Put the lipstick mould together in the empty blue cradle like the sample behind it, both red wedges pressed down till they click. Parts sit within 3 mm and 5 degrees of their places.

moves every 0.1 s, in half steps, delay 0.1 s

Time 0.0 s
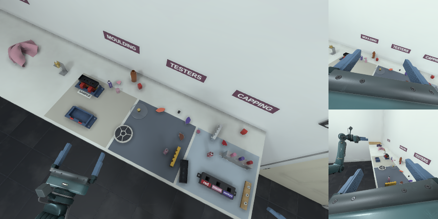C563 R595648225422507563559472576110e672710188 L456650280524506597597499476110e454716199

hold
R500506500 L500506500
R500520500e500520500 L500520500e500520500
R500536500e500536500 L500536500e500536500
R500548500e500546500 L500548500e500546500
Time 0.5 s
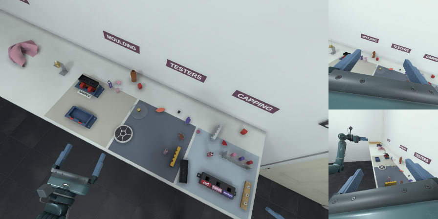C563 R595651225422507563559472576110e672712188 L456653280524506597597499476110e454718199

R500548500e500548497 L500548500e501548499
R500542500e500542500 L500542500e500542500
R500526500e500526506 L500526500e496528502
R500510500 L500510500
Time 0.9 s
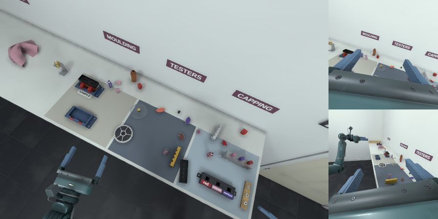C563 R595660225422507563559472576110e672722187 L456663280524506597597499476110e454728199

hold
hold
hold
hold
R505478510500500500460
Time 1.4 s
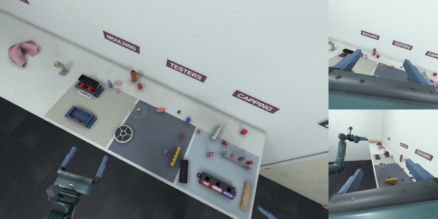C563 R595661225422507563559472576110e672723188 L456663280524506597597499476110e453729199

R511458521499502499460
R521454542493512496460
R532466560487526493460
R537480566483532492460
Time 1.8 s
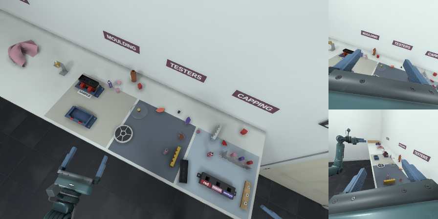C563 R598654230425510565561473575087e673715191 L456663280524506597597499476110e453729199

R536494564481534491462
R535506559480534489500
R533514555478532491500
R532518554477532492500e491466513
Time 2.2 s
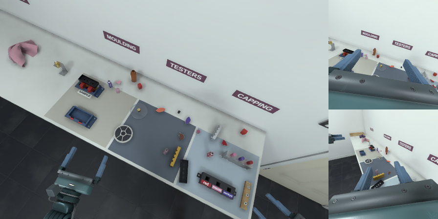C563 R605653243443524578575478562051e674703194 L456663280524506597597499476110e453729199

R532520551479532494500
R532524551477532495500
R533530552477532498500
R535534554480534501500
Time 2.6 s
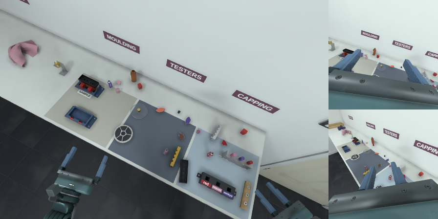C563 R612657254463540584587483547040e673696196 L456663280524506597597499476110e454729199

R536540555483536503500
R538546557487536505500
R538556557490536507500
R536566555495538509500
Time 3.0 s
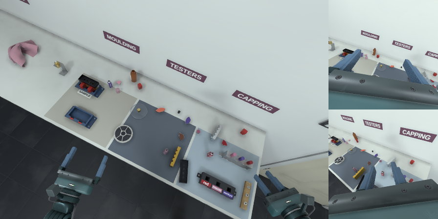C563 R619665266483550585596489525040e671695197 L456663280524506597597499476110e454729199

R536574552498538511500
R534586548500538511500
R536596544500538511500
R534602540499534510500
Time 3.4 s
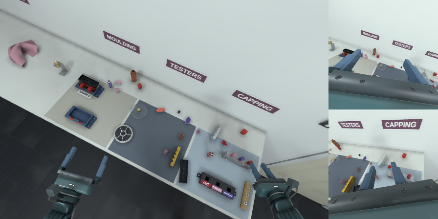C563 R627681277503552585600497498040e670703197 L456663280524506597597499476110e454729199

R531598537499530510500
R525576534498524509500e500520494
R521550530497516506500e501502499
R513522518
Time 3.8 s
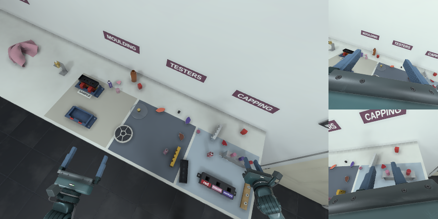C563 R633701284518554582597504476040e669711196 L456663280524506597597499476110e454729199

hold
R501500501 L500500500
hold
R500500500
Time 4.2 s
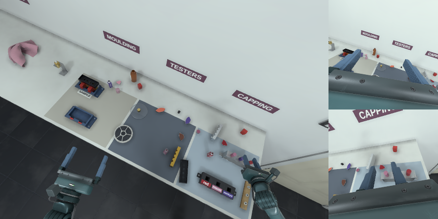C563 R635703287520554581596505473040e669711196 L456663280524506597597499476110e454729199

B503505502
B508512506
B514521510
B519527512
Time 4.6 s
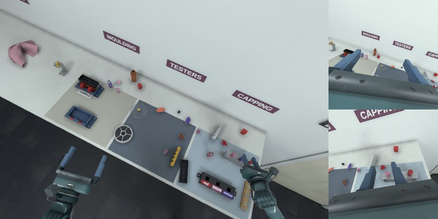C563 R633703289519554582596505474040e667711198 L454663281523506597597499477110e451729200

B521531514
B521532514
B520529514
B517524511
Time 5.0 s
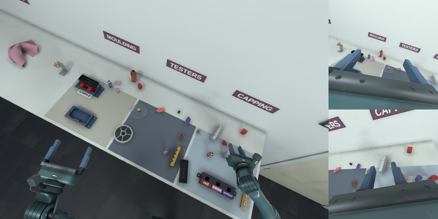C563 R617704302516555582597505478040e655711213 L438663288519506598598499481110e439729206

B512517508
hold
hold
hold
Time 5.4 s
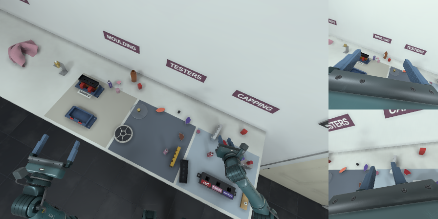C563 R606704311514555583598505480040e647711222 L428664292517506598599498483110e431729210

hold
hold
hold
hold
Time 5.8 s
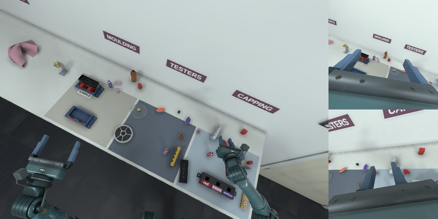C563 R607703310514554583598505480040e647711222 L429663291517506598599499483110e432729210

R497486497
R496480499500504500500
R505508521503510497500e495490506
R519552550507516495500e500490503
R531572567514520494500e504486501
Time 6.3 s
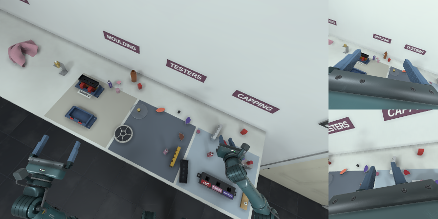C563 R607702311517554583597504477040e646709223 L429663291517506598599499483110e432729210

R534570569518522492500e497482506
R532570562508524497500e481472518
R528572553493524502500e468462525
R521566539480522506500e459464527
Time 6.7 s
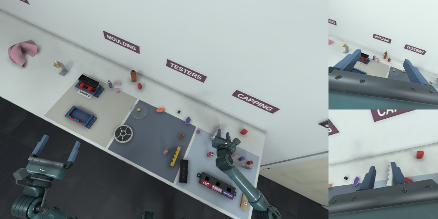C563 R613718325532546583593502463040e645705225 L429663291517506598599499483110e432729210

R515558525474518511500e454478526
R509554517472514515500e454496520
R508554512472514515500
R505552510479512511500
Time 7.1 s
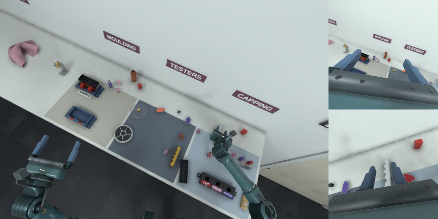C563 R617730331539561569586501450040e636701230 L429663291517506598599499483110e432729210

R503544506486510506500
R503526503
R501510501499502501500
hold
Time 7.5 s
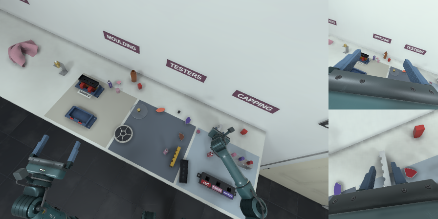C563 R618739333540571558583500444040e628702233 L429663291517506598599499483110e432729210

hold
R503512506
R507526510
R509540511
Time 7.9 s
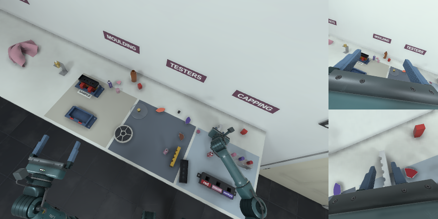C563 R618740333540570559582500443040e628702233 L429663291517506598599499483110e432729210

R509544511
R505540510
R503530506
R501516501499500499500
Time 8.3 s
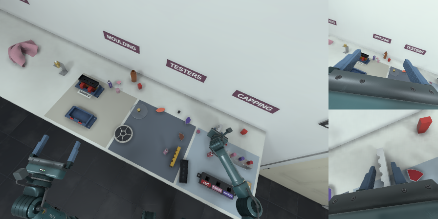C563 R620749335540571558583500443040e625706233 L429663291517506598599499483110e432729210

hold
hold
R500498500500500500469
hold
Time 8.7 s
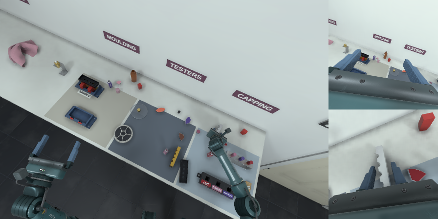C563 R620751335540571558583499444040e624706233 L429663291517506598599499483110e432729210

hold
hold
hold
hold
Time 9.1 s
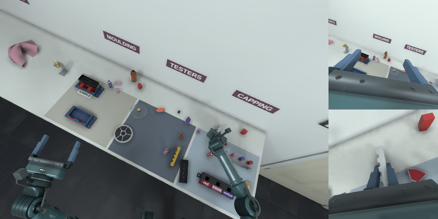C563 R620751336540571558583499444018e624706233 L429663291517506598599499483110e432729210

R500496500 L503498500500500500460
R500476497 L523490502500500500460
R498452490501498501500 L547480502497502500460
R495426482501488501500 L577478505493502502460
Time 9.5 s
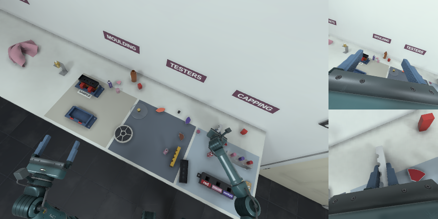C563 R620750335540571558582499443018e624706233 L430663292517506598599499483096e432729210

R493416469499478501500 L599484510486504503460
R490418464499468499500 L612494514483506503460
R487432461499464499500 L615502514483506503463
R487444458499462499500 L614512512483506503500
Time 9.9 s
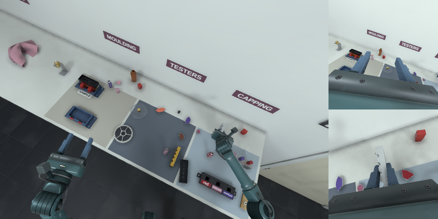C563 R618734330531571563590500456018e637701230 L450659293519515597598499481060e427720211

R486452457499462501500 L612518511482508505500e482428508
R485460451499460501500 L611526510480508504500e501444534
R485464448499460499500 L611530510480508504500
R485470445499460499500 L613534507482508505500
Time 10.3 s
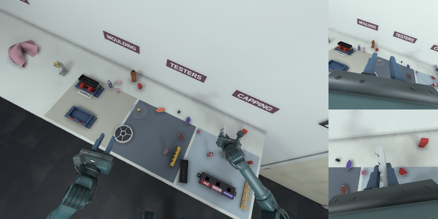C563 R615724321513572568598500482018e650699222 L473663296522528593597499477032e424706214

R484472441500460500500 L611538504482508505500
R485480437500460500500 L609546500482506505500
R485484434499460499500 L608550499483506506500
R485490431499460499500 L603556497483508506500
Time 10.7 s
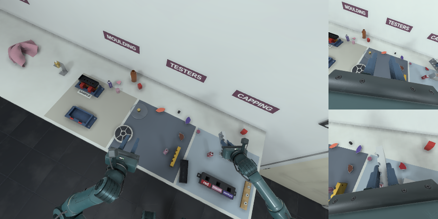C563 R612718309494572569599499510018e661698214 L496672297526542587596499472032e436705230

R486492427499460499500 L597560495485508505500
R488496421499460499500e539496449 L595566492485506505500
R490500420497462500500 L593570491487506505500
R492504430497468500500 L587576488487506505500
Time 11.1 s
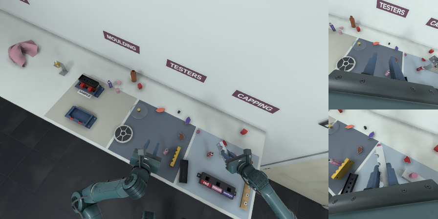C563 R610716293476573564593498538018e669699203 L517684296528552581595499468032e448707241

R492504447500476500500 L582582488487506505500
R495502470500486500500 L575588487487506505500
R498500487 L569592487489506503500
L562596489489504503500
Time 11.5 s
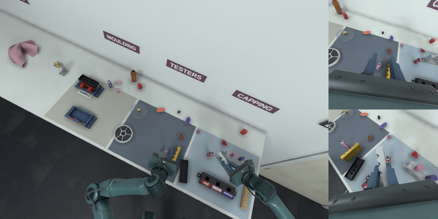C563 R608717282465574558585498553018e674699195 L534701294529561574593500464032e459713246

R500500500 L555600491490504505500
L544594491492504503500
L531582493492504503500
L521572495493504502500
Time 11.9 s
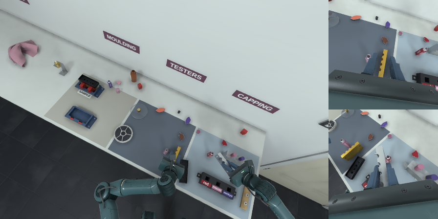C563 R608717282465574557584499554018e674699195 L546721292529566569592500461032e465722246

L517566497494504503500
L511558497
L508550497496502502500
L504532498
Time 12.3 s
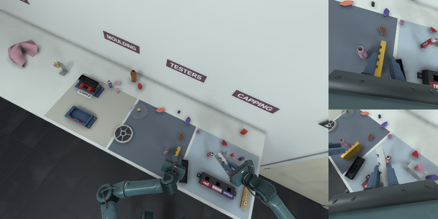C563 R608717282465574557584499554018e674699195 L550736291529570566591500459032e467728243

hold
hold
hold
L501506514
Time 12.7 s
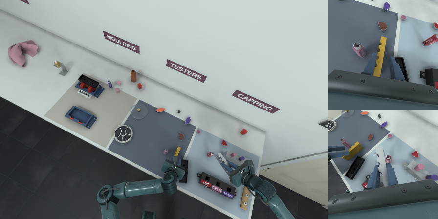C563 R608717282465574557584499554018e674699195 L550740291529571564591500459032e466730242

L501516525
L502528527
L502534518500498500500
L502532510
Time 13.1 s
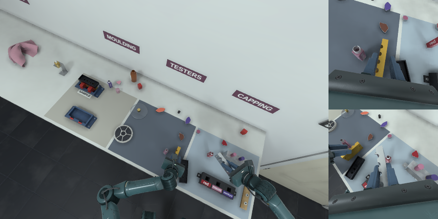C563 R608717282465574557584499554018e674699195 L551743295529571564591500459032e467730242

L500526503500500500500
L500516500
hold
hold
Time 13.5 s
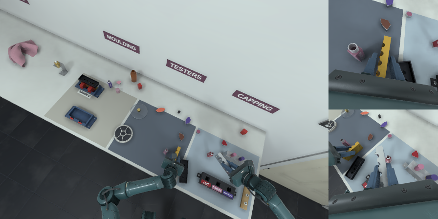C563 R608717282465574557584499554018e674699195 L551749296529571564591500459032e467733241

L499500499500500500477
hold
hold
hold
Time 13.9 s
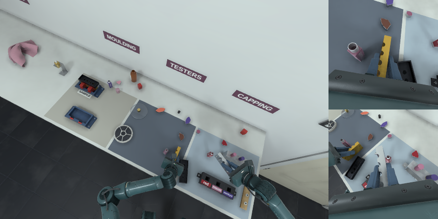C563 R608717282465574557584499554018e674699195 L551749296529571564591500459018e466733240

L500496500
L500478500
L499454501
L499426501500508500500
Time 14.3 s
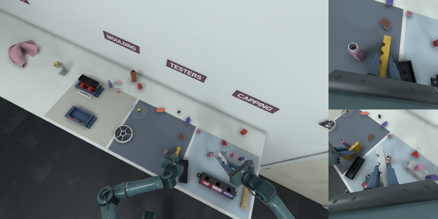C563 R608717282465574557584499554018e674699195 L551747296528571564591500459018e467732241

L497410497500516500500
L493408496499526501500
L488414495499532501500
L483422495499534501500
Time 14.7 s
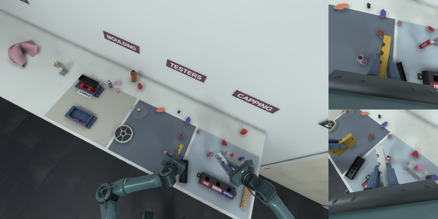C563 R608717282465574557584499554018e674699195 L550731295535572560587500450018e466724245

L479426494500536503500
L471432493500536503500
L460436493499534501500
L449442494499534501500
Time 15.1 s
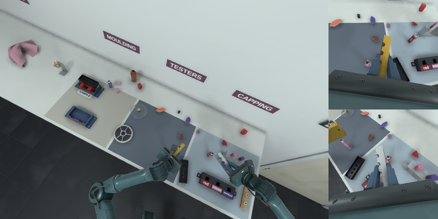C563 R608717282465574557584499554018e674699195 L545715294548573549571501429018e460716246

L440448494501536501500
L429456494501536501500
L422462496500534500500
L432470497500526500500
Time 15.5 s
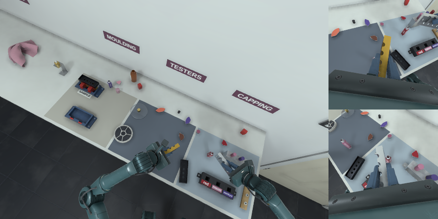C563 R608717282465574557584499554018e674699195 L533704293558573535551502414018e451711242

L452478499501516501500
L476488500501508501500
hold
L499500499
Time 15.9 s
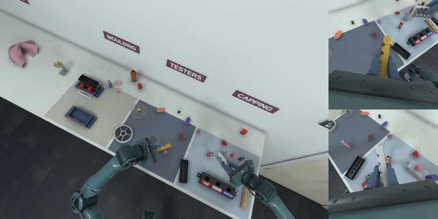C563 R608717282465574557584499554018e674699195 L522700293562574528538502408018e446708239

hold
hold
B500501500
B501503500
B502505500
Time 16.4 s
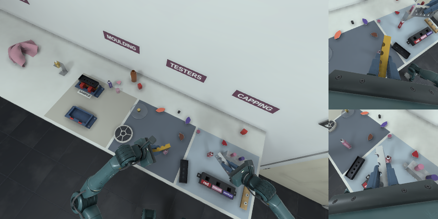C563 R608717282465574557584499554018e674699195 L522700293562574527538502408018e446708239

B503507500
B504510500
B504512500
B505514500
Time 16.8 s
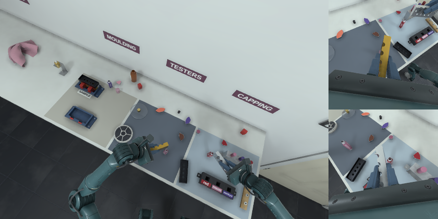C563 R605717284465574557584499554018e671699197 L519700295562574527538502408018e443708241

B506516500
B507518500
B507520500
B508522500
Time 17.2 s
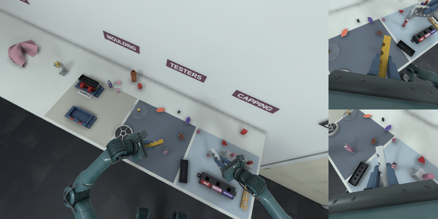C563 R598717287465574557584499554018e665699201 L513700298562574527538502408018e437708245

B509524501
B510526501
B510528500
B511529500
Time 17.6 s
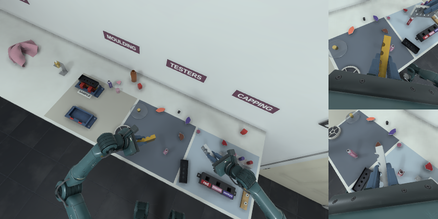C563 R589717293465574557584499554018e656699206 L503700304562574528538502408018e428708250

B511531500
B512532500
B512534500
B513535501
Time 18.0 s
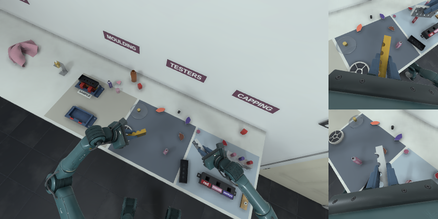C563 R577717300465574557584499554018e644699213 L491700311562574528538502408018e416708257

B513536501
B514537500
B514538500
B515539500
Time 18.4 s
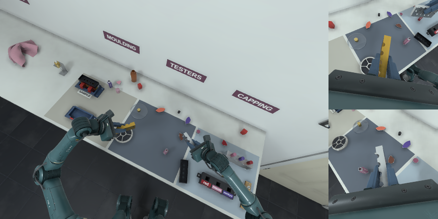C563 R562717308464574557584499554018e630699221 L477700319562574528538502408018e402708264

B515540501
B515541500
B515541500
B515542500
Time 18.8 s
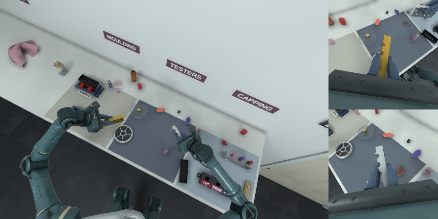C563 R547717317464574557584499554018e615699230 L461700328562574528539502408018e387708273

B516542501
B516542501
B516542500
B515542500
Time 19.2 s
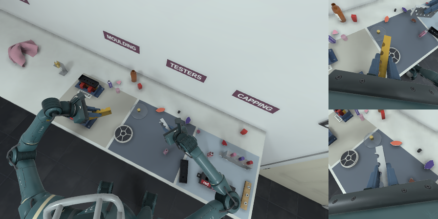C563 R530717327464574557584499554018e599699240 L444700338562574528539502408018e370708283

B515542500
B515542501
B516542500
B515541500
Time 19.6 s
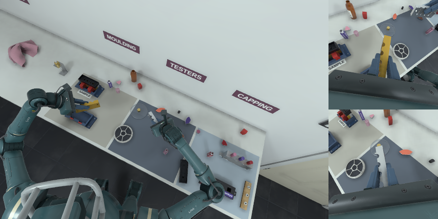C563 R514717336464574557584499554018e582699249 L428700347562574528539502408018e354708292

B515540500
B514539501
B514538501
B514537500
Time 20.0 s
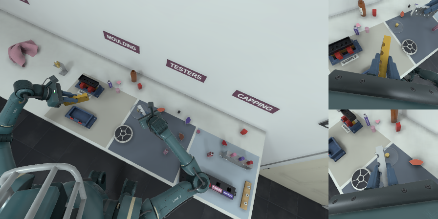C563 R498717346464574557584499554018e566699259 L412700356562574528539502408018e338708301

B514537500
B513536500
B513534501
B512532500
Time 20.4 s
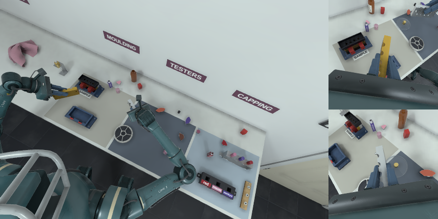C563 R484717354464574557584499554018e552699267 L398700364562574528539502408018e324708309

B512531500
B511530500
B510528501
B509526500
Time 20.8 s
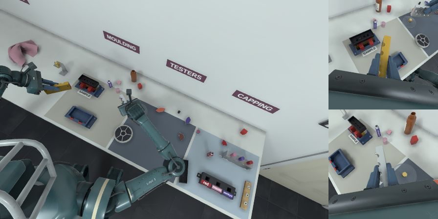C563 R472717361464574557584499554018e540699274 L386700371562574528539502408018e312708316

B509524500
B509523500
B508521500
B507519500
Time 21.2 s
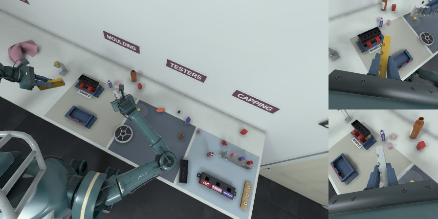C563 R463717366464574557584499554018e530699280 L377700376562574528539502408018e302708322

B506516500
B505515501
B504513500
B504510500
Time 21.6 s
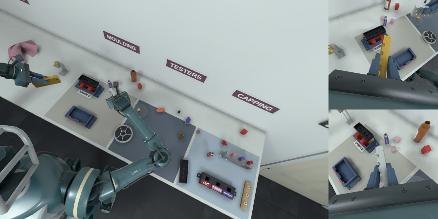C563 R456717370464574557584499555018e524699284 L370700380562574528539502408018e295708326

B503508500
B502506500
B501504500
hold
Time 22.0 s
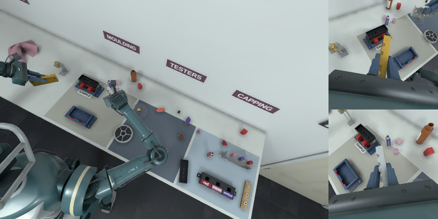C563 R453717371464574557584499554018e520699286 L367700382562574528539502408018e292708327

hold
hold
hold
R480504492500494500500
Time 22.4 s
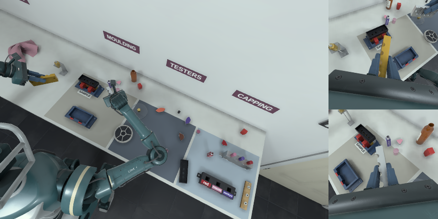C563 R453717371464574557584499554018e520699286 L367700382562574528539502408018e291708328

R457512482500488500500
R430522473499480499500
R412528468499474499500
R401528466499468499500
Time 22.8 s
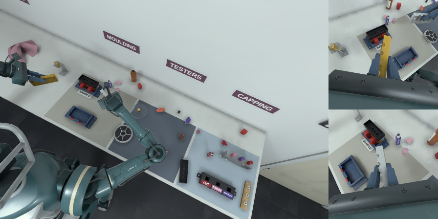C563 R443721367459574552578499563018e518700288 L367700382562574528539502408018e291708328

R398524466499464499500
R398522466499462499500
R400524467499464499500
R408530472497468500500
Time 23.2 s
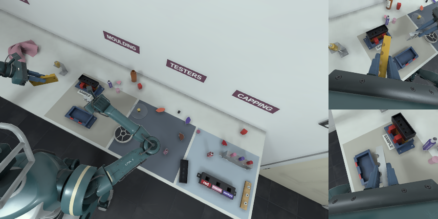C563 R421726361447575539559499581018e511704297 L367700382562574528539502408018e291708328

R421536476499472499500
R443538482499478499500
R463532487499486499500e481510515
R484518494500492500500
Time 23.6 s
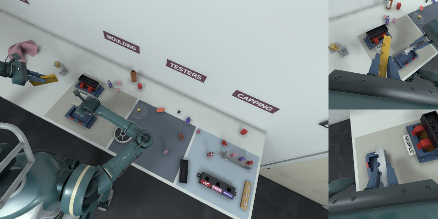C563 R406734356442576528543500590018e503708305 L367700382562574528539502408018e291708328

R496504496
hold
hold
hold
hold
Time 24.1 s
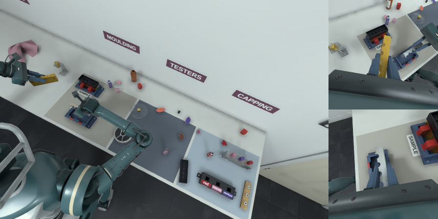C563 R405735355441576527541500591018e502709306 L367700382562574528539502408018e291708328

R499510501
R494522503500502500500
R494528503
R494526503
R493522502499500501500
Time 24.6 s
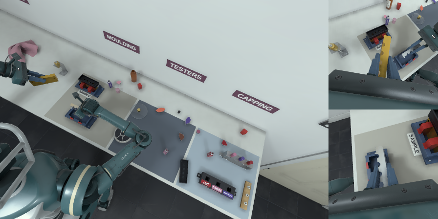C563 R404739356442576527542500591018e501711306 L367700382562574528539502408018e291708328

R492518503
R493514505
R494514503
R499514501503500506500
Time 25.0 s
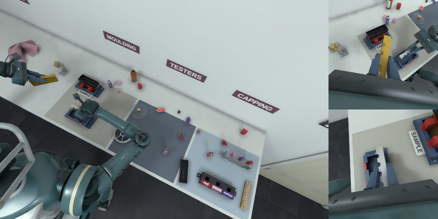C563 R403743357441576526542501591018e500713306 L367700382562574528539502408018e291708328

R501514499506500511500
R504516498506500511500
R504516498503500508500
R504510498502500504500
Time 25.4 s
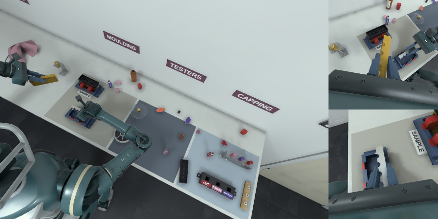C563 R403747357437572529542500591018e502717303 L367700382562574528539502408018e291708328

hold
hold
hold
R500502500500500500510
R500502500500500500507
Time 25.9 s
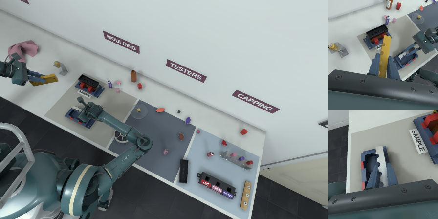C563 R403748356435570529542501591018e503718302 L367700382562574528539502408018e291708328

hold
hold
R499486499
R499464499
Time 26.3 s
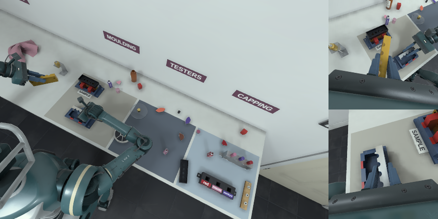C563 R403748356435570529542501591025e503718302 L367700382562574528539502408018e291708328

R510442507 L508494491500502500500
R529428519500502500500 L522484476500508500500
R554430536500506500519 L544482459500518500500
R574448549500512500500 L561492440499528501500
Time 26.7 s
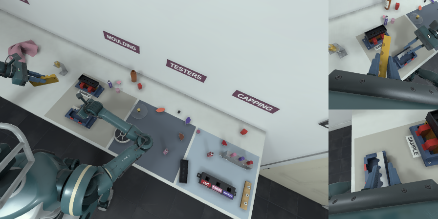C563 R406738358436571530542500591025e504713303 L369699379562574527537502407018e292708328

R586468560500514500500 L569506431499536501500
R592482563500516500500 L571518429499540501500
R592490563500518500500 L565530432499540501500
R593496564500518500500 L563540435499538501500
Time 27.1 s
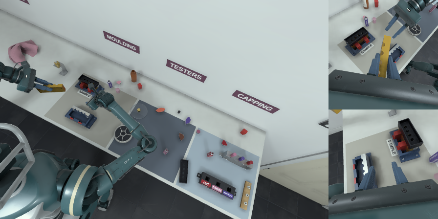C563 R423730370439571535551500586044e508709300 L383699366566575511514502401018e298709332

R594500563500518500500 L557554441499538501500
R594502563500520500500 L549570447499540501500
R594504560500520500500 L538584456499538501500
R594506560501520499500 L528592466499534501500
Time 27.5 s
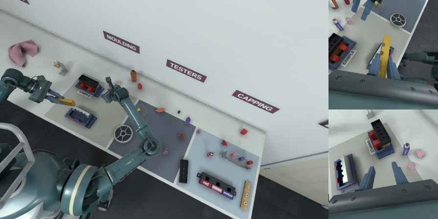C563 R442730383444571543562501579044e511708297 L395711354565576491486501401018e305716334

R596506558501520499500 L519588477500530500500
R596508558501520501500 L511576485500524500500
R597510557501520501500 L505562491500516500500
R597514554500518500500 L503554494499512501500
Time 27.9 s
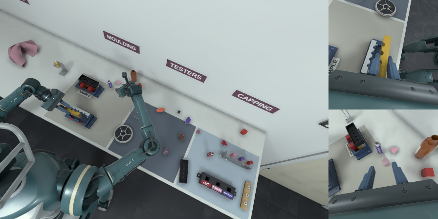C563 R462731395451571551572501569044e511707297 L399729348561576477464501407018e307725331

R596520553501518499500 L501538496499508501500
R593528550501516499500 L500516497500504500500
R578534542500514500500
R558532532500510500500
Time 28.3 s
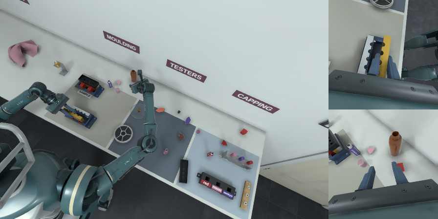C563 R483736406457571557580500560044e508707301 L400737347559576473458500409018e308728330

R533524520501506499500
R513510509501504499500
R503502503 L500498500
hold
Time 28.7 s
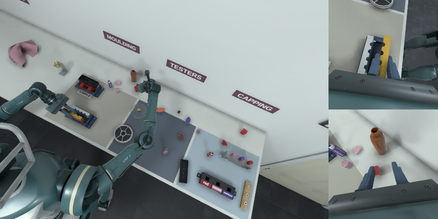C563 R491741411460571559583500556044e504707304 L400737347559576473458500409018e308728330

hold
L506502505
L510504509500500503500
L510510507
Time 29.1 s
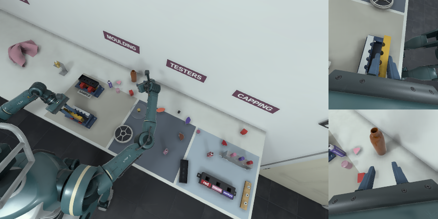C563 R491741411461571559583500555044e504707304 L400737347559576473458500409018e308728330

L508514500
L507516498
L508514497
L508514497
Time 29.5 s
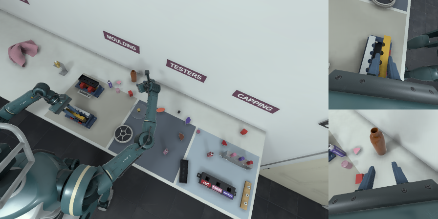C563 R491741411461571559583500555044e504707304 L402740348558577473458500409018e310729330

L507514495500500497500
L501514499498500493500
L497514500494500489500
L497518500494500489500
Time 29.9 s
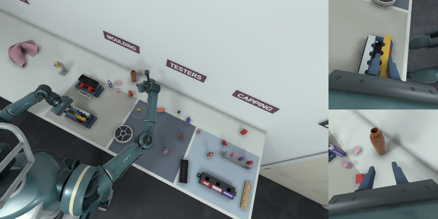C563 R491741411461571559583500555044e504707304 L403743348559576473458500409018e310731329

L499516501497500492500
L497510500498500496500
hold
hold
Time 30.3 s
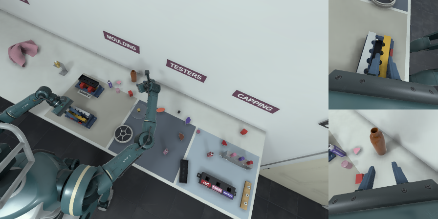C563 R491741411461571559583500555044e504707304 L403747348564571471458500409018e308734326

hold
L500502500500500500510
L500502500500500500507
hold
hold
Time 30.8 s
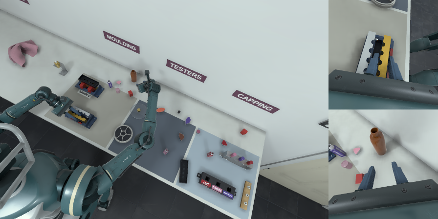C563 R491741411461571559583500555044e504707304 L402747348564571471459500409025e308734326

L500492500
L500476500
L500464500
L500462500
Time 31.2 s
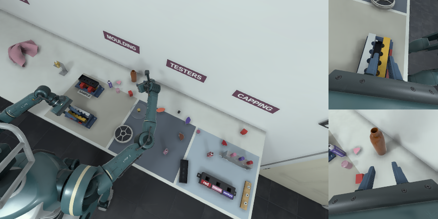C563 R491741411461571559583500555044e504707304 L402744348564571471459500409025e308733327

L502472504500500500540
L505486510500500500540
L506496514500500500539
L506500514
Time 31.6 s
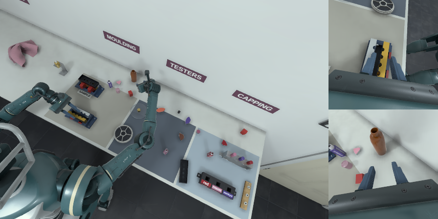C563 R491741411461571559583500555044e504707304 L403739349564571471459500409041e309730329

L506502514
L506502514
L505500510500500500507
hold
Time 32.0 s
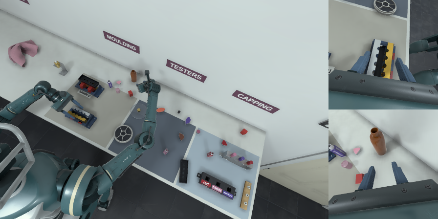C563 R491741411461571559583500555044e504707304 L404739352564571471458500409070e311730330

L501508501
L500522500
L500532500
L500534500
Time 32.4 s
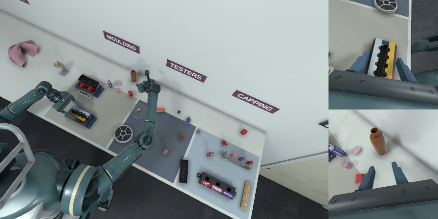C563 R491741411461571559583500555044e504707304 L404742352564571471458500409070e312731330

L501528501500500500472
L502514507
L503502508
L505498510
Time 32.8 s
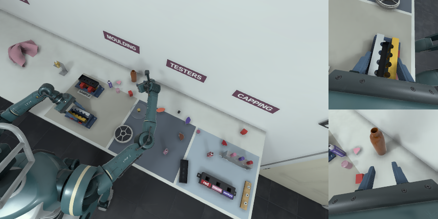C563 R491741411461571559583500555044e504707304 L405746353564571471458500409057e311733329

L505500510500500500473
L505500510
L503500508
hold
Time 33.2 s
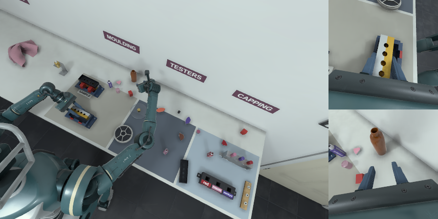C563 R491741411461571559583500555044e504707304 L406746355564571471458500409036e313732330

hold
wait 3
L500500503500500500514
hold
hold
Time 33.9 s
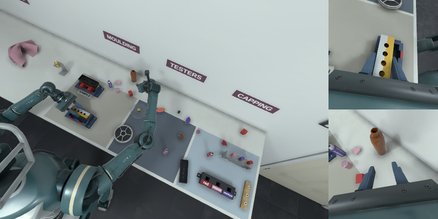C563 R491741411461571559583500555044e504707304 L406746355564571471459500409043e313732330

hold
hold
hold
R484488485 L500476500e504498504
R466478469500502500500 L496452502
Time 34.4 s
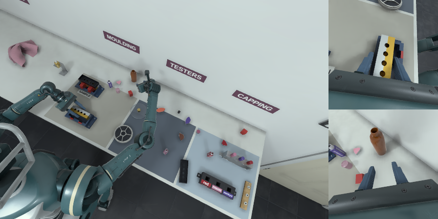C563 R491741411461571559583500555044e504707304 L406746355564571470458500409050e313732330

R448480444500506500500e552494447 L482428513500496500497
R438490432500508500500e553496437 L460424531501490501497
R444506437500506500500 L435436549501482501500
R461520456499504501500 L422458561500474503500
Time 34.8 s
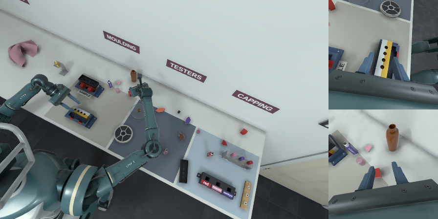C563 R480737399464571561586499552044e513707294 L400732360565571474463500407047e312727333

R482518478 L414478570499468504500
R494508492 L411490570500464503500
R499500499 L408496570500462503500
L406502566500462503500
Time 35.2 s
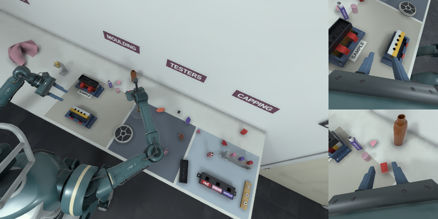C563 R476740395464571561586500551044e516708289 L382727374568573490486500401047e302722330

L406502566499462504500
L403502563499462504500
L402498562499462504500
L399500559499462504500
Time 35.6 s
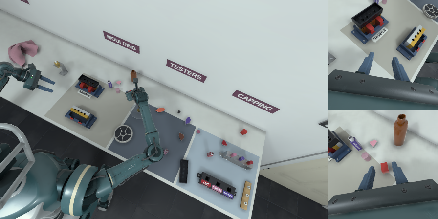C563 R476740395464571561586500551044e516708289 L362727388566574508513499401047e293718325

L400498558500466503500
L403498555500470503500
L421498544500476503500
L445500531500482503500
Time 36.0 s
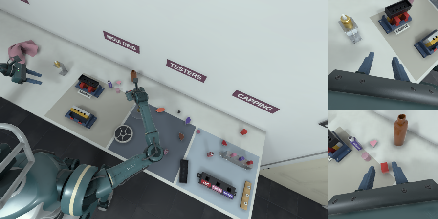C563 R476740395464571561586500551044e516708290 L341727400561576523536499407047e287715321

L472500518
L490500507
hold
hold
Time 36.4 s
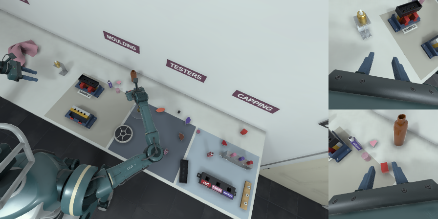C563 R476740395464571561586500551044e516708290 L336726403559576526541499409047e286713321

R497514506
R495528512
R489544515
R489548515
R493542510
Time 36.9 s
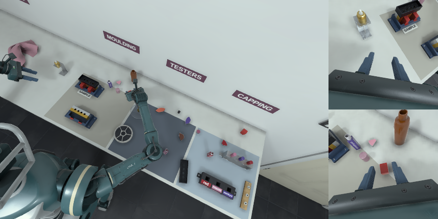C563 R475745397464571561586501551044e515710291 L336726403559576526541499409047e286713321

R499532504
R500516503
R500506500
hold
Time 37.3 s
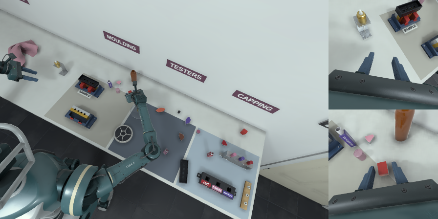C563 R474752398464571561586501551044e513713292 L336726403559576526541499409047e286713321

R500500500500500500468
hold
hold
hold
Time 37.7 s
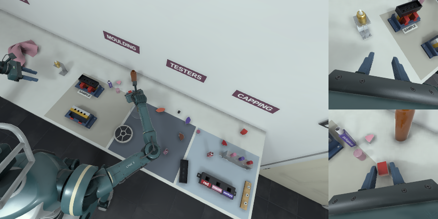C563 R474752398464571561586500551030e513713292 L336727403559576526541499409047e286713321

hold
hold
R499496499 L500498500
R494476497 L500486500
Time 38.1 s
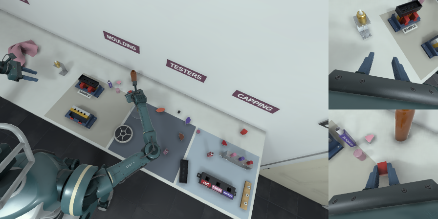C563 R474752398464571561586501551021e513713292 L336727403559576526541499409047e286713321

R489452498 L500472500
R470426494499504501500 L500458500
R452412491497510503500 L500450500
R432410489499518504500 L500454500
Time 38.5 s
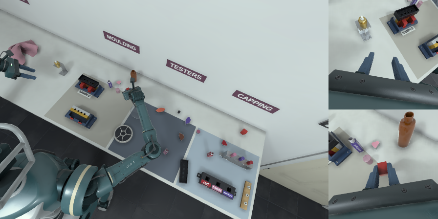C563 R470740397465571561587501549021e514710293 L336720403559576526541499409047e287711323

R417422486497522506500 L500466500
R409438484498524509500 L500482500
R403448484498526509500
R397458481498526509500
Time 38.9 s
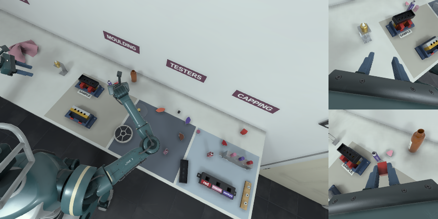C563 R453725395472570565594506534021e511703298 L336714403559576526541499409047e288708324

R393464483499526507500
R393470483499526507500
R392472484500526508500
R390474486500524508500
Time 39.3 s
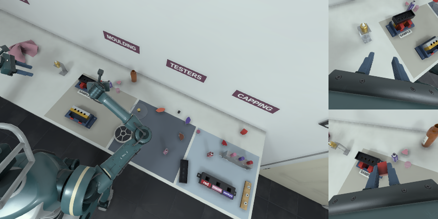C563 R430718391481570569598511516021e501700309 L336714403559576526541499409047e288708324

R395476487499520507500
R413482491500516506500
R439488493500512503500
R467494497500506503500
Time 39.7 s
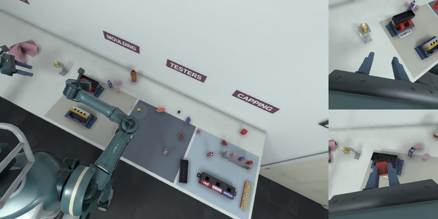C563 R410713389488569572599515502021e484697319 L336714403559576526541499409047e288708324

hold
hold
hold
hold
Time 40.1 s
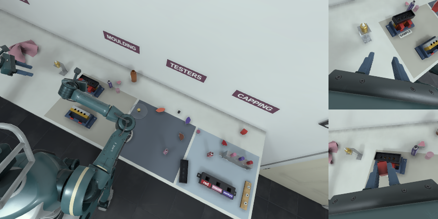C563 R408712389488569572599516501021e480696321 L336714403559576526541499409047e288708324

hold
B500498495
B499496485
B498493474
B497490463
B497487453
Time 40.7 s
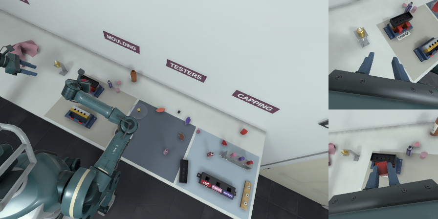C563 R415712388491569572599516497021e485696317 L344714404560576524538499407047e292708328

B496485444
B496483437
B495481430
B495480425
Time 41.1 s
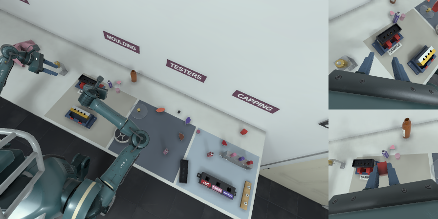C563 R442712380502569573597516482021e500696299 L374714407563576514523499403047e312708340

B494479421
B494478418
B493478417
B493478418
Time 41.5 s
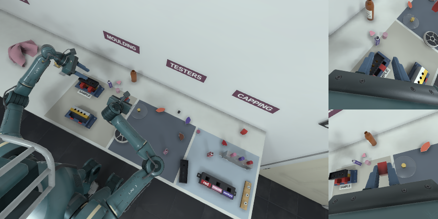C563 R479712361519569570590516460021e518696270 L419714403565576499500499400047e343708352

B494479421
B495480424
B495481429
B495483435
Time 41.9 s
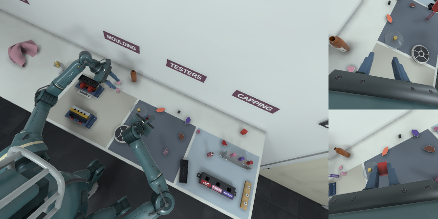C563 R512712334534569564579516441021e528696236 L463714388563576484477499403047e377708356

B496485443
B497487452
B498489462
B498492472
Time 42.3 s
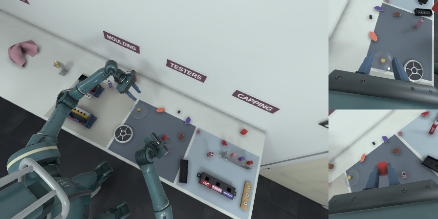C563 R531712309545569557568516428021e530696210 L493714371559576474461499408047e403708354

B499496483
B500498492
B507497495
B518493490
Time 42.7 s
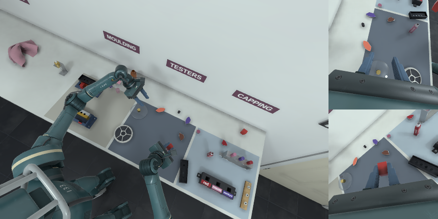C563 R537712300548569554563516424021e530696201 L502714364558576470455499411047e411708353

B530489482
B541484475
B550480469
B556477465
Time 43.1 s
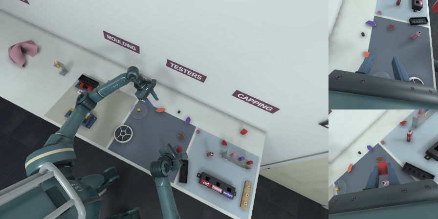C563 R552712296551569552560516421021e540696198 L520714362556576468451499413047e429708354

B560475463
B561474462
B560475463
B557477465
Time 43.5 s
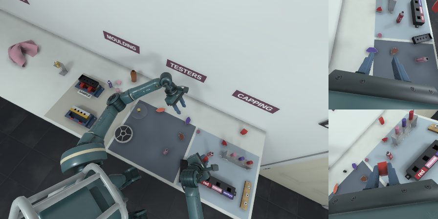C563 R586712284556569546551516415021e564696187 L561714353553576462442499418047e469708355

B550480469
B542483474
B531487480
B520492487
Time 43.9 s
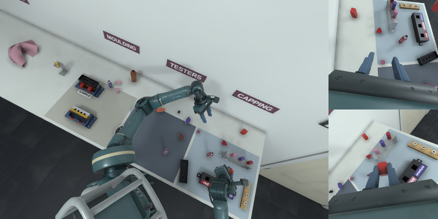C563 R614713271560569541543516411021e583696176 L596714342549576457435499424047e505708352

B508497494
hold
B500500500
B502499499
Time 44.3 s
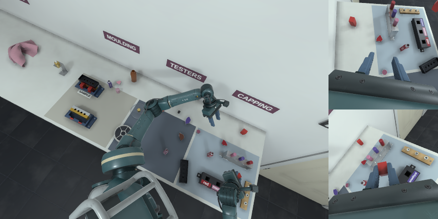C563 R621713267561569540541516410021e588696173 L604714338548576456433499426047e513708351

B504499498
B505499497
B506498497
B506497497
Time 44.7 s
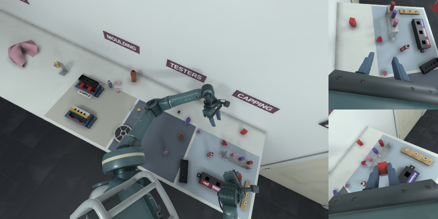C563 R622712266561569539540516410021e588696173 L606714338548576456433499426047e515708351

B506497496
B507498495
B508498495
B509497495
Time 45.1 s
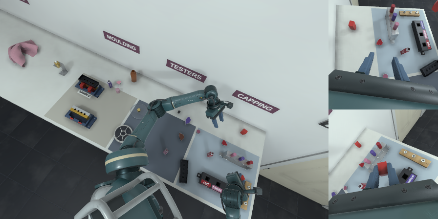C563 R625712264562569539539516409021e591696171 L610714336547576455432499427047e519708350

B509496495
B509496495
B509496494
B510496494
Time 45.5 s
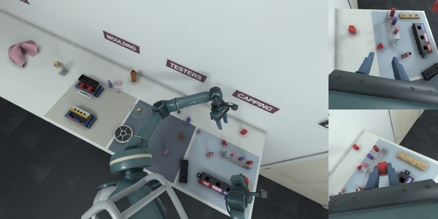C563 R630712262562569538538516409021e594696169 L616714333546576455431499428047e525708349

B510496493
B511497494
B511497494
B510496494
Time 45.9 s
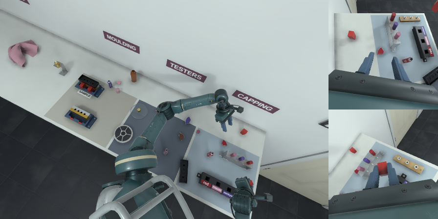C563 R635712258563569537536516408021e597696167 L622714330545576454430499429047e532708348

B510496493
B510496493
B510496494
B510496494
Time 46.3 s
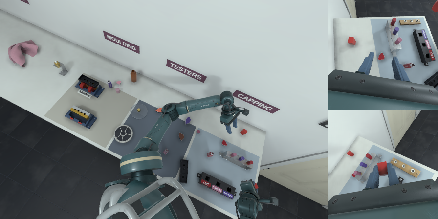C563 R640712255564569535534516407021e601696164 L629714327545576453428499430047e539708346

B509496494
B509497495
B508497495
B508497495
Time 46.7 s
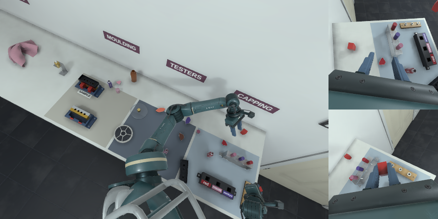C563 R645712252564569534533516407021e604696161 L635714324544576452427499432047e545708345

B507497496
B506498497
B505498497
B505498497
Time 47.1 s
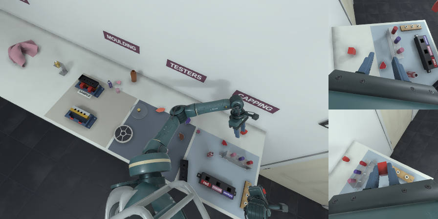C563 R649712250564569533532516406021e607696160 L639714322543576452426499432047e550708344

B504499497
B503499498
hold
hold
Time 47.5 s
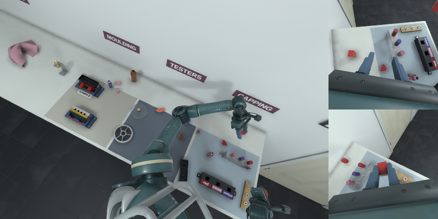C563 R651712248565569533531516406021e608696158 L642714321543576451426499433047e553708343

hold
hold
hold
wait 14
L515506511500498500500
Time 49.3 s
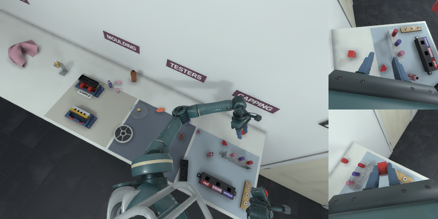C563 R651712248565569533531516406021e608696158 L642714321543576451426499433047e553708343

L529516524501494501500
L545536536501488501500
L556550546504482501500
L561560551503478503500
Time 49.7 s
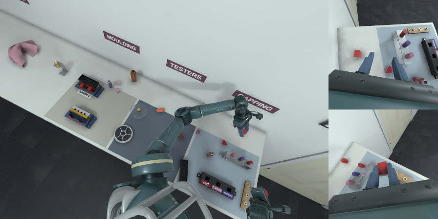C563 R651712248565569533531516406021e608696158 L649719326545577454430499429047e556708341

L561562551501478501500
L553564543501478499500
L541562535501482499500
L528554526501486499500
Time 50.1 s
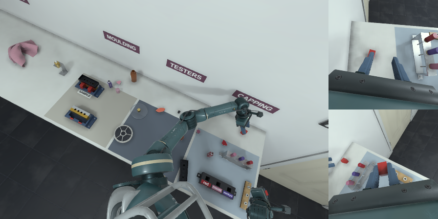C563 R651712248565569533531516406021e608696158 L661732336551578463442499419047e563708336

L519540515501490499500
L509524508
hold
hold
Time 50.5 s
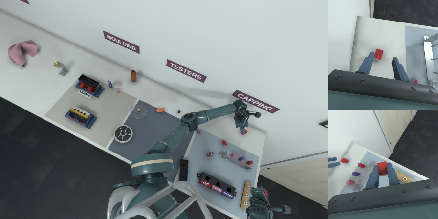C563 R651712248565569533531516406021e608696158 L664739339553578466446500416047e565710334

hold
L513510501
L524520500500502500500
L525532499
L520536499501502501500
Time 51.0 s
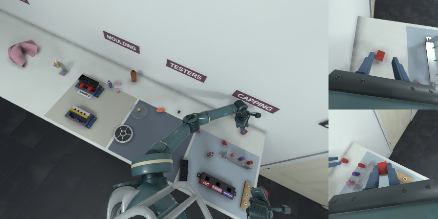C563 R651712248565569533531516406021e608696158 L667741339553577466446500416047e568709331

L510534501
L506528500
L500518500
hold
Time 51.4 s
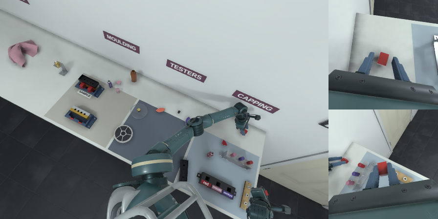C563 R651712248565569533531516406021e608696158 L669748339552578466445500417047e572709327

L499500501
L499500501500500500465
hold
hold
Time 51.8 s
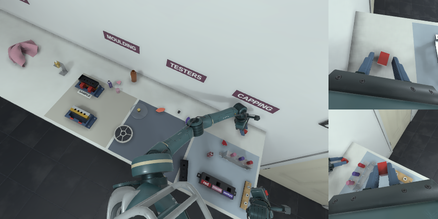C563 R651712248565569533531516406021e608696158 L669749339552578466445500416046e572709327

hold
hold
hold
L500496500
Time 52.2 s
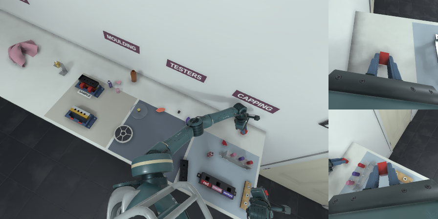C563 R651712248565569533531516406021e608696158 L669749339552578466445500417021e572709327

L497478497
L488458495
L470446491499496499500
L453442489497492497500
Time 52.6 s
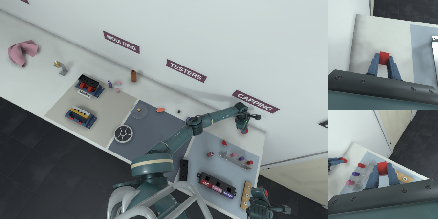C563 R651712248565569533531516406021e608696158 L668745338552578466445500416021e570709329

L436440487498488496500
L422442485497482494500
L418442474497478494500
L429440459497478494500e424500538
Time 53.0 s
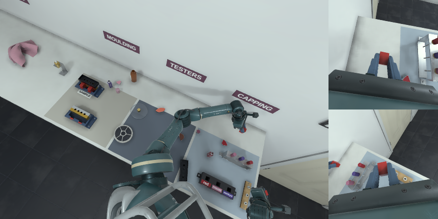C563 R651712248565569533531516406021e608696158 L656733336558576470453501412021e553713342

L447446454496482496500e449494523
L462460462497486497500
L476476475499490499500
L490490488499496499500
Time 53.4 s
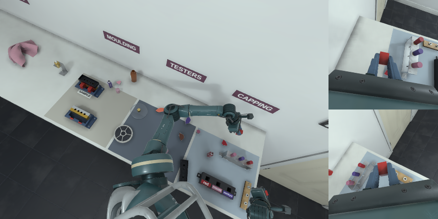C563 R651712248565569533531516406021e608696158 L643722328563574477465501406021e540711348

hold
hold
hold
hold
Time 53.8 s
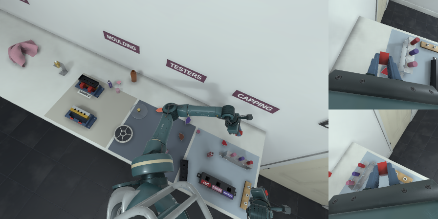C563 R651712248565569533531516406021e608696158 L642721326564573478467500406021e539711349

B496500504
B486500515
B470500531
B456500547
B445499558
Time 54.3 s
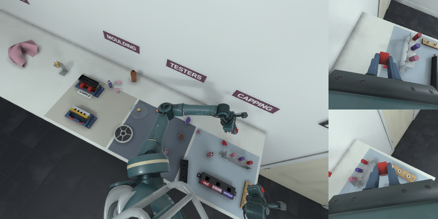C563 R644713253563569536535516408021e605696162 L632721331565574480471500404021e528711349

B440498563
B441498562
B447499556
B458499545
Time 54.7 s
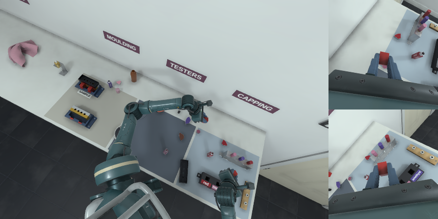C563 R612712271556569546550516415021e590696175 L587721346568573492488500401021e482711345

B472500531
L503502500 B487500515
B495502507
B494506510
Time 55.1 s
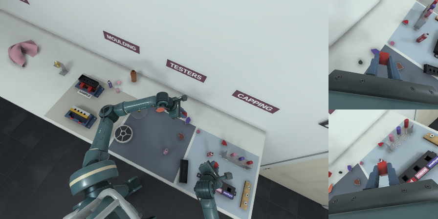C563 R593712279552568551559516420021e581696181 L560720350568573499498500400021e456711340

B487512520
B479517531
B472521540
B467525548
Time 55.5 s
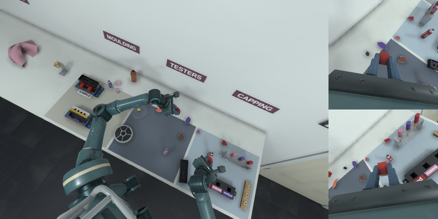C563 R583713287548569554563516424021e576696188 L547721357568573502503500400021e443711341

B463528554
B459531559
B456533564
B454535567
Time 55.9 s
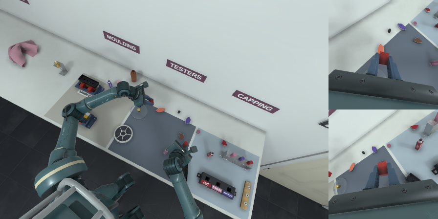C563 R551713307540569561574516434021e559696208 L505721370567573513518500402021e404711338

B452535569
B452535569
B453534568
B455534566
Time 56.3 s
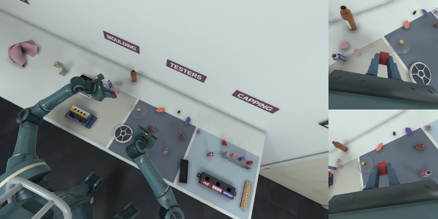C563 R505713325527569567585516450021e533696229 L447721377563573526538500407021e355711326

B457532562
B461529557
B465526551
B471523544
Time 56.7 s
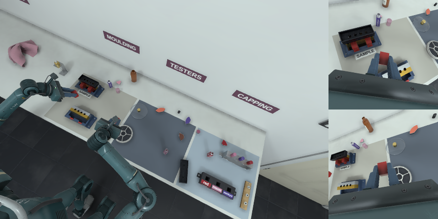C563 R461712333514569571593516466021e505696244 L394721374557573537554500416021e313711307

B476519536
B482515527
B488510518
B495504508
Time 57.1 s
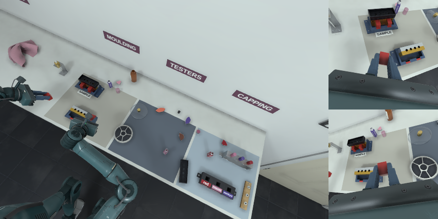C563 R434712333506569572596516477021e488696250 L363721367553573543563500422021e290711291

hold
hold
hold
hold
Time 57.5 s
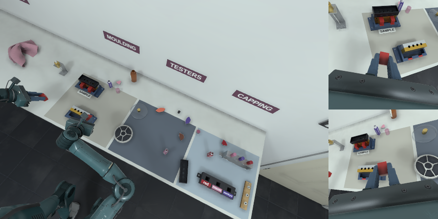C563 R431713333505569572596516478021e486696251 L360721366552573544564500423021e287711289

hold
hold
R480502504500502500500
R458504510500504500500
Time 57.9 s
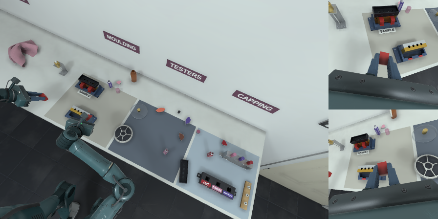C563 R431712333505569572596516478021e486696251 L360721366552573544564500423021e287711289

R434518518500508503500
R420532522500512503500
R417550525502516504500
R425558526502516504500
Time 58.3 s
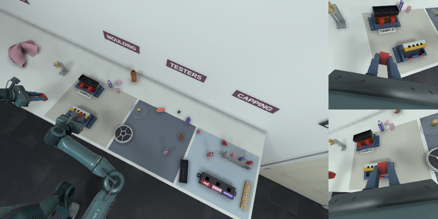C563 R416717337509569572594517472021e475697257 L360721366552573544564500423021e287711289

R448572520502516504500
R472576515502514504500
R486566509502510504500
R493548505500506503500
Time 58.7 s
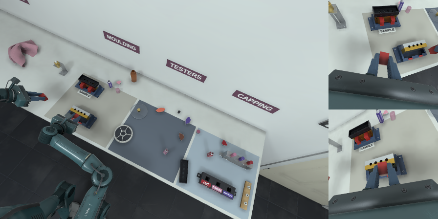C563 R407732341515569571590520461021e462703261 L360721366552573544564500423021e287711289

R497526500
hold
hold
hold
R503512506
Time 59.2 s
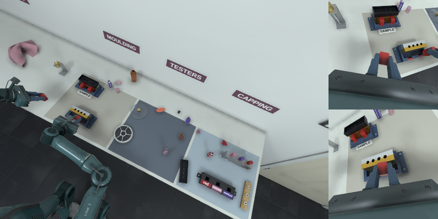C563 R406737341516569571589521460021e460706261 L360721366552573544564500423021e287711289

R506526511
R508532512
R506528511e499498501
R506520505e503488503
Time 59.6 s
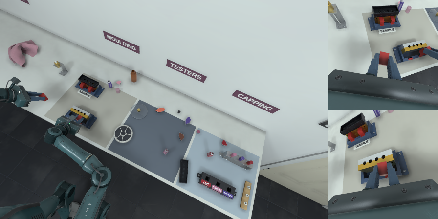C563 R407742343516569571589521460021e460708261 L360721366552573544564500423021e287711289

R507512501e507488501
R507510498497500500500
R507508498
R503508500497500494500
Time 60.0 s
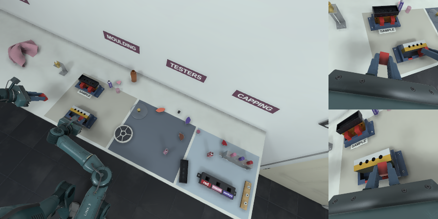C563 R408744344516569570589521460021e461706261 L360721366552573544564500423021e287711289

R500508503494502486500
R497510503491502478500
R496512504489500476500
R497514503491500481500
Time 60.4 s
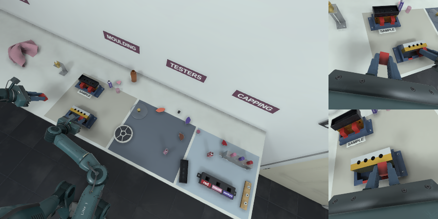C563 R408746344523571567591509459021e456705262 L359721366552573544564500423021e287711289

R497518503494500486500
R499522501
R500526500500500497500
R501530501
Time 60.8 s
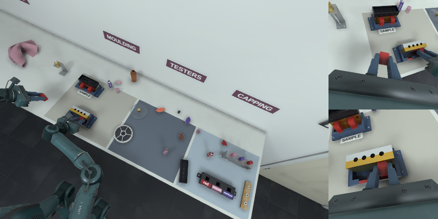C563 R407749345529570565591500459021e451705263 L360721366552573544564500423021e287711289

R501538501
R501540501
R501538501
R501528501
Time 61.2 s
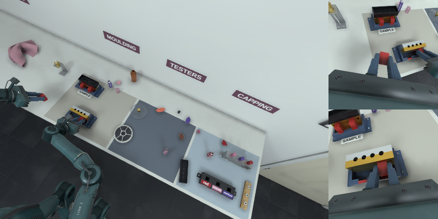C563 R407749345530569566591500458021e450706263 L360720366552573544564501423021e287711289

R501516501
R501504501
R501496501
R501494501
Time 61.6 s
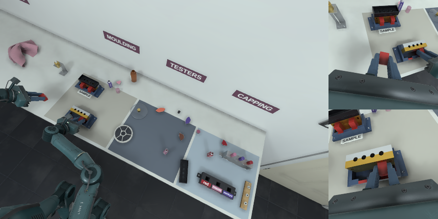C563 R407749345530569566591500458021e451705263 L359721366552573544564500423021e287711289

hold
hold
hold
R500492500499500501513
hold
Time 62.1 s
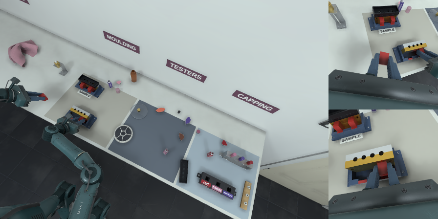C563 R407749345530570565591500458021e451705263 L359721366552573544564500423021e287711289

R500498500
hold
R497490494
R492470485
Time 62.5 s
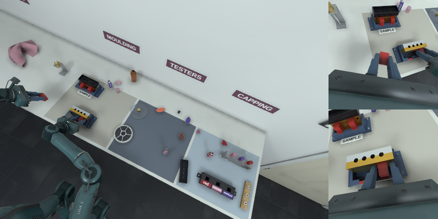C563 R407748345530570565591500458034e451705263 L360721366552573544564500423021e287711289

R506450476 L505494494500498500500
R534438469 L516484482499496499500
R567440466500498500532 L534482463496490499500
R588456464500496500500 L550492443491482498500
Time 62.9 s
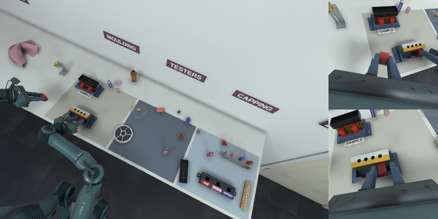C563 R410739340529570565591500458034e456700263 L361719365552573544565500424021e287711290

R598472462500496500500 L564508437487476496500
R600482462501496499500 L574522443484472494500
R602486461501494499500 L582534456486470492500
R603490462501494499500 L584546468486470492500
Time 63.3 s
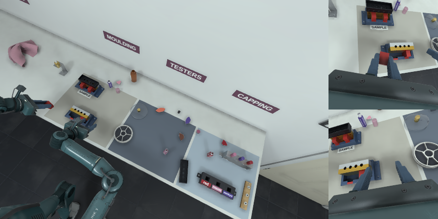C563 R429732332528570566592500461066e477698256 L373720353547576546576492436021e291712292

R605494460500496500500 L574554479488472492500
R602496461500496500500 L559562486490476493500
R602498461501494499500e582492418 L539560490493482493500
R602500461501494499500 L522552493494486495500
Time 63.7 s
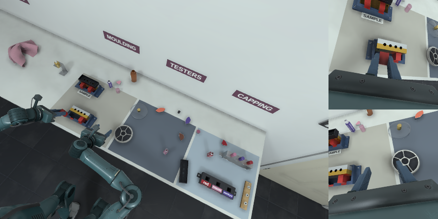C563 R450730324525569568594500465066e496698241 L389731348541577548587483453021e302720296

R603500459501494499500 L511534497497492497500
R602500458501494499500
R602502458501494499500
R600502459500494500500e541494399 L500500500
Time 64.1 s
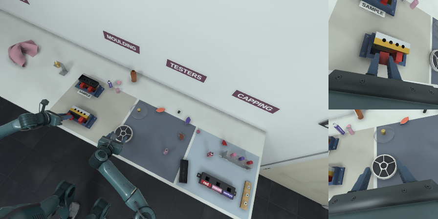C563 R472730315522568570595500470066e511698222 L392739347540578548589479459021e305724296

R600504459501494501500e531492401
R602506458503494500500e524496400
R600508456501494499500e517496404
R600506456501494499500
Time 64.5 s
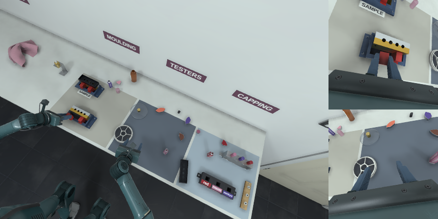C563 R493731306519567572597500474066e518697201 L392739347540578548589479459021e305723296

R600506456503494500500
R602508455503494500500
R602510455503494500500
R599512455501494499500
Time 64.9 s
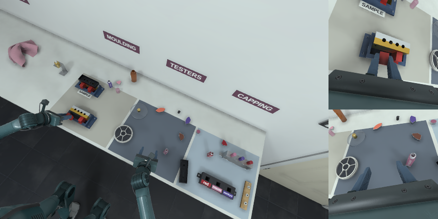C563 R514733297516566573598500478066e519696183 L392739347540578548589479459021e305723296

R597512454503494497500
R597516454504494498500
R599518452503494500500
R597522454501494499500
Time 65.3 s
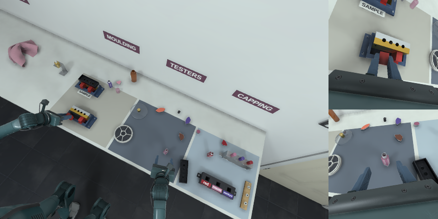C563 R534735287513564575599500483066e517695171 L392739347540578548589480459021e305723296

R593526455501494499500
R592532457501494499500
R582532461501494499500
R558530472
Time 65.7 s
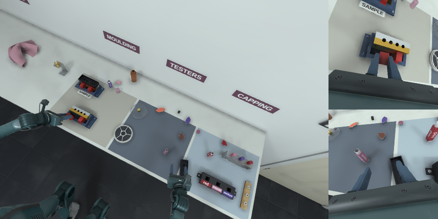C563 R554741277510564577599500487066e517695168 L392739347540578548589480459021e305723296

R533520485501498499500
R514508494
R504502498
R500500500
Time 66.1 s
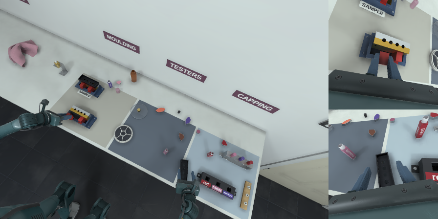C563 R563745273509563577599500489066e517696169 L392739347540578548589480459021e305723296

hold
L500502506
L503508514
L505510521499498499500
L507510522
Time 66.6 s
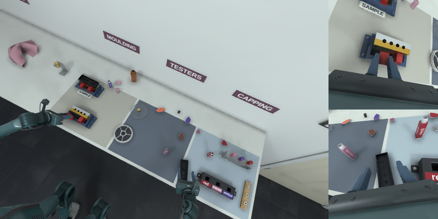C563 R563745273509563577599500489066e517696169 L392740348540578548589480459021e305724296

L503510517
L499510510
L496510504
L494510503
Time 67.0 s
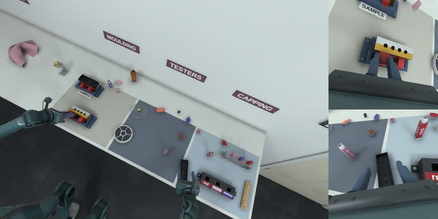C563 R563745273509563577599500489066e517696169 L393742352540578548589479460021e307724296

L496510502503500503500
L499508501505500510500
L501508501506500517500
L504510501509500522500
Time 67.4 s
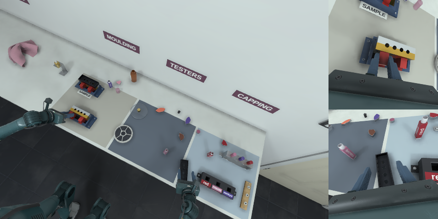C563 R563745273509563577599500489066e517696169 L393743352539578549589481459021e307725296

L506512500509500522500
L504516498508500518500
L503520500505500510500
L501526499502500504500
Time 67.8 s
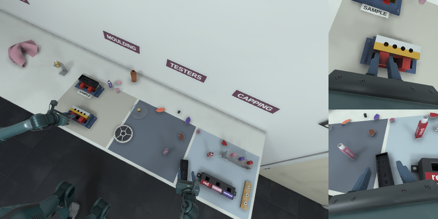C563 R563745273509563577599500489066e517696169 L394746352527579554591497459021e311724298

L500526497
L500536497
L500542497
hold
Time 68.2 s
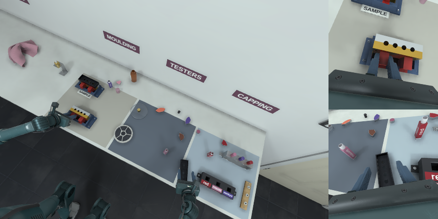C563 R563745273509563577599500489066e517696169 L394747352526578557591499459021e311725297

L499534499
L499522499
L499512499
L499500499
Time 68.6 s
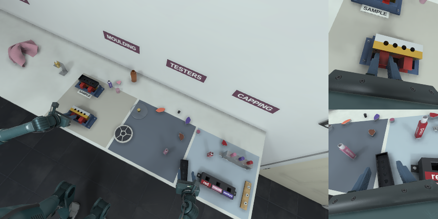C563 R563745273509563577599500489066e517696169 L394747352526578557591500459021e311725298

L499496499
L499494499
hold
hold
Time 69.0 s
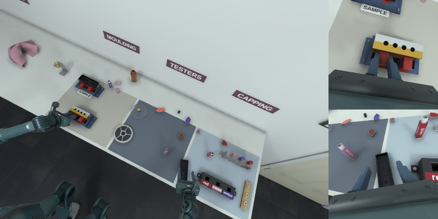C563 R563745273509563577599500489066e517696169 L394747352526579556591500459021e312725298

L499494499497500500513
hold
hold
L501500499
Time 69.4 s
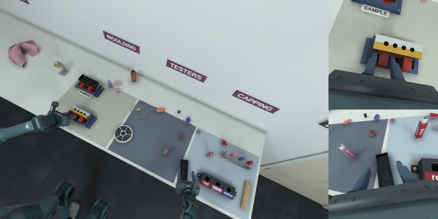C563 R563745273509563577599500489066e517696169 L394746352526579556591499459034e312725298

L501498499
L497482492
L492462485
L492438485
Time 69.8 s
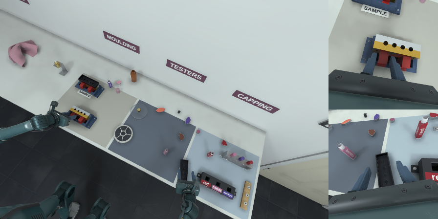C563 R563745273509563577599500489066e517696169 L393744351526579555591499459034e312724298

L495422487
L500428494
L501448499
L500474500
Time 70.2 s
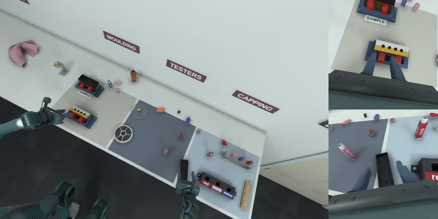C563 R563745273509563577599500489066e517696169 L393730348526579555591499459034e313719301

L500490500
hold
hold
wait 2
R499522510499500501500
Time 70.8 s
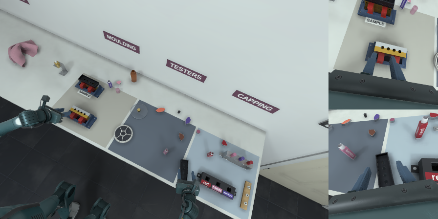C563 R563745273509563577599500489066e517696169 L393727348526580555591499459034e314717302

R498544517
R498554517497498500500
R500546508
R500528506
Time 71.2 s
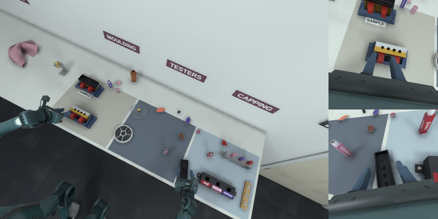C563 R563752276508564577599500489066e517699173 L393728348526580555591499459034e314717302

hold
hold
R500498500500500500468
hold
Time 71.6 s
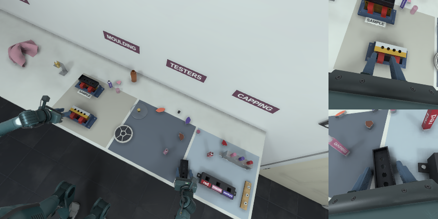C563 R563756276508564576599500489066e518700175 L393727348526580555591499459034e313717302

hold
hold
hold
hold
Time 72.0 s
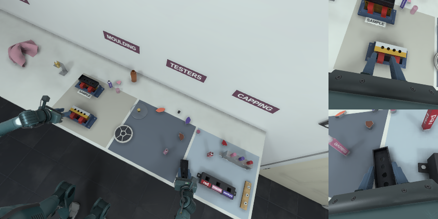C563 R563756276508564576599500489044e518700175 L393728348526580555591499459034e313717302

R500496500
R497478500
R493456502
R481430509500496500500
R468412517501492501500
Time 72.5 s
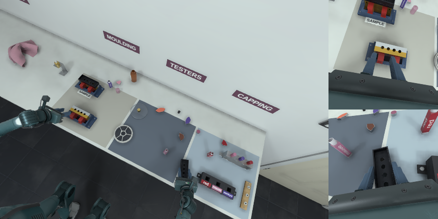C563 R562752277508564576599500490044e517699173 L393728348526580555591499459034e313717302

R451408526500486503500e501478499
R438418532500482503500
R422434543501478501500
R413454547501476501500
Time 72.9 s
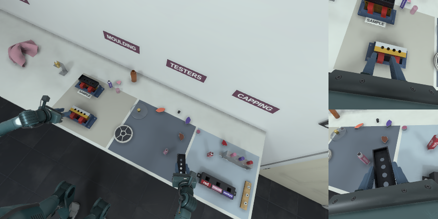C563 R553733282501564577600501498044e518694173 L393727348526580555591499459034e313717302

R406468552500476503500
R403482552500476503500
R402492553500474503500e506498541
R402498553500474503500
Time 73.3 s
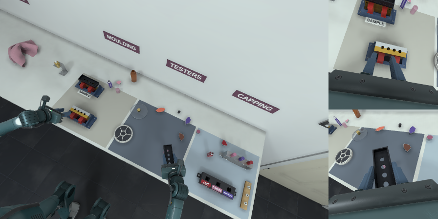C563 R534726292487564576599502515044e518695179 L393728348526580555591499459034e313717302

R403502552500474503500
R402506551500474503500
R402508551500474503500
R400508549501474501500
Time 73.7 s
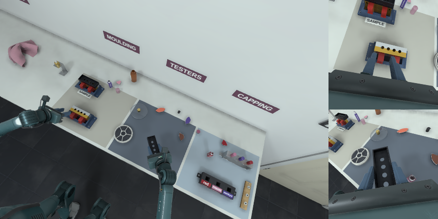C563 R513727303471563572594505534044e519695189 L393727348526579555591499459034e314717302

R401508548501476501500
R403506549500476503500e488502566
R404502550500478503500
R407498548500480503500
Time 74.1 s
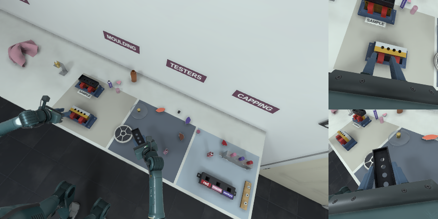C563 R493728314458562566586506550044e517697202 L393727348526580555591499459034e314717302

R425496537499484501500
R449494526500488500500
R474494514
hold
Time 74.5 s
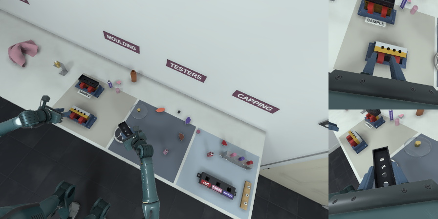C563 R477728322449562560579507560044e514697214 L393728348526580555591499459034e313717302

hold
hold
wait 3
R501500499
hold
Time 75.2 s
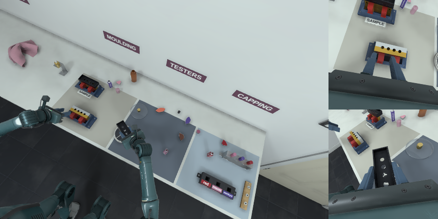C563 R476728322449562560579507561044e514697215 L393728348526580555591499459034e313717302

hold
hold
B501499505
B501498518
B503497537
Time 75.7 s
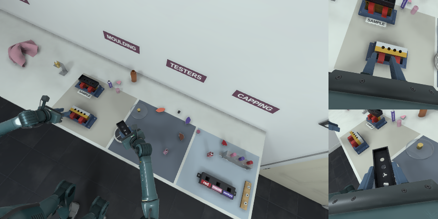C563 R475728323448562559579507562044e514697215 L392727348525580555591499460034e313717302

B504496552
B504495559
B504495557
B503495547
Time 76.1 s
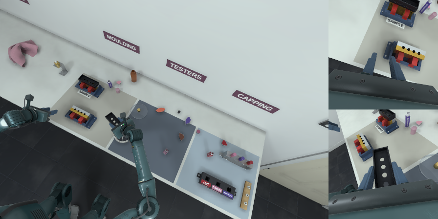C563 R457728336440562551568507573044e512697233 L371728349517580558596499474034e302717292

B502497529
L500500500
hold
hold
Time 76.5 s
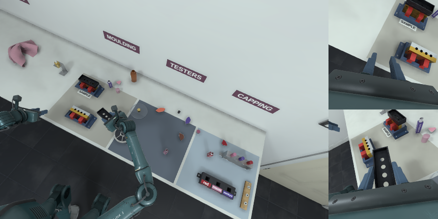C563 R449728342437562546563507577044e510697246 L361728348513580559598499481034e295717284

hold
hold
R478504507500496500500
R454508515500490500500
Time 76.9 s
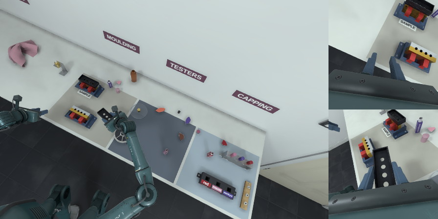C563 R449728341437562546563507577044e510697245 L362727348513580559598499480034e295717284

R424512523500484503500
R408516526500478503500
R396520527500476503500
R401520525500476503500
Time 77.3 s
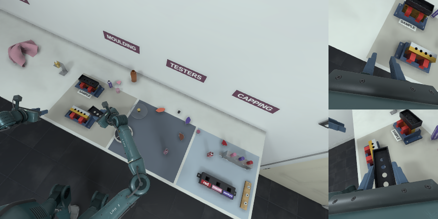C563 R432731346430561537552508585044e502700255 L362727348512580559598499480034e295717284

R423522519501482501500
R451526512501488501500
R476518505
hold
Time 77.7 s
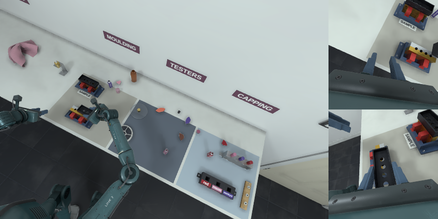C563 R418736350425560529542508591044e490703265 L362727348512580559598499480034e295717284

R500500500500500500500
hold
hold
R483502506
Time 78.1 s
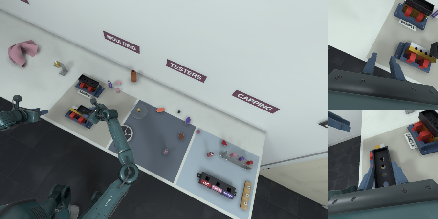C563 R417736350425560529541508591044e489704265 L362727348513580559598499480034e295717284

R465506514499500499500
R446510521
R443512523
R450514519500500500500
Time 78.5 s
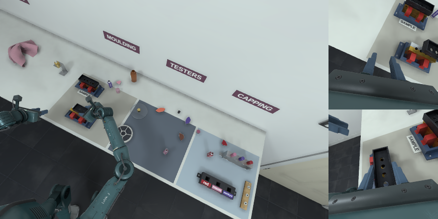C563 R409737353425560528541509591044e484704269 L362728348512580559598499480034e295717284

R464518513
R479516505
R489510500
R491508498
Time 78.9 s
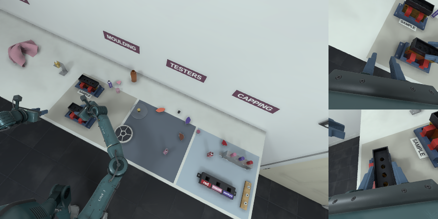C563 R403741355425560528541509591044e476705272 L362728348512580559598499480034e295717284

R493508496
R497508497503500497500
R500508500507500493500
R500508500508500491500
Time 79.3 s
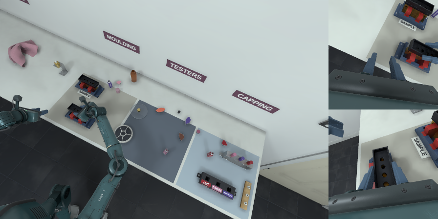C563 R402742355426561529541507591044e476706272 L362727348513580559598499480034e295717284

R501506499508500491500
hold
hold
hold
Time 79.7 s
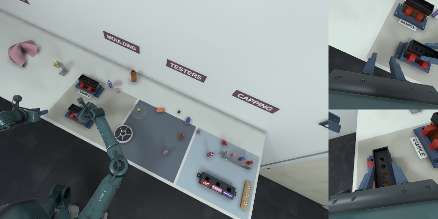C563 R402743355429563532541501591044e477705272 L362727348513580559598499480034e295717284

hold
hold
R499502501
hold
R500502500
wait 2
R500502500500500500514
hold
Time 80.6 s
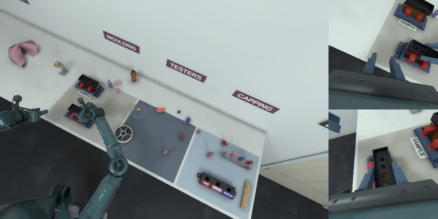C563 R402743355429563532541501591044e477705272 L362727348513580559598499480034e295717284

hold
hold
R500488500
R500468500
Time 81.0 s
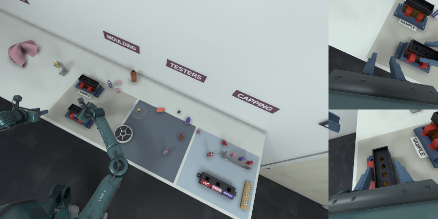C563 R402744355429563532541501591058e477705272 L362728348513580559598499480034e295717284

R507442495
R522420488
R544416478e545452484
R564428472
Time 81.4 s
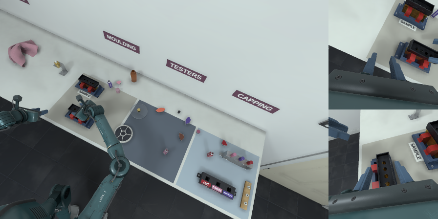C563 R404733354429563532541501591058e480700271 L362728348513580559598499480034e295717284

R565448471
R551460477
R531476485
R513490495
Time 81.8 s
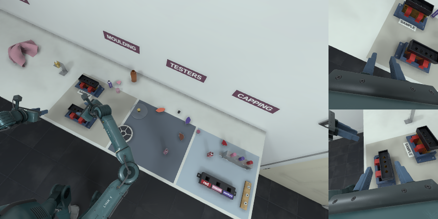C563 R416721348429563532542501591058e491694265 L362727348513579559598499480034e295718285

R503498500
hold
hold
hold
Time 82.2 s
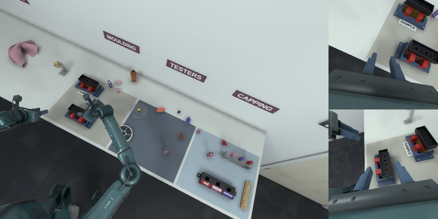C563 R418719348429563532541501591058e492693264 L362727348513580559598499480034e295718284

R500500500
hold
hold
hold
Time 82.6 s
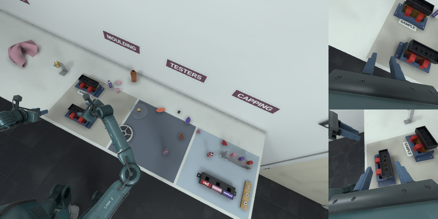C563 R418719348429563532541501591058e492693264 L362727348513580559598499480034e295718284

hold
hold
hold
hold
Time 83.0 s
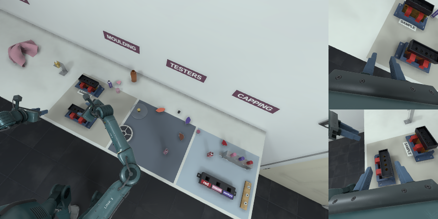C563 R418719348429563532541501591058e492693264 L362727348513580559598499480034e295718284

done
